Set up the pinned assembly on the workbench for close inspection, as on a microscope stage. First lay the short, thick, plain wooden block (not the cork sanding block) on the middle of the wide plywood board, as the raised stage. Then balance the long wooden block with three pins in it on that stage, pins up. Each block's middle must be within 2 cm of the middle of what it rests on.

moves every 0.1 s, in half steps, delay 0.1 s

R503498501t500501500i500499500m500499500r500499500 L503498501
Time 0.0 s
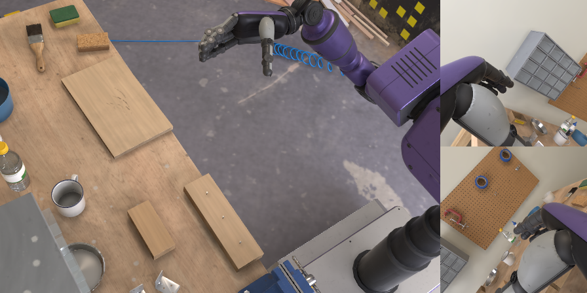C558 R544771497468507405405499532168t526482716i537682718m507683719r478684713l451681680e693849548 L585771280432524570574522564168t526518716i537318718m507317719r478316713l451319680e742852259

R496502493503498501500t500509501i500491501m500491500r500491500l500494504
R487506479505494502500t500513501i500486501m500488500r500488500l500491505
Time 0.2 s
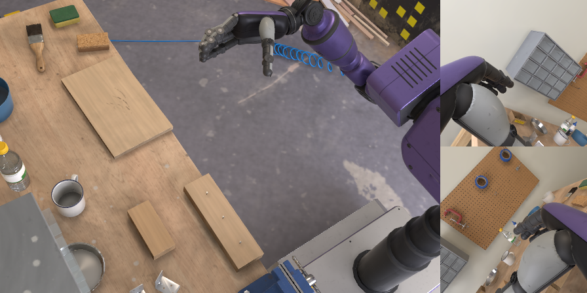C558 R544772496469507405405498531168t526485717i537678719m507680719r478681713l451679681e693849549 L585771280432524570574522564168t526518716i537318718m507317719r478316713l451319680e742852259

R474510462508490503500t500515501i500487500m500488500r500488500l500494503
R465512448509488504500t500513500i500489500m500488500r500488500l501496502
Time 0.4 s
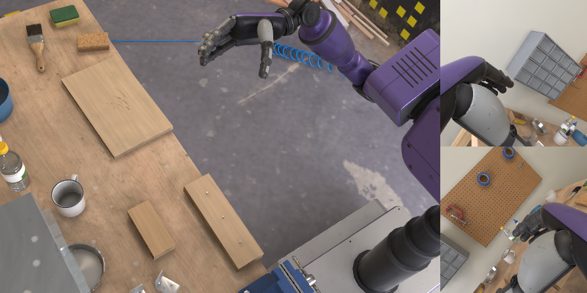C558 R541773492473510404404497527148t526495718i537668719m507671719r478672713l451673684e689848551 L585771280432524570574522564168t526518716i537318718m507317719r478316713l451319680e742852259

R459514433514486506500t500513500i500488500m500488500r500488500l501491504
R454516422517486507500t500512500i500488500m500488500r500488500l500488505
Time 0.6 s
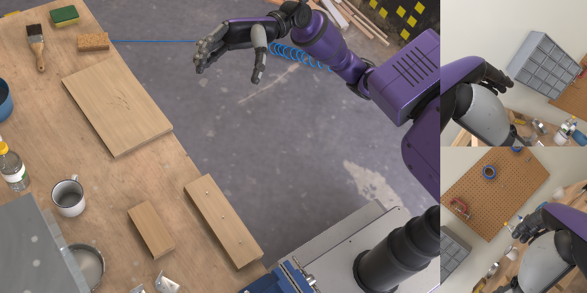C558 R537775485479514403402493520132t526504718i537661719m507663719r478663713l452667687e681848553 L585771280432524570574522564168t526518716i537318718m507317719r478316713l451319680e742852259

R449516413519486506500t500506500i500489500m500488500r500488500l500489504
R447518413519486506500t500505500i500495500m500495500r500495500l500494502
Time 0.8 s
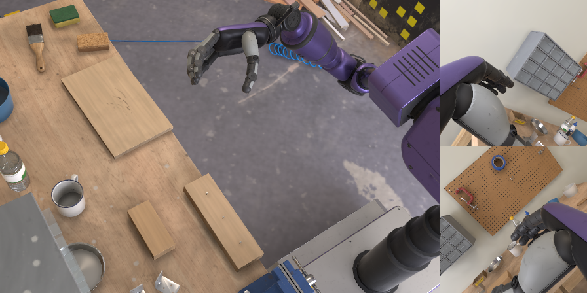C558 R533777478484518403402490514120t526509718i537654719m507657719r478658713l452660690e676847555 L585771280432524569573522564168t526518716i537318718m507317719r478316713l451319680e742852259

R447516413519486506500t500504500i500497500m500495500r500495500l500496501
R447516413522488507500t499500500i500499500m500499500
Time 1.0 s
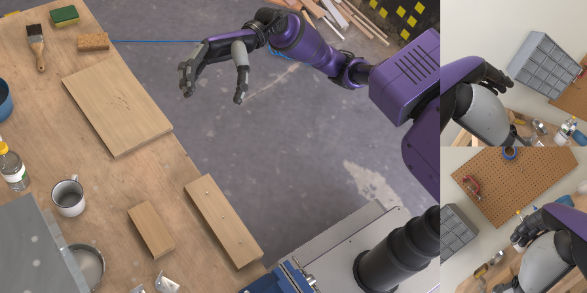C558 R526779465493525404401486503113t526512718i537651719m507653719r478653713l452656691e660842560 L585771280432524569573522564168t526518716i537318718m507317719r478316713l451319680e742852259

R447516413522488507500t500504500i500496500m500497500
R447516413520490508500t500500501i500499500m500499500
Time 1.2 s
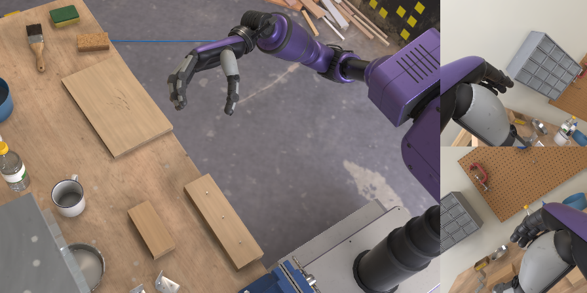C558 R520782455500533406402483494112t526513718i537649719m507652719r478651713l452654691e648837562 L585771280432524569573522564168t526518716i537318718m507317719r478316713l451319680e742852259

R446518411520490508500t500505500i500498500m500498500
R446518411518490509500t500501500i500501500
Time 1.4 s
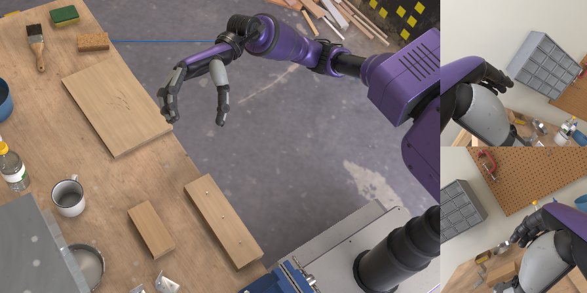C558 R514784446506540408403481485109t526514718i537648719m507651719r478651713l452654691e635831564 L585771280432524569573522564168t526518716i537318718m507317719r478316713l451319680e742852259

R447518413518490509500t500500499
R449520412518492509500t500498500
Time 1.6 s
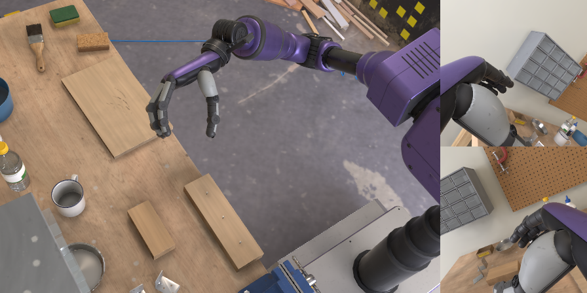C558 R510786438511544411404480478107t526516718i537648719m507650719r478651713l452654691e629828564 L585771280432524569573522564168t526518716i537318718m507317719r478316713l451319680e742852259

R450518420518494509500i500501500
R456516430513498509500
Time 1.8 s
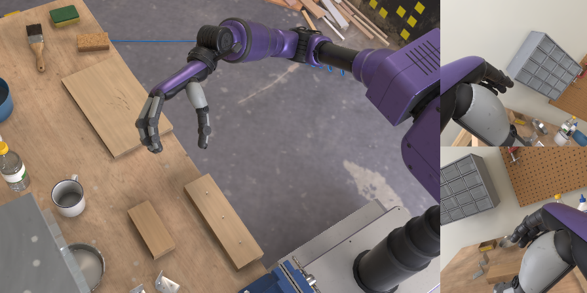C558 R505789428517551416407480469109t526514718i537649719m507650719r478651713l452654691e616820564 L585771280432524569573522564168t526518716i537318718m507317719r478316713l451319680e742852259

R462514438512500510500e424430491
R468516449509502509500e437438491
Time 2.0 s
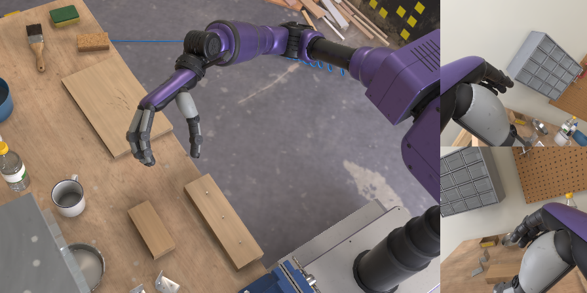C558 R500791421521556420410480462109t526514718i537649719m507650719r478651713l452654691e606812562 L585771280432524569573522564168t526518716i537318718m507317719r478316713l451319680e742852259

R472512458508504507500
R474514462506504508500
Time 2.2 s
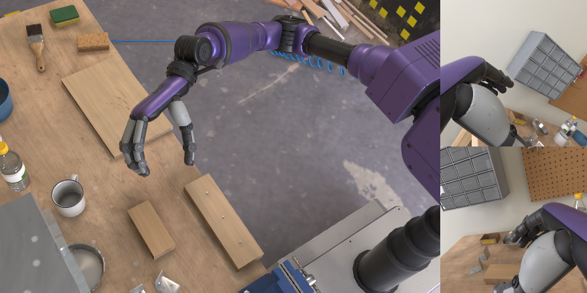C558 R497793415523560423412480458109t526514718i537649719m507650719r478651713l452654691e598804562 L585771280432524569573522565168t526518716i537318718m507317719r478316713l451319680e742852259

R476512461506502508500
R475514459506500508500e452522437
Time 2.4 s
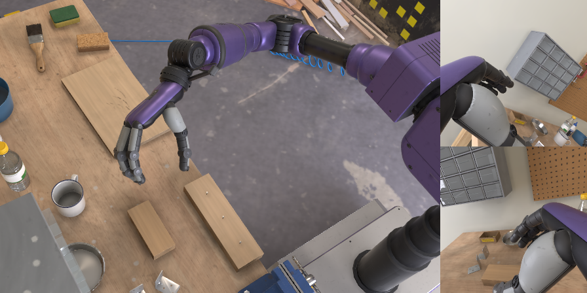C558 R494795411524563426413480455109t526514718i537649719m507650719r478651713l452654691e593801559 L585771280432524569573522564168t526518716i537318718m507317719r478316713l451319680e742852259

R473514455506500508500e452546414
R473516451506498508500e452558396
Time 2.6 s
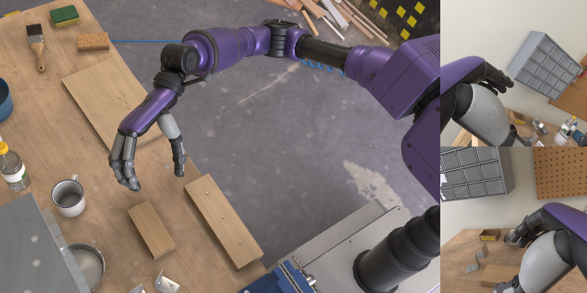C558 R490798405525566430415481451109t526514718i537649719m507650719r478651713l452654691e585804549 L585771280432524569573522564168t526518716i537318718m507317719r478316713l451319680e742852259

R473518446506496508500e452552392
R471520443506496508500e450534397
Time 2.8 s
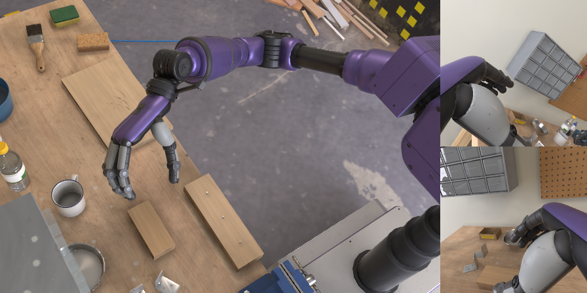C558 R488799401526568432416481448109t526514718i537649719m507650719r478651713l452654691e583806544 L585771280432524569573522564168t526518716i537318718m507317719r478316713l451319680e742852259

R471522443506496508500
R477520454
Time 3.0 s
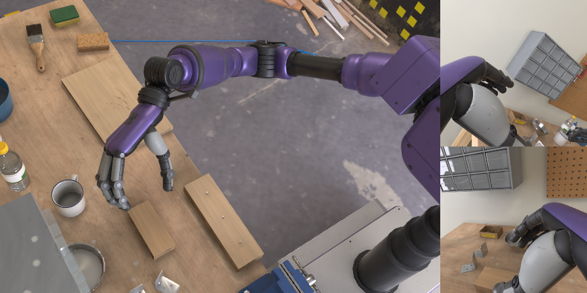C558 R483803394529572436419482444109t526514718i537649719m507650719r478651713l452654691e575809531 L585771280432524569573522564168t526518716i537318718m507317719r478316713l451319680e742852259

R486514469
R495506487
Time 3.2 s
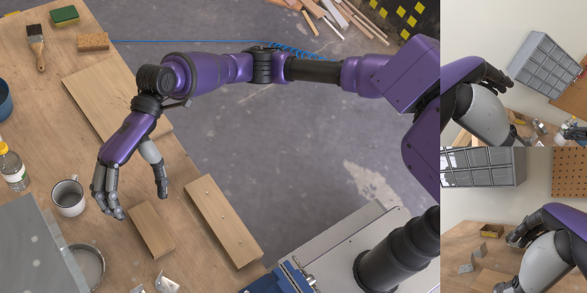C558 R482805390529572437420482443109t526514718i537649719m507650719r478651713l452654691e574810528 L585771280432524569573522564168t526518716i537318718m507317719r478316713l451319680e742852259

hold
R503498501499504503500
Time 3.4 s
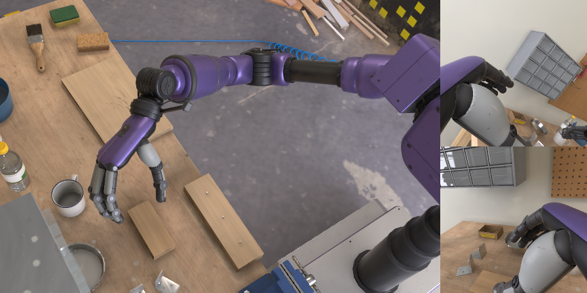C558 R481805389527572436419481444109t526514718i537649719m507650719r478651713l452654691e574811527 L585771280432524570574522564168t526518716i537318718m507317719r478316713l451319680e742852259

hold
R506498499t500505500i500494500m500494500r500494500l500495500
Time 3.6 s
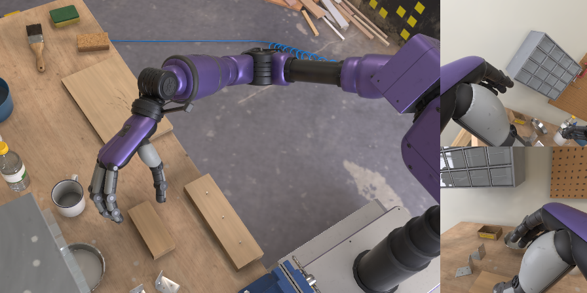C558 R481805389526572436419480445109t526514718i537649719m507650719r478651713l452654691e574811527 L585771280432524570574522564168t526518716i537318718m507317719r478316713l451319680e742852259

R521500492t500501500i500499500m500499500l500494500
R534506483t500508500i500496500m500498500r500494500l500495500
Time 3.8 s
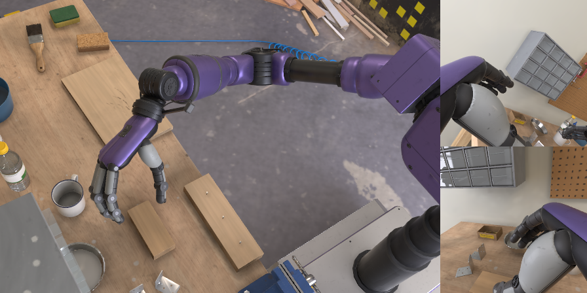C558 R482806388526572436419480445103t526517718i537646719m507646719r478646713l452649692e575811528 L585771280432524570574522564168t526518716i537318718m507317719r478316713l451319680e742852259

R543522474498502501500t500504500i500495500m500495500r500496500
R543542474i500495500m500495500r500495500l500497500
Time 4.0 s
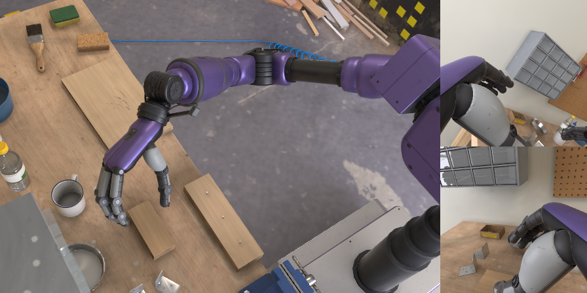C558 R485806386525572435418480446101t526519718i537646719m507647719r478644713l452648691e576812529 L585771280432524570574522564168t526518716i537318718m507317719r478316713l451319680e742852259

R533566481500500500500t500503500i500495500m500495500r500496500
R518574491t500504500i500496500m500496500l500497500
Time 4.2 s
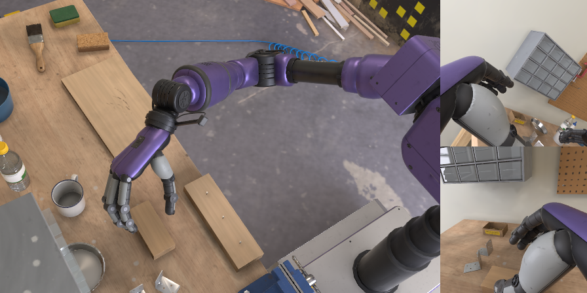C558 R490814383523573435418479447094t526521718i537641719m507642719r478641713l452645692e580817530 L585771280432524570574522564168t526518716i537318718m507317719r478316713l451319680e742852259

R508568498i500497500l500498500
R503554501499500498500t500507500i500496500
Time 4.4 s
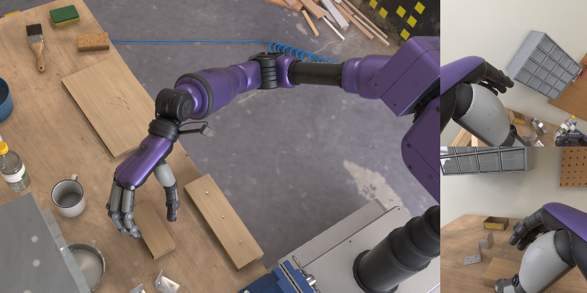C558 R491820382524573435418479446090t526524718i537639719m507640719r478640713l452644692e581818530 L585771280432524570574522564168t526518716i537318718m507317719r478316713l451319680e742852259

R503536501t500500499i501500500l500501500
R504522503t500500499i500501500l500499500
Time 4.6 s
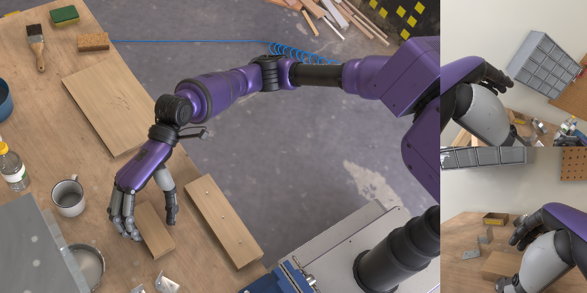C558 R491826382524572435418479447085t526527718i537637719m507639719r478640713l452644692e583821530 L585771280432524570574522564168t526518716i537318718m507317719r478316713l451319680e742852259

R502510504t500498500
hold
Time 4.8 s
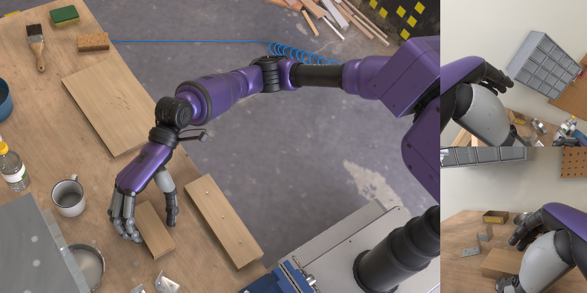C558 R491828382524572435418479447087t526525717i537638719m507639719r478640713l452643692e584822530 L585771280432524570574522564168t526518716i537318718m507317719r478316713l451319680e742852259

hold
hold
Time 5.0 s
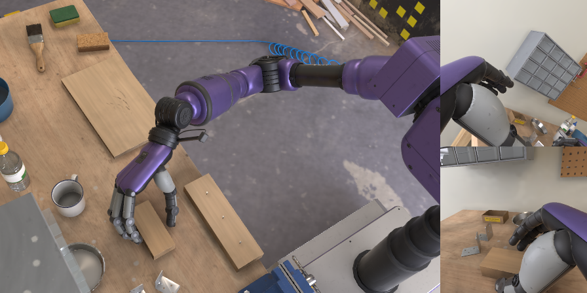C558 R491828382524572435418480447087t526525718i537639719m507639719r478640713l452643692e584822530 L585771280432524570574522564168t526518716i537318718m507317719r478316713l451319680e742852259

hold
hold
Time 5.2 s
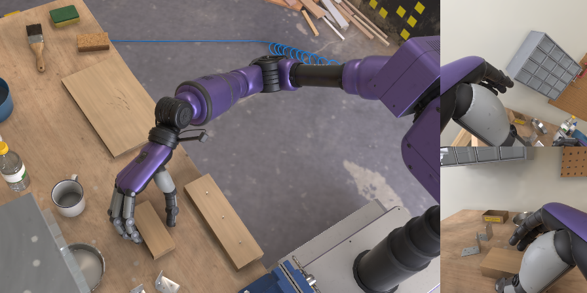C558 R491828382524572435418480447087t526525718i537639719m507639719r478640713l452643692e584822530 L585771280432524570574522564168t526518716i537318718m507317719r478316713l451319680e742852259

R502496504
R503494505
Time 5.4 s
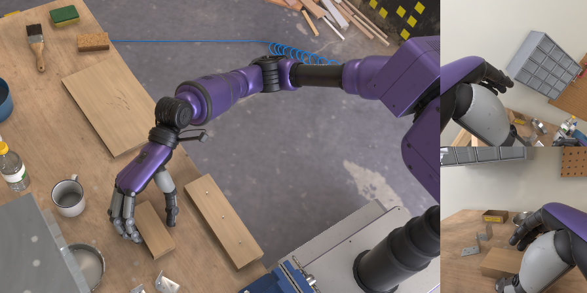C558 R491828382524572435418480446087t526525718i537639719m507639719r478640713l452643692e584822530 L585771280432524570574522564168t526518716i537318718m507317719r478316713l451319680e742852259

hold
hold
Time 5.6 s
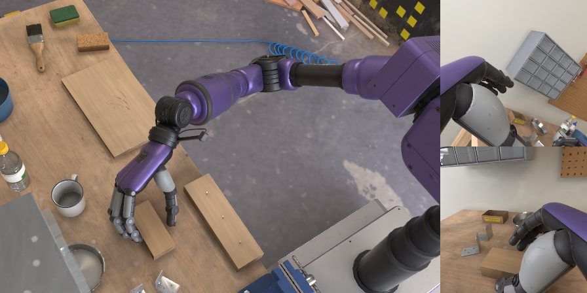C558 R491828383524572435418480447087t526525718i537639719m507639719r478640713l452643692e584822531 L585771280432524570574522564168t526518716i537318718m507317719r478316713l451319680e742852259

hold
Rt500506500i500494500m500494500r500494500l500496500
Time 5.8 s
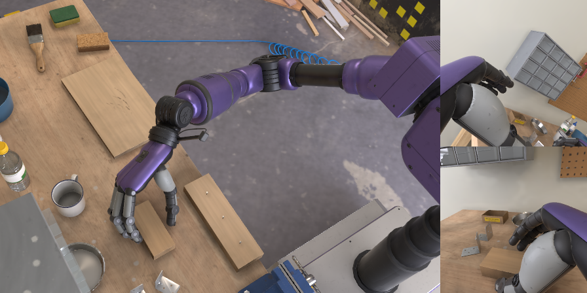C558 R491828383524572435418480447087t526525718i537639719m507639719r478640713l452643692e584822531 L585771280432524570574522564168t526518716i537318718m507317719r478316713l451319680e742852259

R503498501t500512500i500488500m500488500r500488500l500490500
Rt500512500i500488500m500488500r500488500l500490500
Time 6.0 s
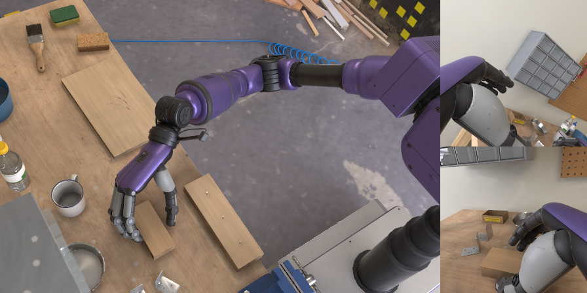C558 R491828383524572435418480446081t526528718i537635720m507635719r478636713l452640692e584822531 L585771280432524570574522564168t526518716i537318718m507317719r478316713l451319680e742852259

Rt500510500i500488500m500488500r500488500l500490500
Rt500498500i500494500m500499500r500494500l500493500
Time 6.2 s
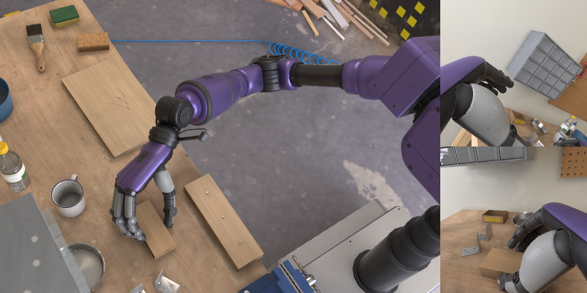C558 R491828383524572435418480446064t526536718i536625720m507628720r478626713l452631692e584822531 L585771280432524570574522564168t526518716i537318718m507317719r478316713l451319680e742852259

Rt501509498i500497499m500497498
Rt501521496i500494498m500496498r500497499
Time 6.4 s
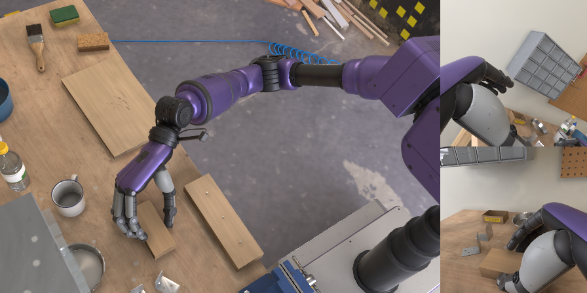C558 R491828383524572435418480446063t527535718i536622719m507628720r478624713l452627692e584822531 L585771280432524570574522564168t526518716i537318718m507317719r478316713l451319680e742852259

Rt501527494i500491497m500493497
Rm500492498r500496499
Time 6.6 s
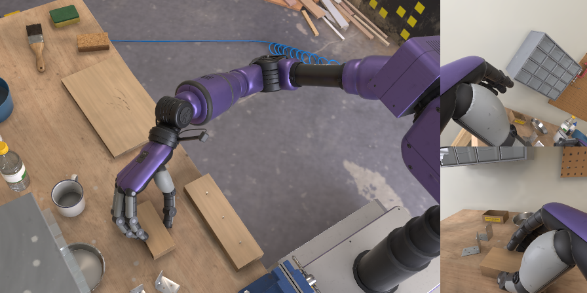C558 R491828383524572435418480446058t528540717i536618718m507629719r478625713l452627692e584822531 L585771280432524570574522564168t526518716i537318718m507317719r478316713l451319680e742852259

Rt499524495i500493499m501485497l500496500
Ri500496500m501484497r501494499
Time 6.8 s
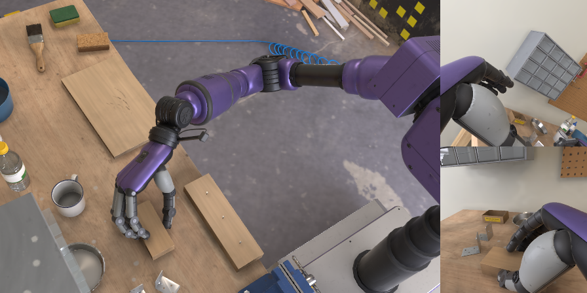C558 R491828383524572435418480446054t529542717i537614717m506630720r478626713l452626692e584822531 L585771280432524570574522564168t526518716i537318718m507317719r478316713l451319680e742852259

Rt498523495
Rt497523495m501484496
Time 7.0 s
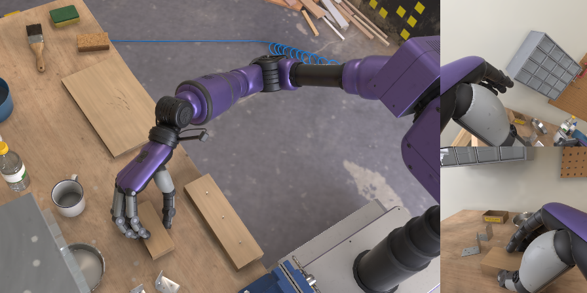C558 R491828383524572435418479446053t529542717i537613717m506630720r478625713l452624692e584822531 L585771280432524570574522564168t526518716i537318718m507317719r478316713l451319680e742852259

R501494502l500498499
R501482502
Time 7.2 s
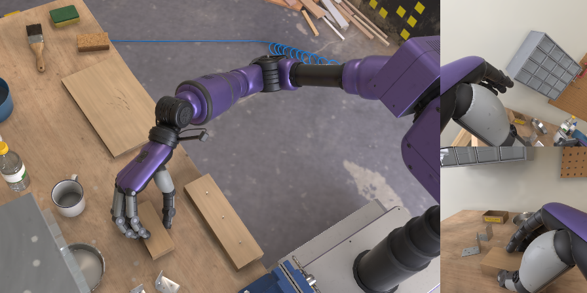C558 R491828383524572435418480446053t529541717i537612717m506630720r478625713l452623691e584822530 L585771280432524570574522564168t526518716i537318718m507317719r478316713l451319680e742852259

R502466504
R500448509
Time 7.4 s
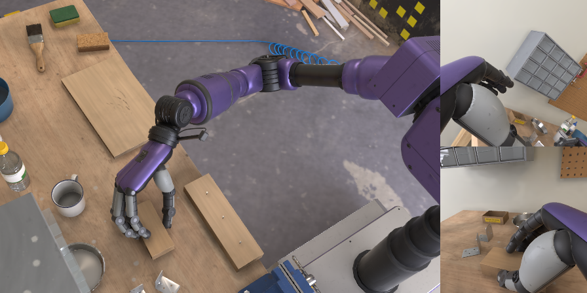C558 R491826382525572435418480447053t529542717i537611717m506630720r478625713l452623691e584822530 L585771280432524570574522564168t526518716i537318718m507317719r478316713l451319680e742852259

R496436522t496524494i499500500r501494498
R488436547501504502500
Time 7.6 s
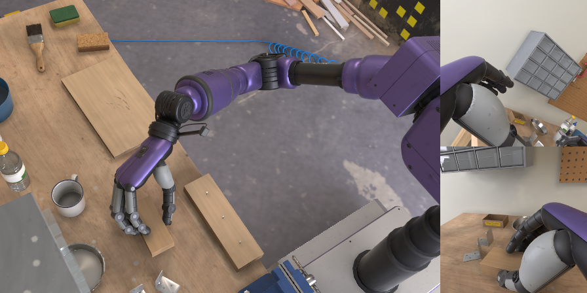C558 R491819384524572435418480447053t529542717i537611717m506630720r478625713l452623691e582818532 L585771280432524570574522564168t526518716i537318718m507317719r478316713l451319680e742852259

R480444571498510501500
R474456591498512501500
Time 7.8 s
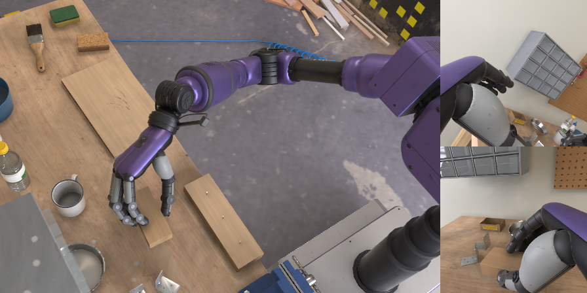C558 R489814389522573435417479449053t529542717i536611717m506630720r478625713l452623691e582816534 L585771280432524570574522564168t526518716i537318718m507317719r478316713l451319680e742852259

R472468599500510500500t495524494r500495499l501499500
R469478603500510500500
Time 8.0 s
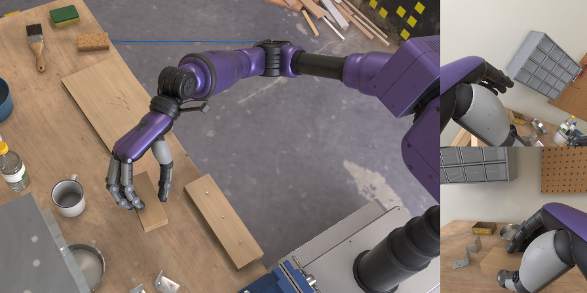C558 R486809399518572433414478454053t529542717i536611717m506630720r478625713l452622691e584813540 L585771280432524570574522564168t526518716i537318718m507317719r478316713l451319680e742852259

R468486606499510498500
R468492606501510497500t494523494i501500500r501495499
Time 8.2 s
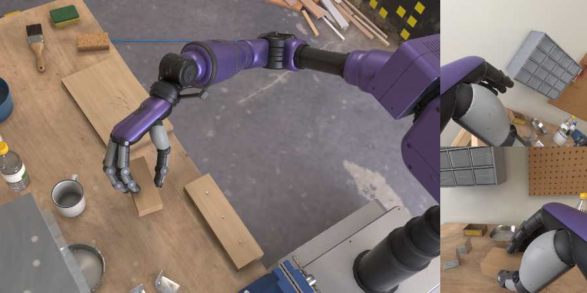C558 R482807410514572432412477458053t529542717i536611717m506630720r478625713l452623691e588810547 L585771280433524570574522564168t526518716i537318718m507317719r478316713l451319680e742852259

R468494606502510499500
R470498605504510498500i500498500l500500501
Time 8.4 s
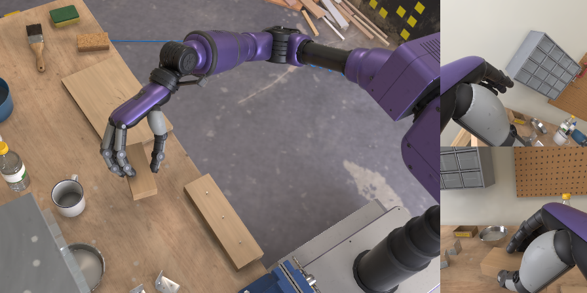C558 R477806424509571430410476463053t528541717i537611717m506630720r478625713l452623691e594808555 L585771280433524570574522564168t526518716i537318718m507317719r478316713l451319680e742852259

R470500605503510496500
R468502606504508498500
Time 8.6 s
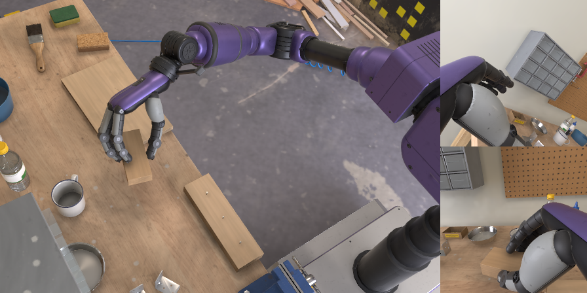C558 R474805435506571430408476468052t527541717i536610717m506630720r478625713l452624692e598808559 L585771280433524570574522564168t526518716i537318718m507317719r478316713l451319680e742852259

R469506603504508498500
R470508600504510498500
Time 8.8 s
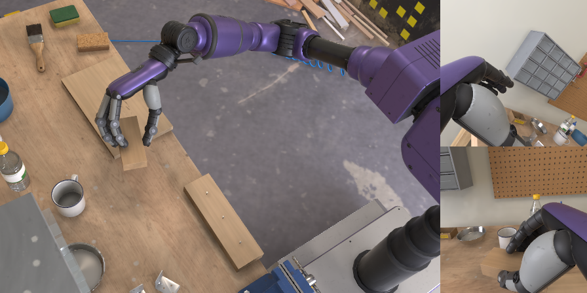C558 R471806444503571430408476471052t527541717i536610717m506630720r478625713l452624692e599808560 L585771280433524570574522564168t526518716i537318718m507317719r478316713l451319680e742852259

R470508600502510499500
R471510602502510499500
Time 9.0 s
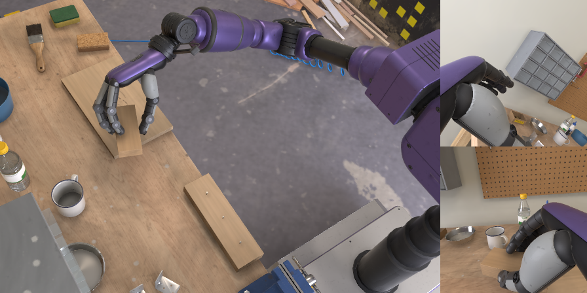C558 R466807458499571429406475477052t527541717i536610717m506630720r478625713l452624692e604810563 L585771280433524570574522564168t526518716i537318718m507317719r478316713l451319680e742852259

R470514600504510498500
R470516596504510498500e491484505
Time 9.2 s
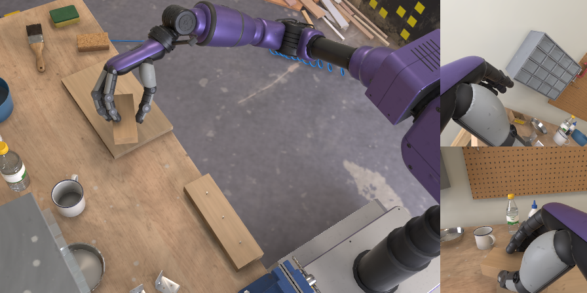C558 R463808469496571429405475481052t527541717i536610717m506630720r478625713l452624692e606811563 L585771280433524570574522564168t526518716i537318718m507317719r478316713l451319680e742852259

R473516588502508499500t494523495l500499499e488484504
R478514576502506499500
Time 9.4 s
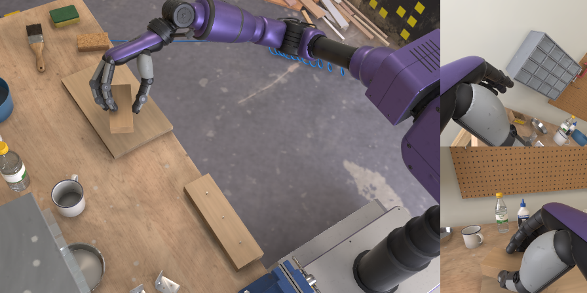C558 R459810479493571429405475484052t527541717i536610717m506630720r478625713l452624692e607811564 L585771280432524570574522564168t526518716i537318718m507317719r478316713l451319680e742852259

R482516563504506498500
R486512547
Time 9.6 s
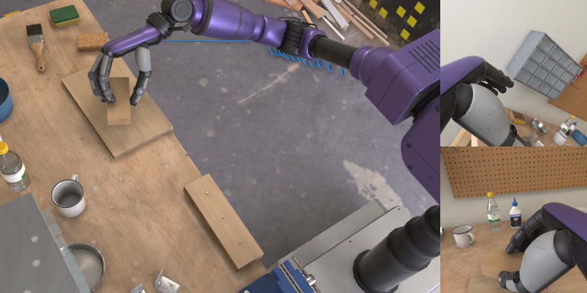C558 R457812486492571430404475486053t526540717i536610717m506629720r478625713l452624691e608811565 L585771280432524570574522564168t526518716i537318718m507317719r478316713l451319680e742853259

R492510533
R497504517
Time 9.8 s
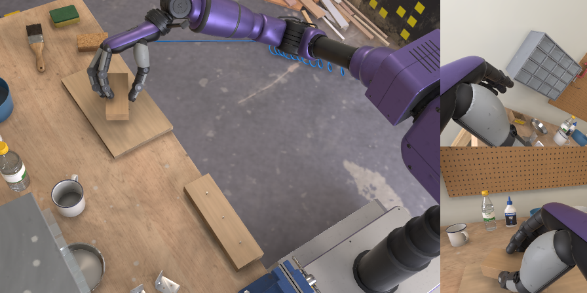C558 R455813489493571430404476486053t526540717i536609717m506629720r478625713l452624691e607811565 L585771280432524570574522564168t526518716i537318718m507317719r478316713l451319680e742853259

hold
hold
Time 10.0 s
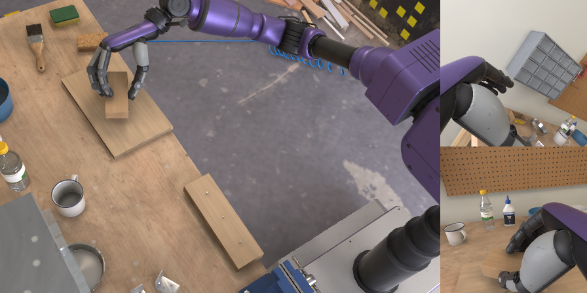C558 R455813490493571430404476486053t526540717i536609717m506629720r478625713l452624691e607811565 L585771280432524570574522564168t526518716i537318718m507317719r478316713l451319680e742853259

hold
hold
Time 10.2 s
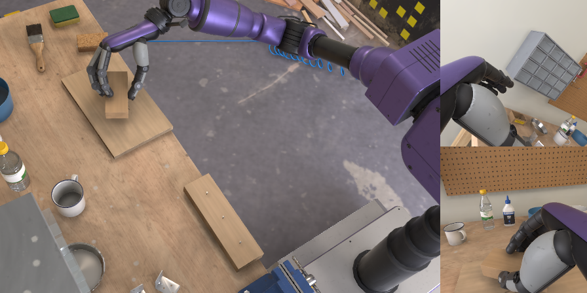C558 R455813490492572431404476486053t526540717i536609717m506629720r478625713l452624691e607810565 L585771280432524570574522564168t526518716i537318718m507317719r478316713l451319680e742853259

R504498500
hold
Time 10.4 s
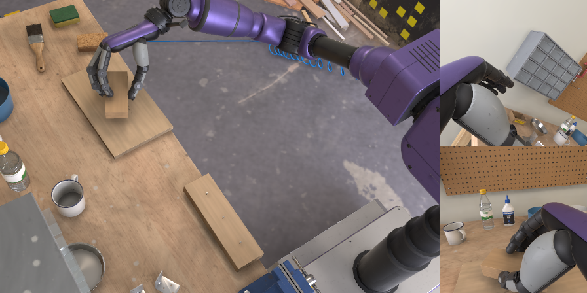C558 R455814490492572431404476486053t526540717i536609717m506629720r478625713l452624691e607810565 L585771280432524570574522564168t526518716i537318718m507317719r478316713l451319680e742853259

hold
hold
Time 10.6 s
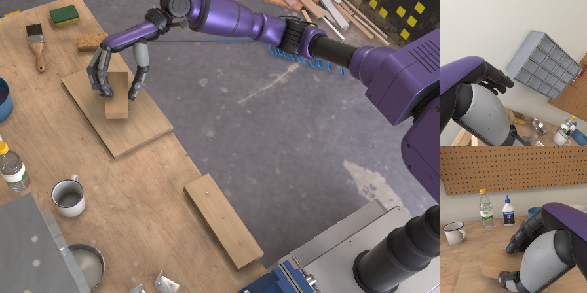C558 R455814490492572431404476486053t526540717i536609717m506629720r478625713l452624691e607810565 L585771280432524570574522564168t526518716i537318718m507317719r478316713l451319680e742853259

R500510509496500502500
R496524518494500501500
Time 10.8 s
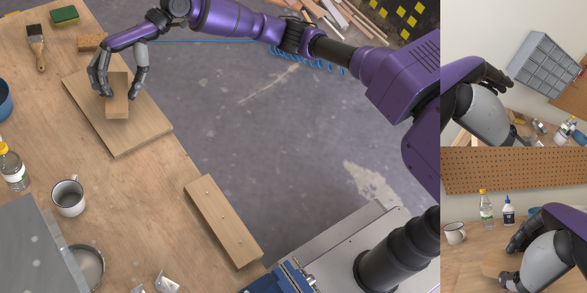C558 R455814490492572431404476486053t526540717i536609717m506629720r478625713l452624691e607810565 L585771280432524570574522564168t526518716i537318718m507317719r478316713l451319680e742853259

R496538518493500499500
R497540513493500499500
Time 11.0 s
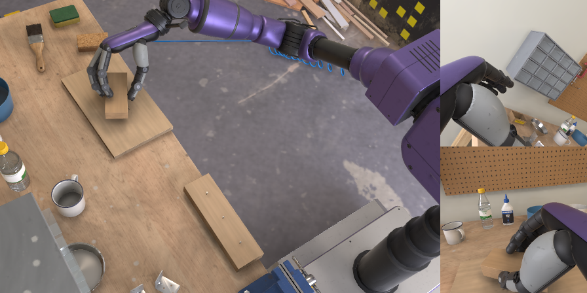C558 R454819492492570429404476486053t526540717i536609717m506629720r478625713l452624691e608814563 L585771280432524570574522564168t526518716i537318718m507317719r478316713l451319680e742853259

R502530504
R503516501
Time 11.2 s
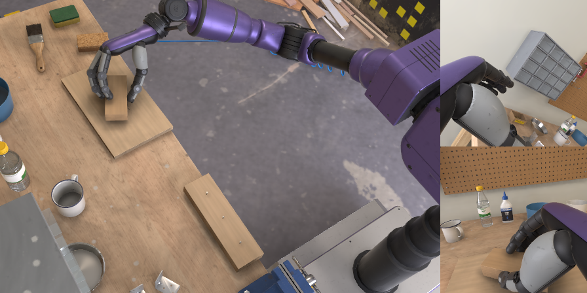C558 R454822493493568427404476487053t526540717i536609717m506629720r478625713l452624691e608815562 L585771280432524570574522564168t526518716i537318718m507317719r478316713l451319680e742853259

R504506503
hold
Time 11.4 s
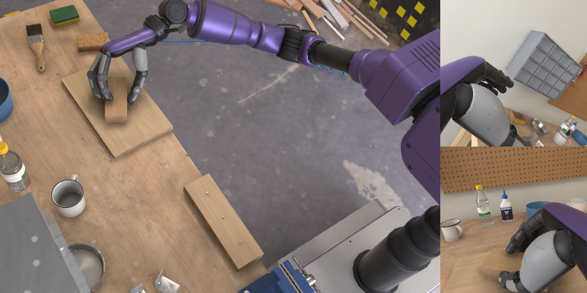C558 R454823493492568427404475487052t526541717i536609717m506629720r478625713l452624691e609817561 L585771280432524570574522564168t526518716i537318718m507317719r478316713l451319680e742852259

R503500501
hold
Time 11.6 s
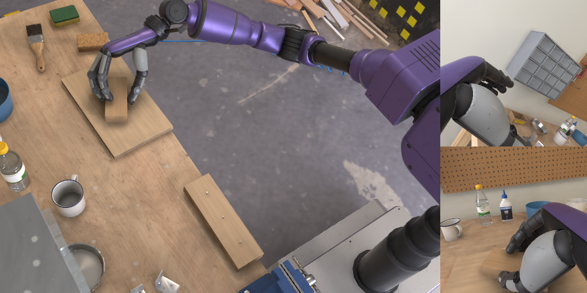C558 R454823493492568427404475487052t526541717i536609717m506629720r478625713l452624691e609817561 L585771280432524570574522564168t526518716i537318718m507317719r478316713l451319680e742852259

Rt497518496m502488497r500496499l500499500
Rt499506499m501496499r500499500l500499500
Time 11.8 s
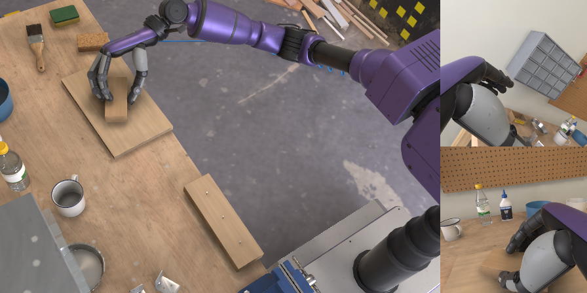C558 R454823493493568427404476487052t526541717i536609717m506629720r478625713l452624691e608816561 L585771280432524570574522564168t526518716i537318718m507317719r478316713l451319680e742853259

Rt500499500i500501500m500501500r500501500l500501500
Rt499498500i500502500m499502500r500502500l500503500
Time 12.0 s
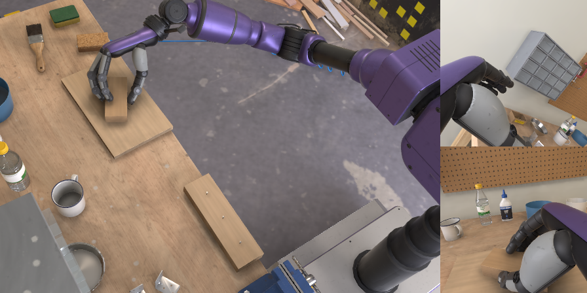C558 R454824493493568427404476487054t527540717i536610717m507631720r478626713l452624691e608816561 L585771280432524570574522564168t526518716i537318718m507317719r478316713l451319680e742853259

Rt499497500i500504500m500503500r500503500l500504500
Rt499496500i500505500m500504500r500504500l500505500
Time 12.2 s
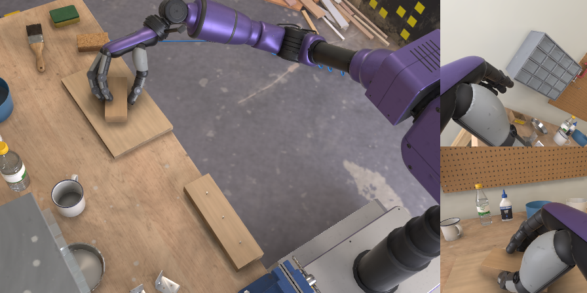C558 R454824493492568428404476487057t526538717i536611717m506632720r478627713l452626691e608816561 L585771280432524570574522564168t526518716i537318718m507317719r478316713l451319680e742853259

Rt500490500i500518502m500508499r500508500l500512500
Rt500492500i500518502m500504499r500506500
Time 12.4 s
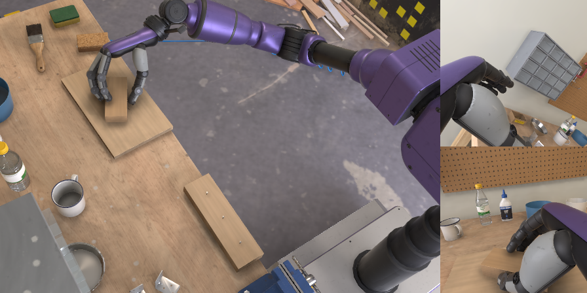C558 R454824493492568427404475487063t526536717i536615717m506635720r478630713l452629691e609817561 L585771280432524570574522564168t526518716i537318718m507317719r478316713l451319680e742853259

Rt501496500i501514501m501499499
Ri501506501m501496500
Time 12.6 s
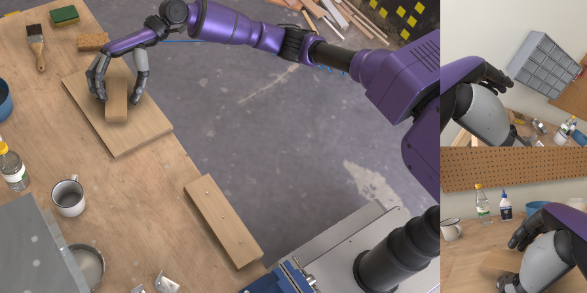C558 R454824493492568427404475487078t526530717i536631719m507637719r478635713l452638691e609817561 L585771280432524570574522564168t526518716i537318718m507317719r478316713l451319680e742853259

hold
hold
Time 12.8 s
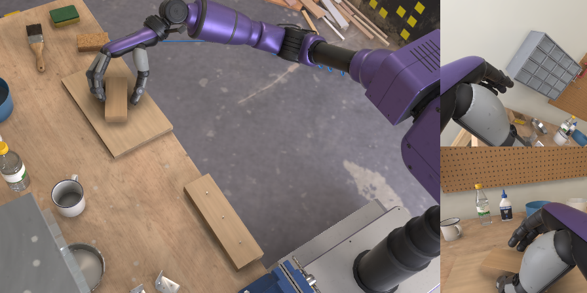C558 R454824493492568427404475487078t526530717i537633719m507635719r478635713l452638691e609817561 L585771280432524570574522564168t526518716i537318718m507317719r478316713l451319680e742853259

R503482501t500492500i500509500m500507500r500508500l500507500
R504462500t500483500i500517500m500516500r500517500l500517500
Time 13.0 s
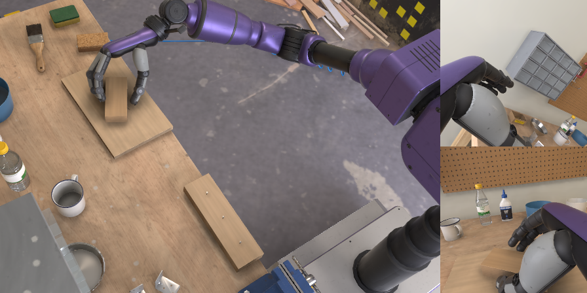C558 R454823493492568427404476487081t526528717i537635720m507636719r478637713l452640691e609816561 L585771280432524570574522564168t526518716i537318718m507317719r478316713l451319680e742853259

R508440494t500477500i500524500m500523500r500522500l501518499
R519432484503496501500t500482500m500517500r500517500l501511499e475460508
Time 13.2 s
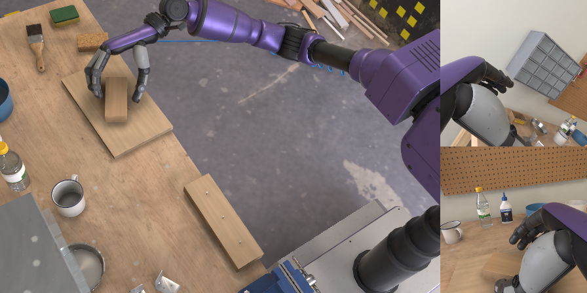C558 R454819493492568427404475488102t526518718i537647720m507646720r478648713l451652691e608816562 L585771280432524570574522564168t526518716i537318718m507317719r478316713l451319680e742853259

R535436462502492499500l501504499e480464510
R554446443502488499500l500504499
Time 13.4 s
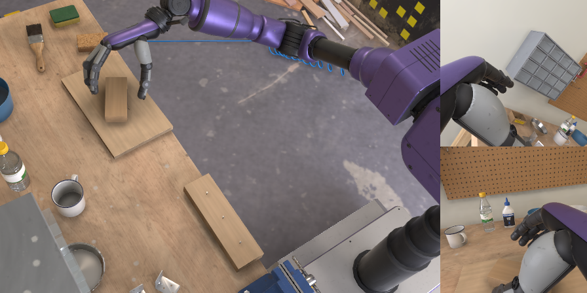C558 R456811490493569428404475486126t526506718i537658720m507658719r478659713l452659690e608813564 L585771280432524570574522564168t526518716i537318718m507317719r478316713l451319680e742852259

R564460432502488499500l499504499
R568466425499486498500l499503499
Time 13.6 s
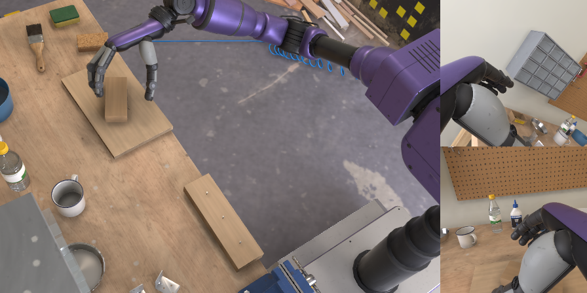C558 R464805482496570429405476482129t526504717i537659720m507659719r478660713l452662689e609811566 L585771280432524570574522564168t526518716i537318718m507317719r478316713l451319680e742852259

R570476422501484497500
R572482421499484498500e487490497
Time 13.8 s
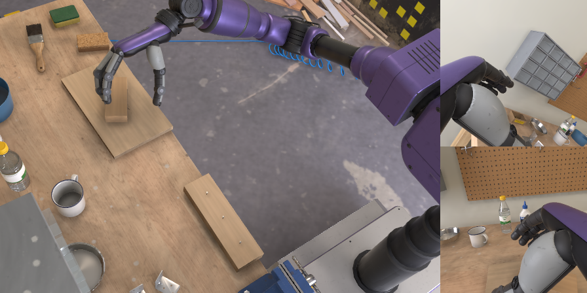C558 R472802473499571429405476478129t526504717i537659720m507659719r478660713l452661690e611811566 L585771280432524570574522564168t526518716i537318718m507317719r478316713l451319680e742852259

R572484421498484496500
R573488423498484496500
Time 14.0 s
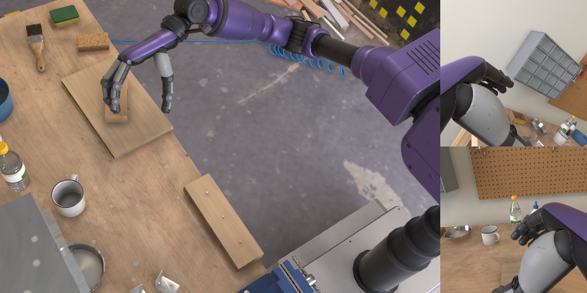C558 R479801465502571430406477474129t526504717i537659720m507659719r478660713l452660690e612811567 L585771280432524570574522564168t526518716i537318718m507317719r478316713l451319680e742852259

R573492423498484496500
R572496421498484496500
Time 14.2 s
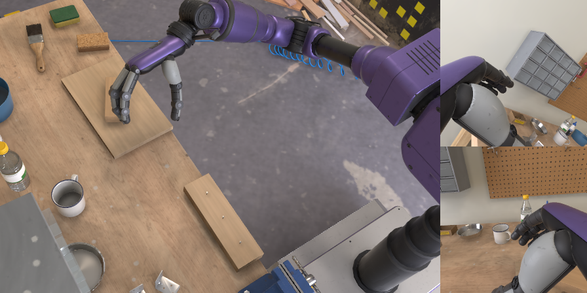C558 R485800458505571430407477470129t526504717i537659720m507659719r478660713l452660690e612811567 L585771280432524570574522564168t526518716i537318718m507317719r478316713l451319680e742852259

R572496421499484498500
R573496423499486498500
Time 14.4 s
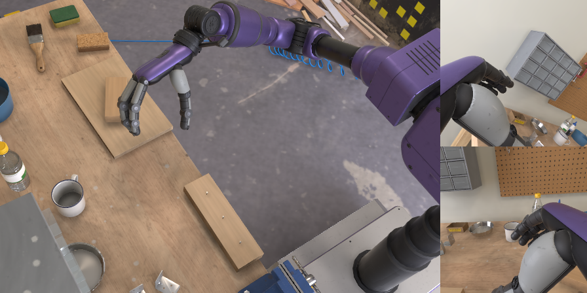C558 R493800450509572431409478466129t526504717i537659720m507659719r478660713l452660690e612812567 L585771280432524570574522564168t526518716i537318718m507317719r478316713l451319680e742852259

R573498423499486498500e478484496
R573500423499486498500
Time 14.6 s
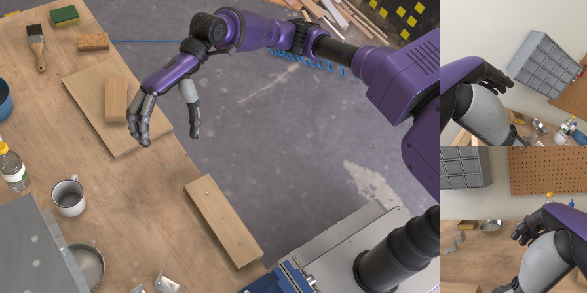C558 R502800439513572432410479461129t526504717i537659720m507659719r478660713l452660690e612812567 L585771280432524570574522564168t526518716i537318718m507317719r478316713l451319680e742852259

R573506423500486496500
R573508423498486496500
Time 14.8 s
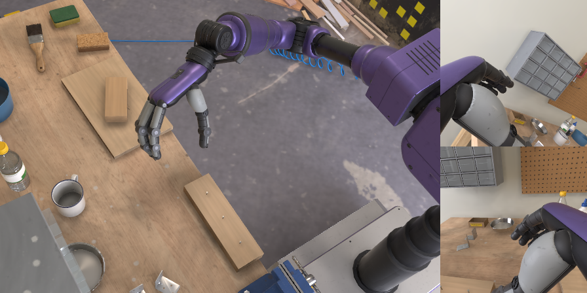C558 R510801430517573434412481456129t526504717i537659720m507659719r478660713l452660690e611810567 L585771280432524570574522564168t526518716i537318718m507317719r478316713l451319680e742852259

R571508424497486499500
R571510424497488499500
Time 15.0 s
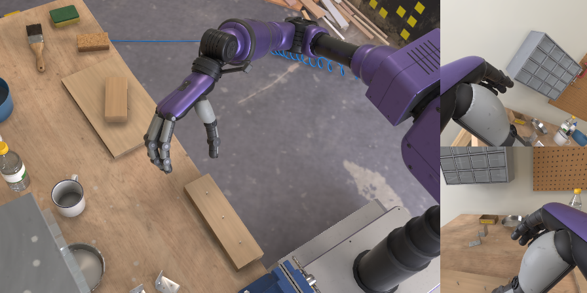C558 R518802422520573435414481452129t526504717i537659720m507659719r478660713l452660690e609810566 L585771280432524570574522564168t526518716i537318718m507317719r478316713l451319680e742852259

R570514426499490498500
R568516430497490499500
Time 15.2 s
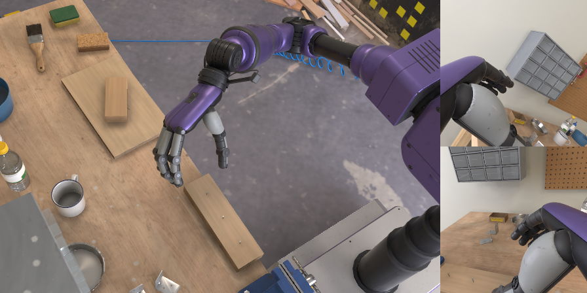C558 R523803415523574436416482449129t526504717i537659720m507659719r478660713l452660690e608809566 L585771280432524570574522564168t526518716i537318718m507317719r478316713l451319680e742852259

R561518438497492499500
R553520449497494499500
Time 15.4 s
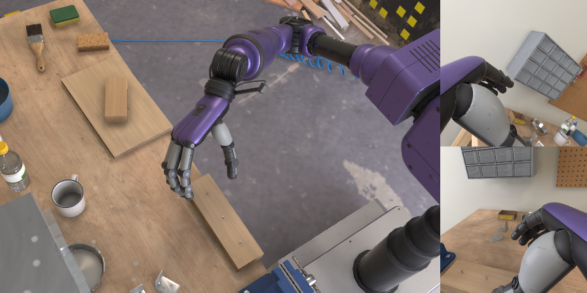C558 R531805408526574438418483446129t526504718i537659720m507659719r478660713l452660690e605808565 L585771280432524570574522564168t526518716i537318718m507317719r478316713l451319680e742852259

R539518462
R529514474
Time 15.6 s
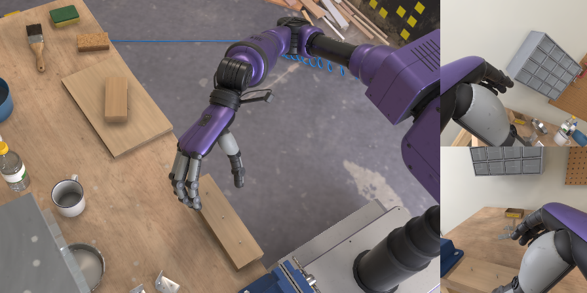C558 R536808401527574439419483444129t526504718i537659720m507659719r478660713l452660690e603808563 L585771280432524570574522564168t526518716i537318718m507317719r478316713l451319680e742852259

R516508487
hold
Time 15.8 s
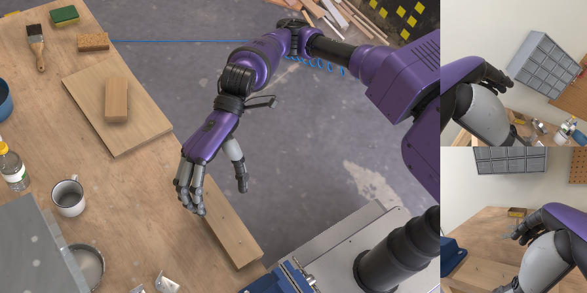C558 R538809399527574438419483444129t526504718i537659720m507659719r478660713l452660690e604809563 L585771280432524570574522564168t526518716i537318718m507317719r478316713l451319680e742852259

hold
R504498503
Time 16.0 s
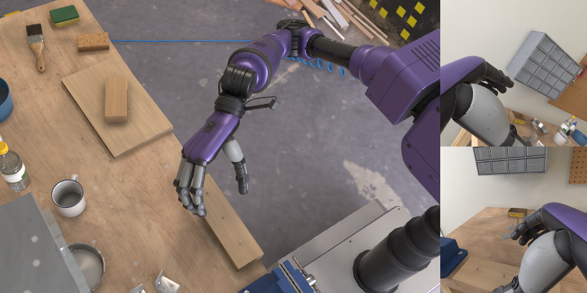C558 R538809399527573438419483444129t526504718i537659720m507659719r478660713l452660690e604810563 L585771280432524570574522564168t526518716i537318718m507317719r478316713l451319680e742852259

R504500500t500505500i500497500m500496500r500496500l500495501
R512510489t500511500i500489500m500489500r500489500l500494501
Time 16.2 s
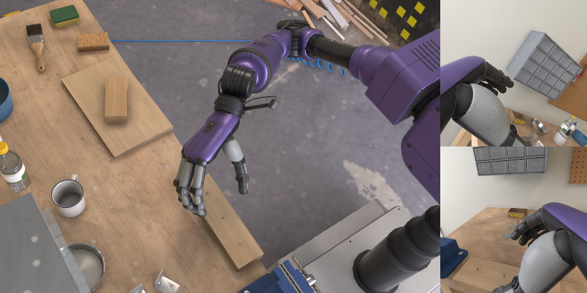C558 R538809399527573437419483444129t526504718i537659720m507659719r478660713l452660690e604810563 L585771280432524570574522564168t526518716i537318718m507317719r478316713l451319680e742852259

R520524478t500508501i500497500m500498500r500494500l499500500
R527542469498500501500t500502500i500499500m500498500l498503499
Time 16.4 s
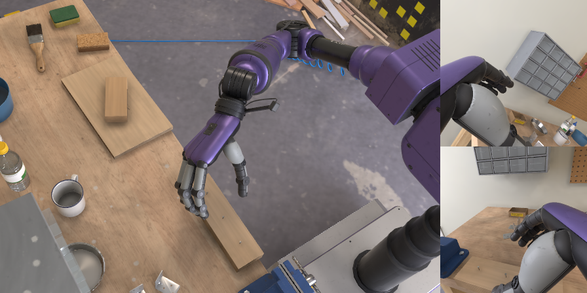C558 R539811398527573438419483444114t526511718i537652720m507652719r478653713l454650693e604810562 L585771280432524570574522564168t526518716i537318718m507317719r478316713l451319680e742852259

R527554469t500501500i499500500m500499500r500498500l498503498
R520560478t500511500i499492500m500494500l499501499
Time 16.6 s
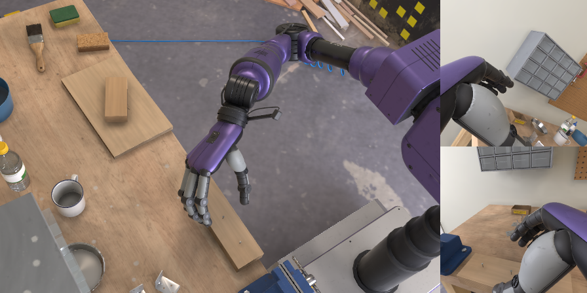C558 R543818393528573438419483444115t527512718i537653720m507653719r478653713l453649693e605814560 L585771280432524570574522564168t526518716i537318718m507317719r478316713l451319680e742852259

R511558490497502499500t500502500i500498500m500497500l499505498
R504546500t500502500i501500500r500499500l499506498
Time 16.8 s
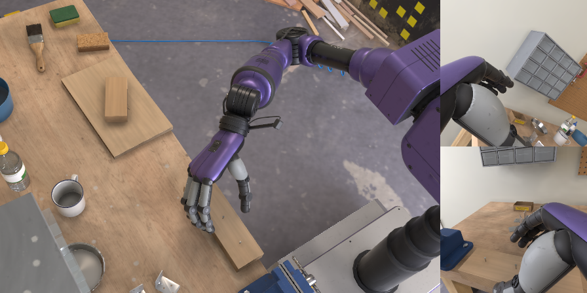C558 R544823391527573437419482444105t527518718i536649720m507650720r478650713l453647694e606816560 L585771280432524570574522564168t526518716i537318718m507317719r478316713l451319680e742852259

R504532503t500496500i501500500m500499500
R504514503i500498500l498506497
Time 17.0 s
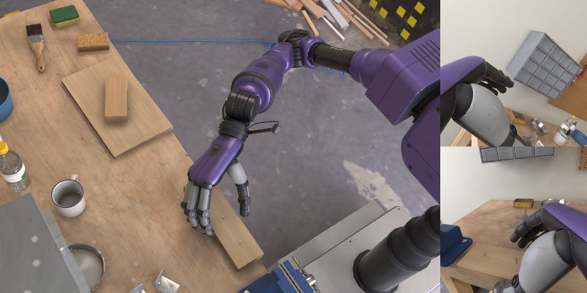C558 R544828391527572436419482445107t526517718i537650720m507649720r478650713l454648693e610820560 L585771280432524570574522564168t526518716i537318718m507317719r478316713l451319680e742852259

Rl497506497
R504502503l496507497
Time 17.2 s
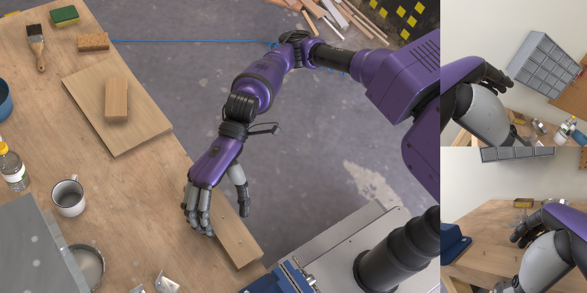C558 R544828391527572437419482444107t526515718i537648720m507649720r478650713l453650693e610820560 L585771280432524570574522564168t526518716i537318718m507317719r478316713l451319680e742852259

Rl498501498
Rl500501499
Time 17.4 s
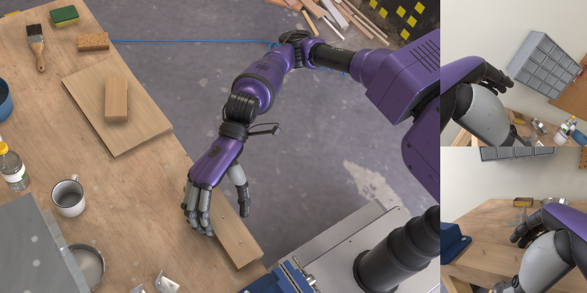C558 R544829391527572437419482445107t526515718i537648720m507649720r478650713l451653691e610820560 L585771280432524570574522564168t526518716i537318718m507317719r478316713l451319680e742852259

Rl501500500
R502496504
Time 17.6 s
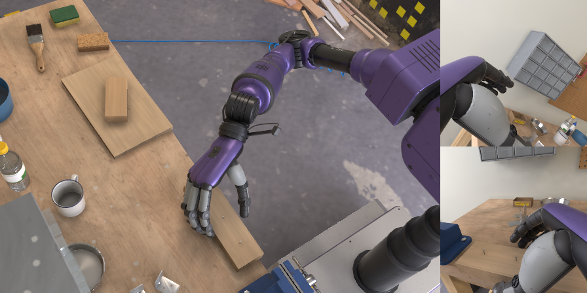C558 R544829391527572437419482445107t526515718i537648720m507649720r478650713l452653690e610820559 L585771280432524570574522564168t526518716i537318718m507317719r478316713l451319680e742852259

hold
hold
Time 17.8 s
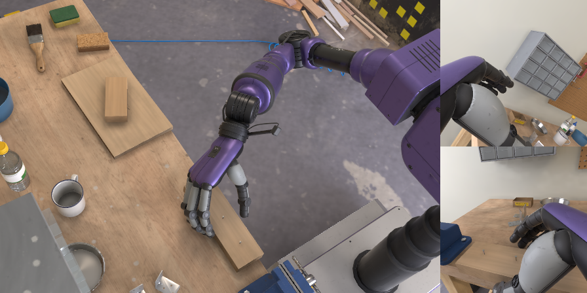C558 R544828391527572437419482445107t526515718i537648720m507649720r478650713l452654691e610820560 L585771280432524570574522564168t526518716i537318718m507317719r478316713l451319680e742852259

hold
Rt500503500i500497500m500496500r500496500l500494501
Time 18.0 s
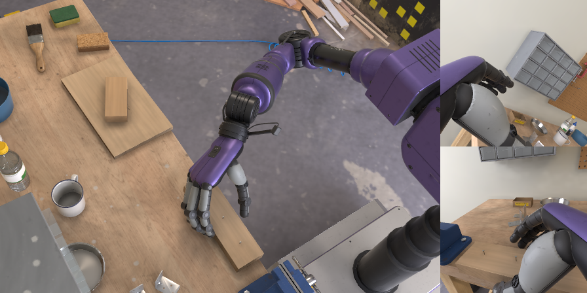C558 R544828391527572437419482445107t526515718i537648720m507649720r478650713l452653691e610820560 L585771280432524570574522564168t526518716i537318718m507317719r478316713l451319680e742852259

Rt500511500i500489500m500488500r500488500l500486501
Ri500489500m500488500r500488500
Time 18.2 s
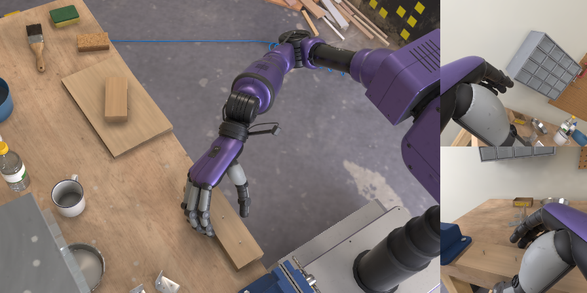C558 R544828391527572437419482445103t527517718i537646720m507646720r478648713l452650691e610820560 L585771280432524570574522564168t526518716i537318718m507317719r478316713l451319680e742852259

Rt500510500i500488500m500487500r500488500l500490500
Rt500509500i500488500m500500499r500489500l500491499
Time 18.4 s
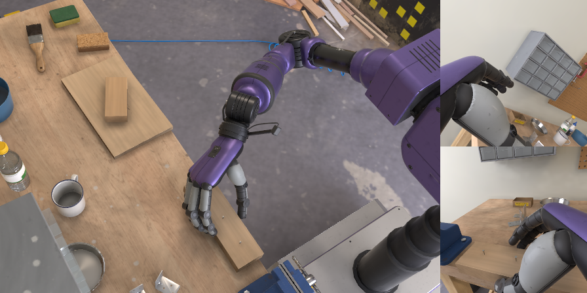C558 R544828391527572437419482445087t527525718i537638720m507639720r478638713l452640692e610820560 L585771280432524570574522564168t526518716i537318718m507317719r478316713l451319680e742852259

Rt500498500i500494500r500495500l500497500
Rt500499499i500499499m500498499r500499500l499496500
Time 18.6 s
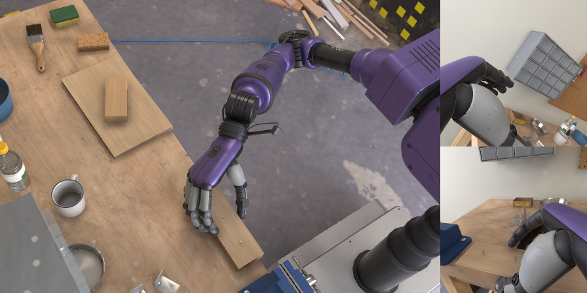C558 R544828391527572437419482445082t527526718i537630720m507639720r478634713l452634691e610820560 L585771280432524570574522564168t526518716i537318718m507317719r478316713l451319680e742852259

Rt500509499i500497499m500493500r500498499l499500500
Rt501521497i500491498m500491499r500496499
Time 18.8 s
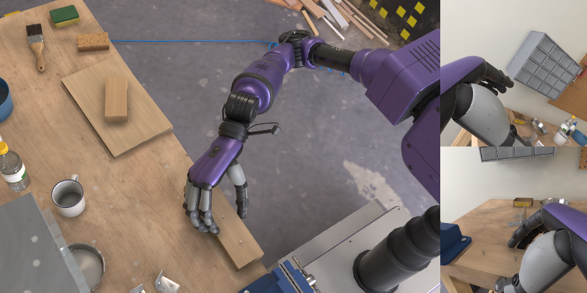C558 R544828391527572437419482445083t527525718i537630719m507638719r478635713l452633691e610820560 L585771280432524570574522564168t526518716i537318718m507317719r478316713l451319680e742852259

Rt501529496i499487498m500490498r501495499l500499500
R502498504t501527496
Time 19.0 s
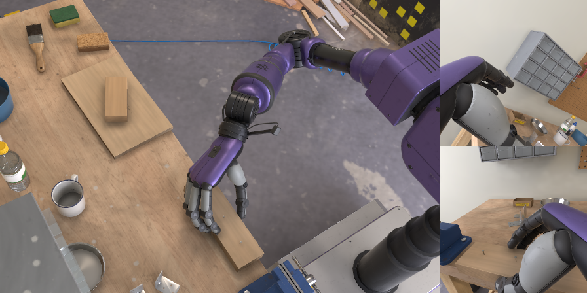C558 R544828391527572437419482444078t527527718i537627719m507638720r478634713l451634691e610820560 L585771280432524570574522564168t526518716i537318718m507317719r478316713l451319680e742852259

Rt501529496i499487498m500487498
Rr500495499
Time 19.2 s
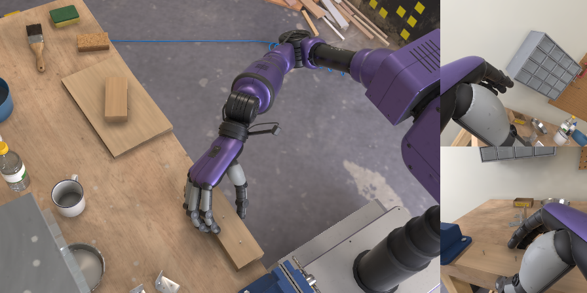C558 R544828391527572437419482444078t527528718i537627719m507637720r478634713l452633691e610820560 L585771280432524570574522564168t526518716i537318718m507317719r478316713l451319680e742852259

hold
hold
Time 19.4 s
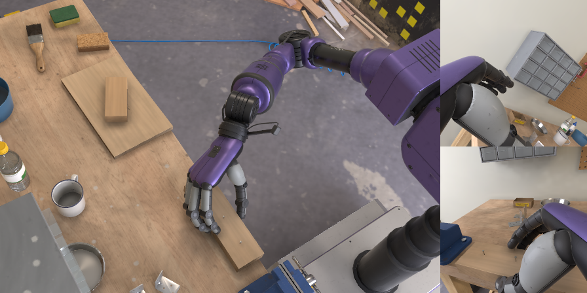C558 R544828391527572437419482444078t527528718i537627719m507637720r478634713l452633691e610820560 L585771280432524570574522564168t526518716i537318718m507317719r478316713l451319680e742852259

R502486504
R502470504
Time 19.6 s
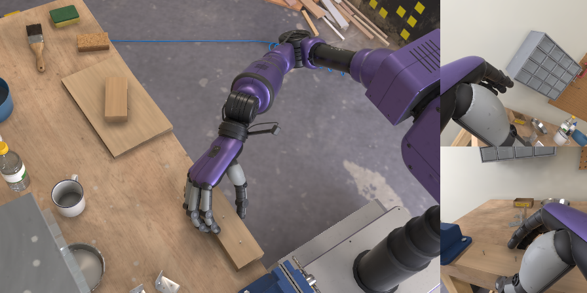C558 R544828391528572437419482444078t527528718i536627719m507637720r478634713l452633691e610820560 L585771280432524570574522564168t526518716i537318718m507317719r478316713l451319680e742852259

R500448504
R496434509
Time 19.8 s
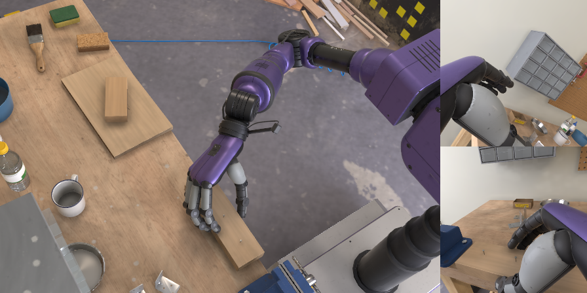C558 R544823391528572436418482445078t527528718i536626719m506637720r478634713l452633691e608818560 L585771280432524570574522564168t526518716i537318718m507317719r478316713l451319680e742852259

R481424525501504502500
R468424543500506500500
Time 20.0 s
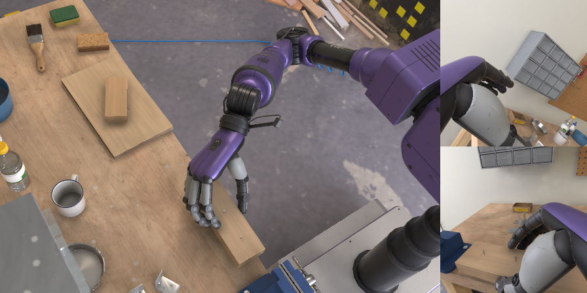C558 R542816393526572436418482446078t527528718i536626719m506637720r478633713l452633691e606814561 L585771280432524570574522564168t526518716i537318718m507317719r478316713l451319680e742852259

R452432560500508500500
R444446571500510500500
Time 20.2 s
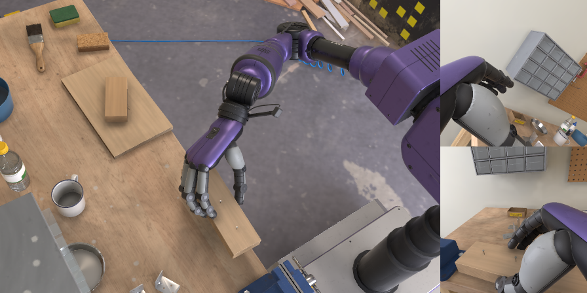C558 R538810398525572435416482448078t527528718i536626719m506637720r478633713l452633691e605812562 L585771280432524570574522564168t526518716i537318718m507317719r478316713l451319680e742852259

R435456575500510500500
R436466577502508499500
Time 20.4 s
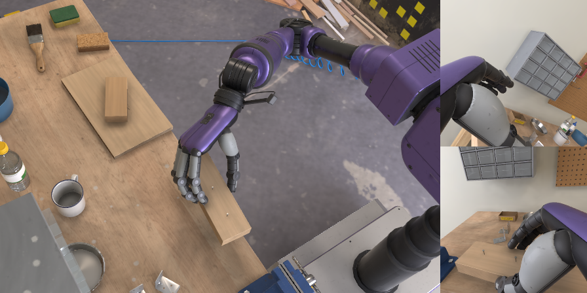C558 R529804408520572434414482453078t527528718i536626719m506637720r478633713l452633691e608809566 L585771280432524570574522564168t526518716i537318718m507317719r478316713l451319680e742852259

R434472578502508499500
R432476579502510499500
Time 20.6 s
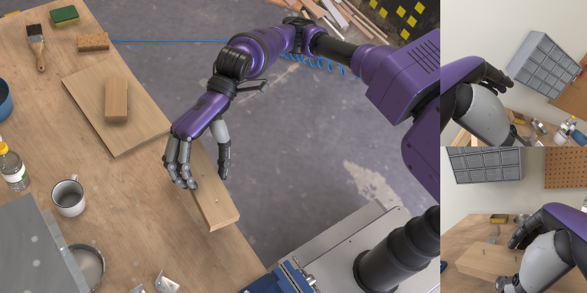C558 R524802414519572433412482455078t527528718i536626719m506637720r478633713l452633691e609809566 L585771280432524570574522564168t526518716i537318718m507317719r478316713l451319680e742852259

R432480579502510499500
R432484579503510501500
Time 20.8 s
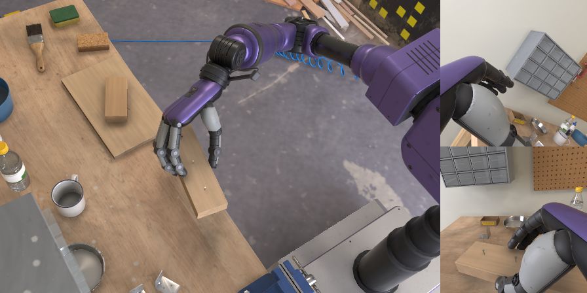C558 R514800425516572432410482460078t527528718i536626719m506637720r478633713l452633691e611810567 L585771280432524570574522564168t526518716i537318718m507317719r478316713l451319680e742852259

R432486579503510501500
R432488582503512501500t499529495m501488497l500499500
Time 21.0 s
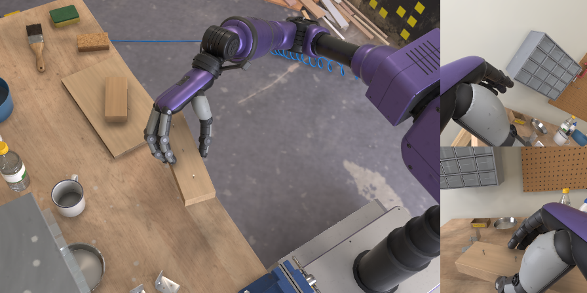C558 R508799431514572432409482462078t527528718i536626719m506637720r478633713l452633691e611810567 L585771280432524570574522564168t526518716i537318718m507317719r478316713l451319680e742852259

R432492582503512501500
R432494582503512501500
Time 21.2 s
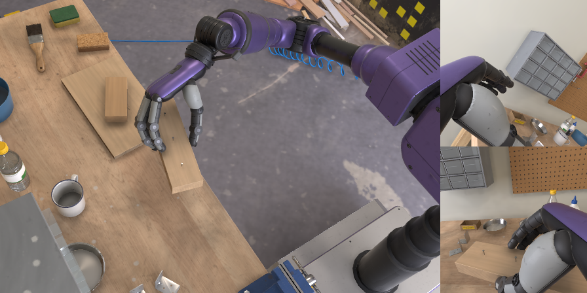C558 R501798440511572431408482466078t527528718i536626719m506637720r478633713l452632691e611810568 L585771280432524570574522564168t526518716i537318718m507317719r478316713l451319680e742852259

R431496580503512501500
R430498583503514501500
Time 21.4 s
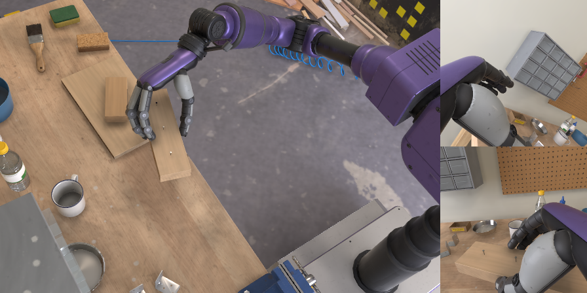C558 R493798448509572431406483470078t527527718i536626719m506637720r478633713l452632691e611810568 L585771280432524570574522564168t526518716i537318718m507317719r478316713l451319680e742852259

R432500582503514501500
R432502582503514501500e477468503
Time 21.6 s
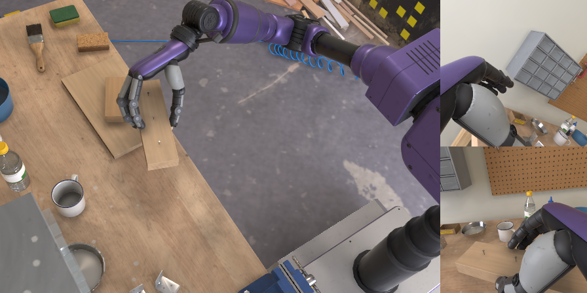C558 R485799457506572431405483474078t527528718i536626719m506637720r478633713l452632691e611809568 L585771280432524570574522564168t526518716i537318718m507317719r478316713l451319680e742852259

R432504582503514501500e474468502
R432506582503514501500e473470500
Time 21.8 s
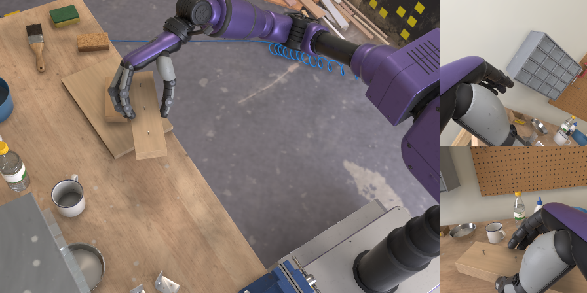C558 R475800468503572430404484478078t527528718i536626719m506637720r478633713l452632691e609807568 L585771280432524570574522564168t526518716i537318718m507317719r478316713l451319680e742852259

R434508578504514503500e475472499
R439508574502514504500e477474498
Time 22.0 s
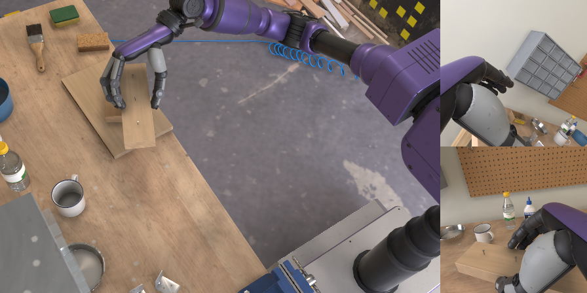C558 R468801476501572430403484482078t527528718i536626719m506637720r478633713l452632691e607805568 L585771280432524570574522564168t526518716i537318718m507317719r478316713l451319680e742852259

R448508565504512503500
R456510556504510503500
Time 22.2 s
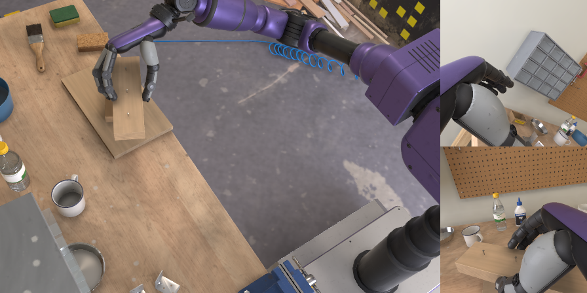C558 R463802481499572430403484484078t527528718i536626719m506637720r478633713l452632691e606804568 L585771280432524570574522564168t526518716i537318718m507317719r478316713l451319680e742852259

R465508542
R478506531
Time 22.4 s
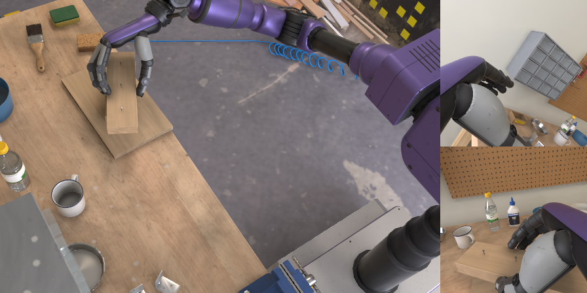C558 R457804488498572430402484486078t526527718i536626719m506637720r478633713l452632691e604802567 L585771280432524570574522564168t526518716i537318718m507317719r478316713l451319680e742852259

R490500516
R499496507
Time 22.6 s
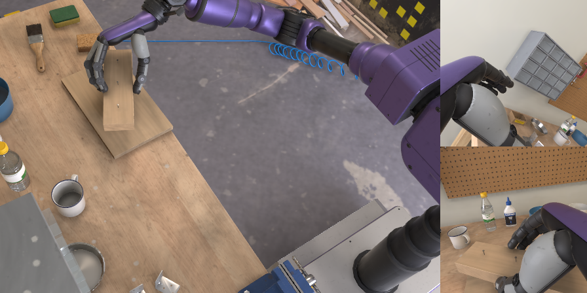C558 R456805489498572430402484486078t526528718i536626719m506637720r478634713l452632691e603802567 L585771280432524570574522564168t526518716i537318718m507317719r478316713l451319680e742852259

hold
hold
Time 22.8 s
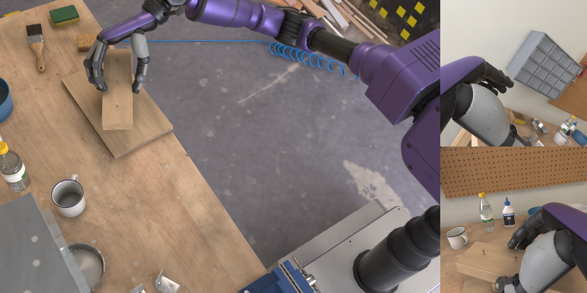C558 R456805490496572431402483487078t526527718i536626719m506637720r478633713l452632691e604802567 L585771280432524570574522564168t526518716i537318718m507317719r478316713l451319680e742852259

hold
hold
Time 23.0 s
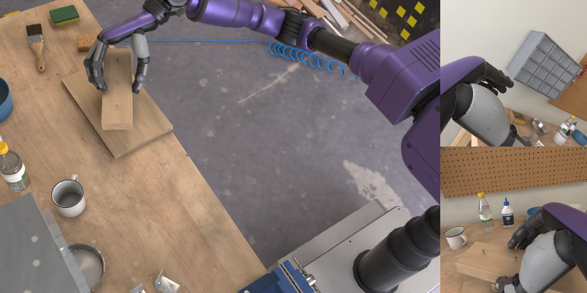C558 R455805490496573431402483488078t526527718i536626719m506637720r478633713l452632691e604802567 L585771280432524570574522564168t526518716i537318718m507317719r478316713l451319680e742852259

R505494497
R505494497
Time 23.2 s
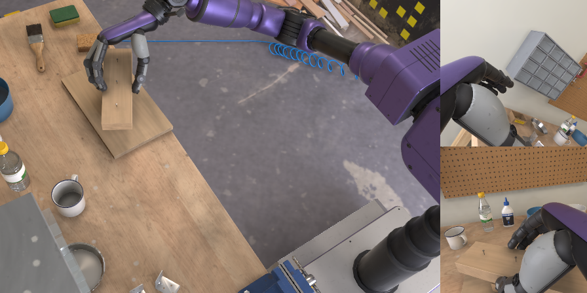C558 R455805490496573431402483488078t526527718i536626719m506637720r478633713l452632691e604802567 L585771280432524570574522564168t526518716i537318718m507317719r478316713l451319680e742852259

hold
hold
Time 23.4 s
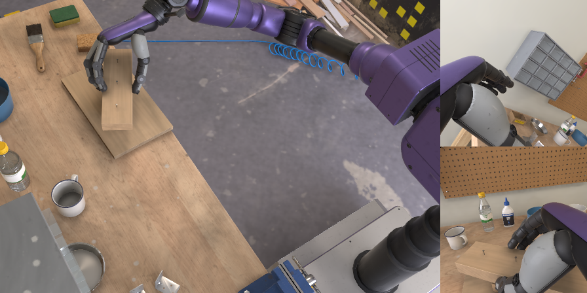C558 R456805490496573431402483488078t526527718i536626719m506637720r478633713l452632691e604802567 L585771280432524570574522564168t526518716i537318718m507317719r478316713l451319680e742852259

R498508505501500502500t499529495i500487497m502487497r500497500
R492522511500500504500
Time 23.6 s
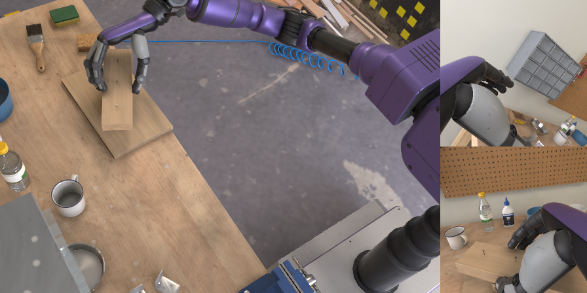C558 R455805490496573431402483488078t527527718i536626719m506637720r478633713l452632691e604802567 L585771280432524570574522564168t526518716i537318718m507317719r478316713l451319680e742852259

R493534513500498504500
R497536508500498504500
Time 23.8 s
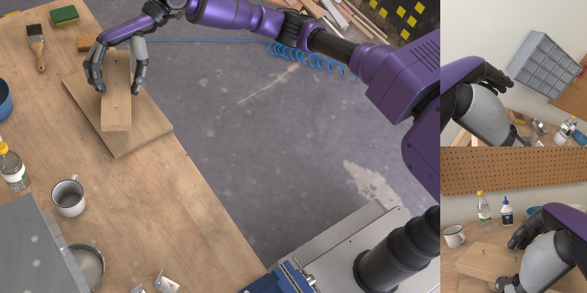C558 R454809491495573432403481487078t526527718i536626719m507637720r478634713l452632691e604803567 L585771280432524570574522564168t526518716i537318718m507317719r478316713l451319680e742852259

R502524504
R504514503501502502500
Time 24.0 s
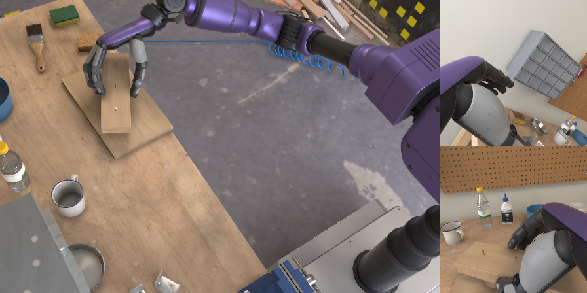C558 R454813491495573432403480486078t526527718i536626719m507636720r478634713l452632691e604806565 L584771280432524570574522564168t526518716i537318718m507317719r478316713l451319680e742852259

R504504503
hold
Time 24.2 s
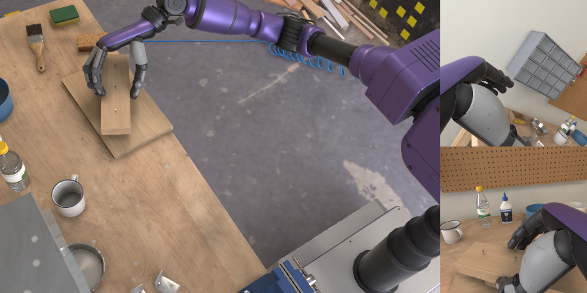C558 R453815492494573432403480487078t526527718i536626719m507637720r478634713l452632691e605807565 L585771280432524570574522564168t526518716i537318718m507317719r478316713l451319680e742852259

hold
R504502500t499522497i500490498m500490498r500497500l499499500
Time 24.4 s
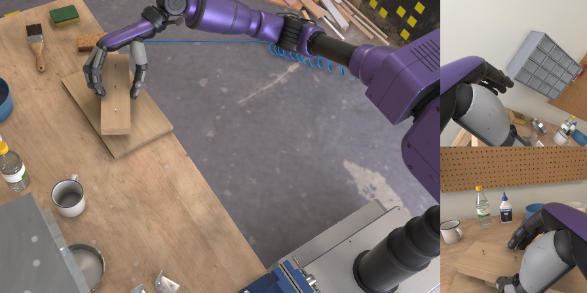C558 R453815492494573432403480487078t526527718i536626719m507637720r478634713l452632691e605807565 L585771280432524570574522564168t526518716i537318718m507317719r478316713l451319680e742852259

Rt500507499i500497499m500497499r500499500l500499500
Rt500499500i500501500m500501500r500501500l500501500
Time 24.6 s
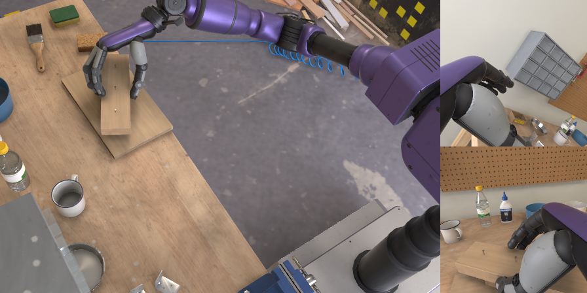C558 R453815492495573432403480486076t527528718i537623718m507638720r477634713l451632691e605807565 L585771280432524570574522564168t526518716i537318718m507317719r478316713l451319680e742852259

Rt499497500i500506501m501501500r500502500l501503500
R504498498t499496500i500507501m501502500r500503500l500504500
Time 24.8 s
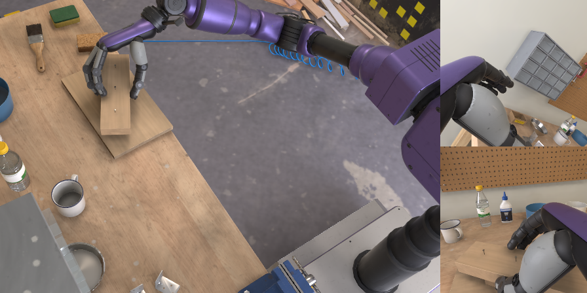C558 R453815492495573432403480486079t527526718i537625719m507639720r477635713l451633691e605807565 L585771280432524570574522564168t526518716i537318718m507317719r478316713l451319680e742852259

R504494498t499496500i500506500m500503500r500504500l500505500
R504478500t500490500i500517500m500511499r500511500l500513500
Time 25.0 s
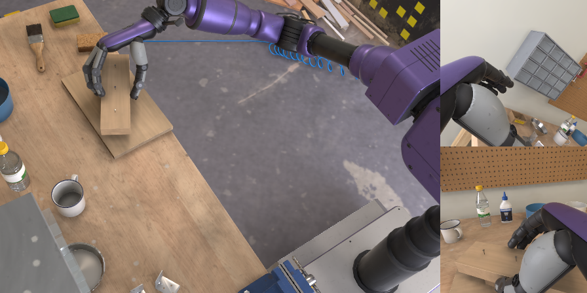C558 R453815491494573432403480487084t527524718i537629719m508640720r477637713l451636691e605807565 L585771280432524570574522564168t526518716i537318718m507317719r478316713l451319680e742852259

R505458502t500486500i500522500m500516499r501517500l501520500
R505438502t500489500i500518500m500510499e473458505
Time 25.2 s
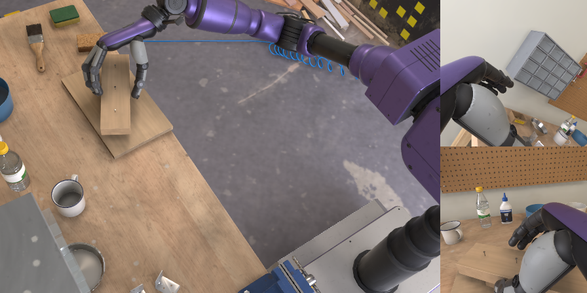C558 R453812491494573432403480487099t526518718i537640719m507647720r477644713l451645692e605807565 L585771280432524570574522564168t526518716i537318718m507317719r478316713l451319680e742852259

R511424499t500495500e472450507
R529414496r500501499l500501500e483458511
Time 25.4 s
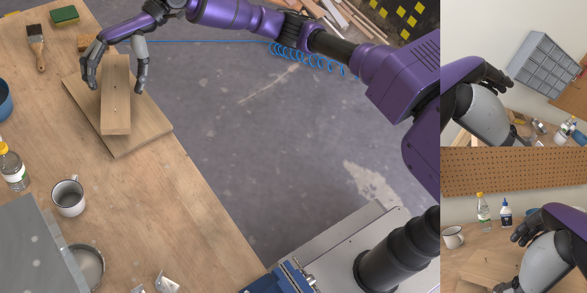C558 R454803492494573432403480487116t526510718i537652719m507654719r478654713l453655691e604802567 L585771280432524570574522564168t526518716i537318718m507317719r478316713l451319680e742852259

R552412496e495472512
R576422495e511490512 L504498503
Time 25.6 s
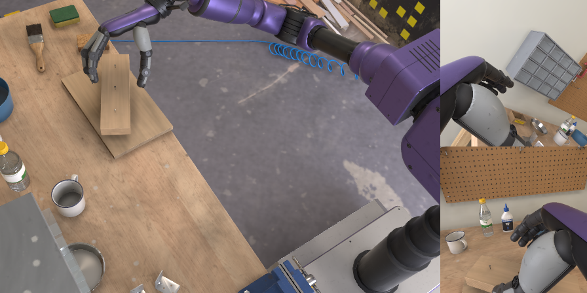C558 R459793492492573432403479489117t526510718i537653719m507654719r478654713l452657691e606801569 L585771280433524570574522564168t526518716i537318718m507317719r478316713l451319680e742852259

R591438490e516502510
R601456487e519512506
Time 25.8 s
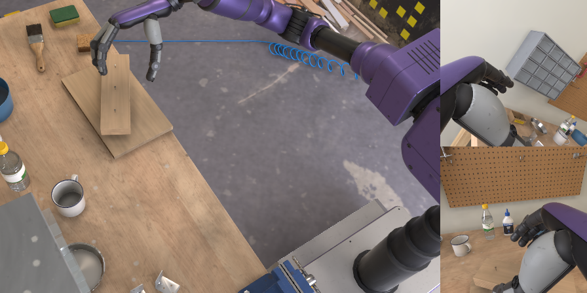C558 R466787492490573433403478490116t526510718i537653719m507654719r478654712l452657691e608802570 L585771280433524570574522564168t526518716i537318718m507317719r478316713l451319680e742852259

R600468485e517514503
R594476486e513508503
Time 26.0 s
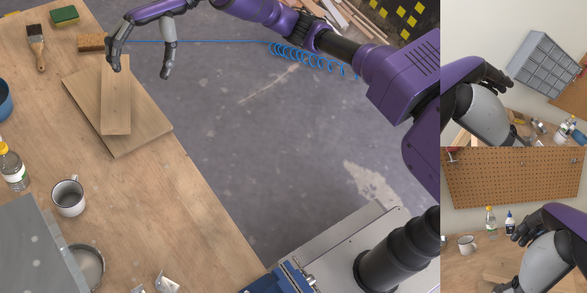C558 R476783491489573433403477492116t526510718i537653719m507654719r478654712l452657691e614807571 L585771280433524570574522564168t526518716i537318718m507317719r478316713l451319680e742852259

R582482490e506500504
R565490492
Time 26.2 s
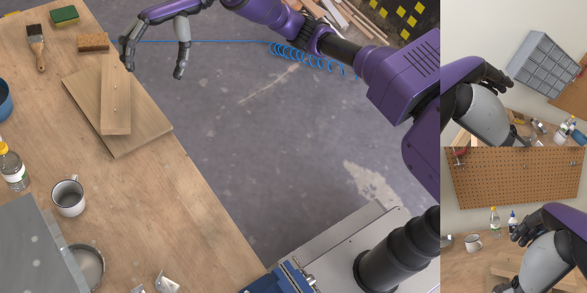C558 R486781490488573433403477492116t526510718i537653719m507654719r478654712l452657691e618812571 L585771280433524570574522564168t526518716i537318718m507317719r478316713l451319680e742852259

R547494492
R527498495
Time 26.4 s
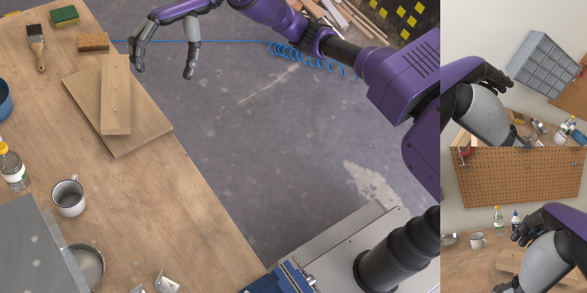C558 R494780489490573432403478490116t526510718i537653719m507654719r478654712l452657691e622815570 L585771280432524570574522564168t526518716i537318718m507317719r478316713l451319680e742852259

hold
hold
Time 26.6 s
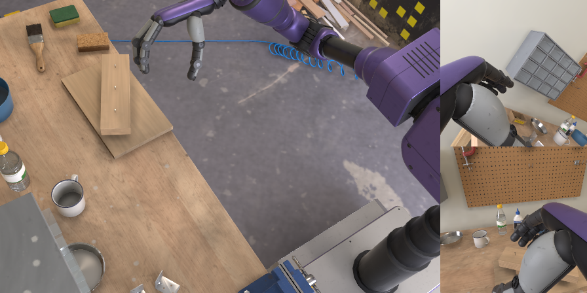C558 R495780489491573432403478489116t526510718i537653719m507654719r478654712l452657691e622815570 L585771280432524570574522564168t526518716i537318718m507317719r478316713l451319680e742852259

hold
hold
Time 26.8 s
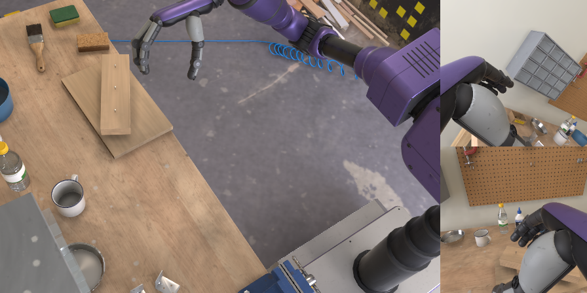C558 R495780488494573432403480487116t526510718i537653719m507654719r478654712l452657691e621814571 L585771280432524570574522564168t526518716i537318718m507317719r478316713l451319680e742852259

hold
hold
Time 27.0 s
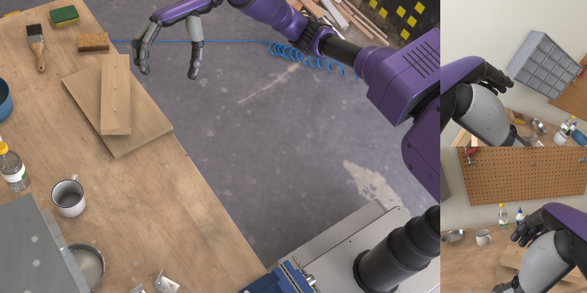C558 R495780488494573432403480487116t526510718i537653719m507654719r478654712l452657691e621814571 L585771280432524570574522564168t526518716i537318718m507317719r478316713l451319680e742852259

R501498502
hold
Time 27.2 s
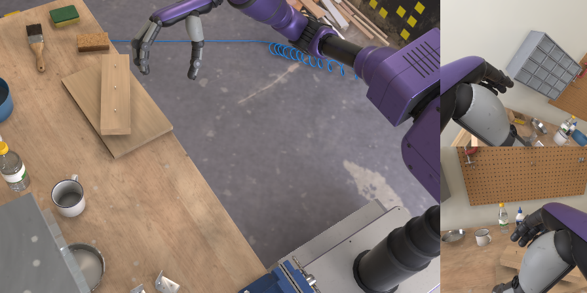C558 R495780488494573432403480487116t526510718i537653719m507654719r478654712l452657691e621814571 L585771280432524570574522564168t526518716i537318718m507317719r478316713l451319680e742852259

hold
hold
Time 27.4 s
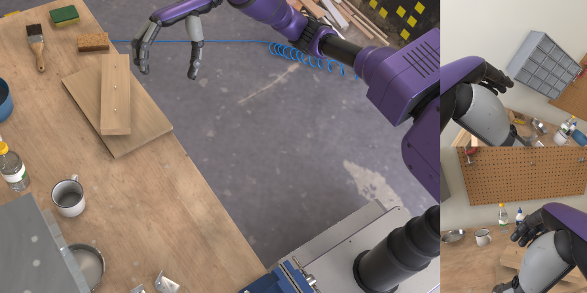C558 R495780489494573432403480487116t526510718i537653719m507654719r478654712l452657691e621814571 L585771280432524570574522564168t526518716i537318718m507317719r478316713l451319680e742852259

hold
hold
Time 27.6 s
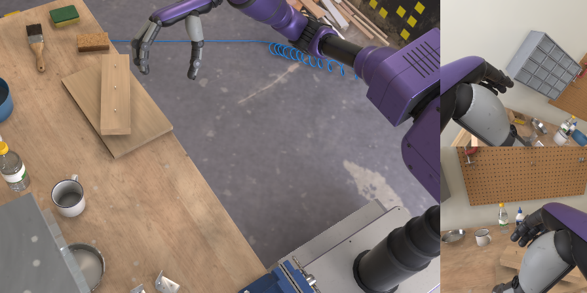C558 R495780489494573432403480487116t526510718i537653719m507654719r478654712l452657691e621814571 L585771280432524570574522564168t526518716i537318718m507317719r478316713l451319680e742852259

done
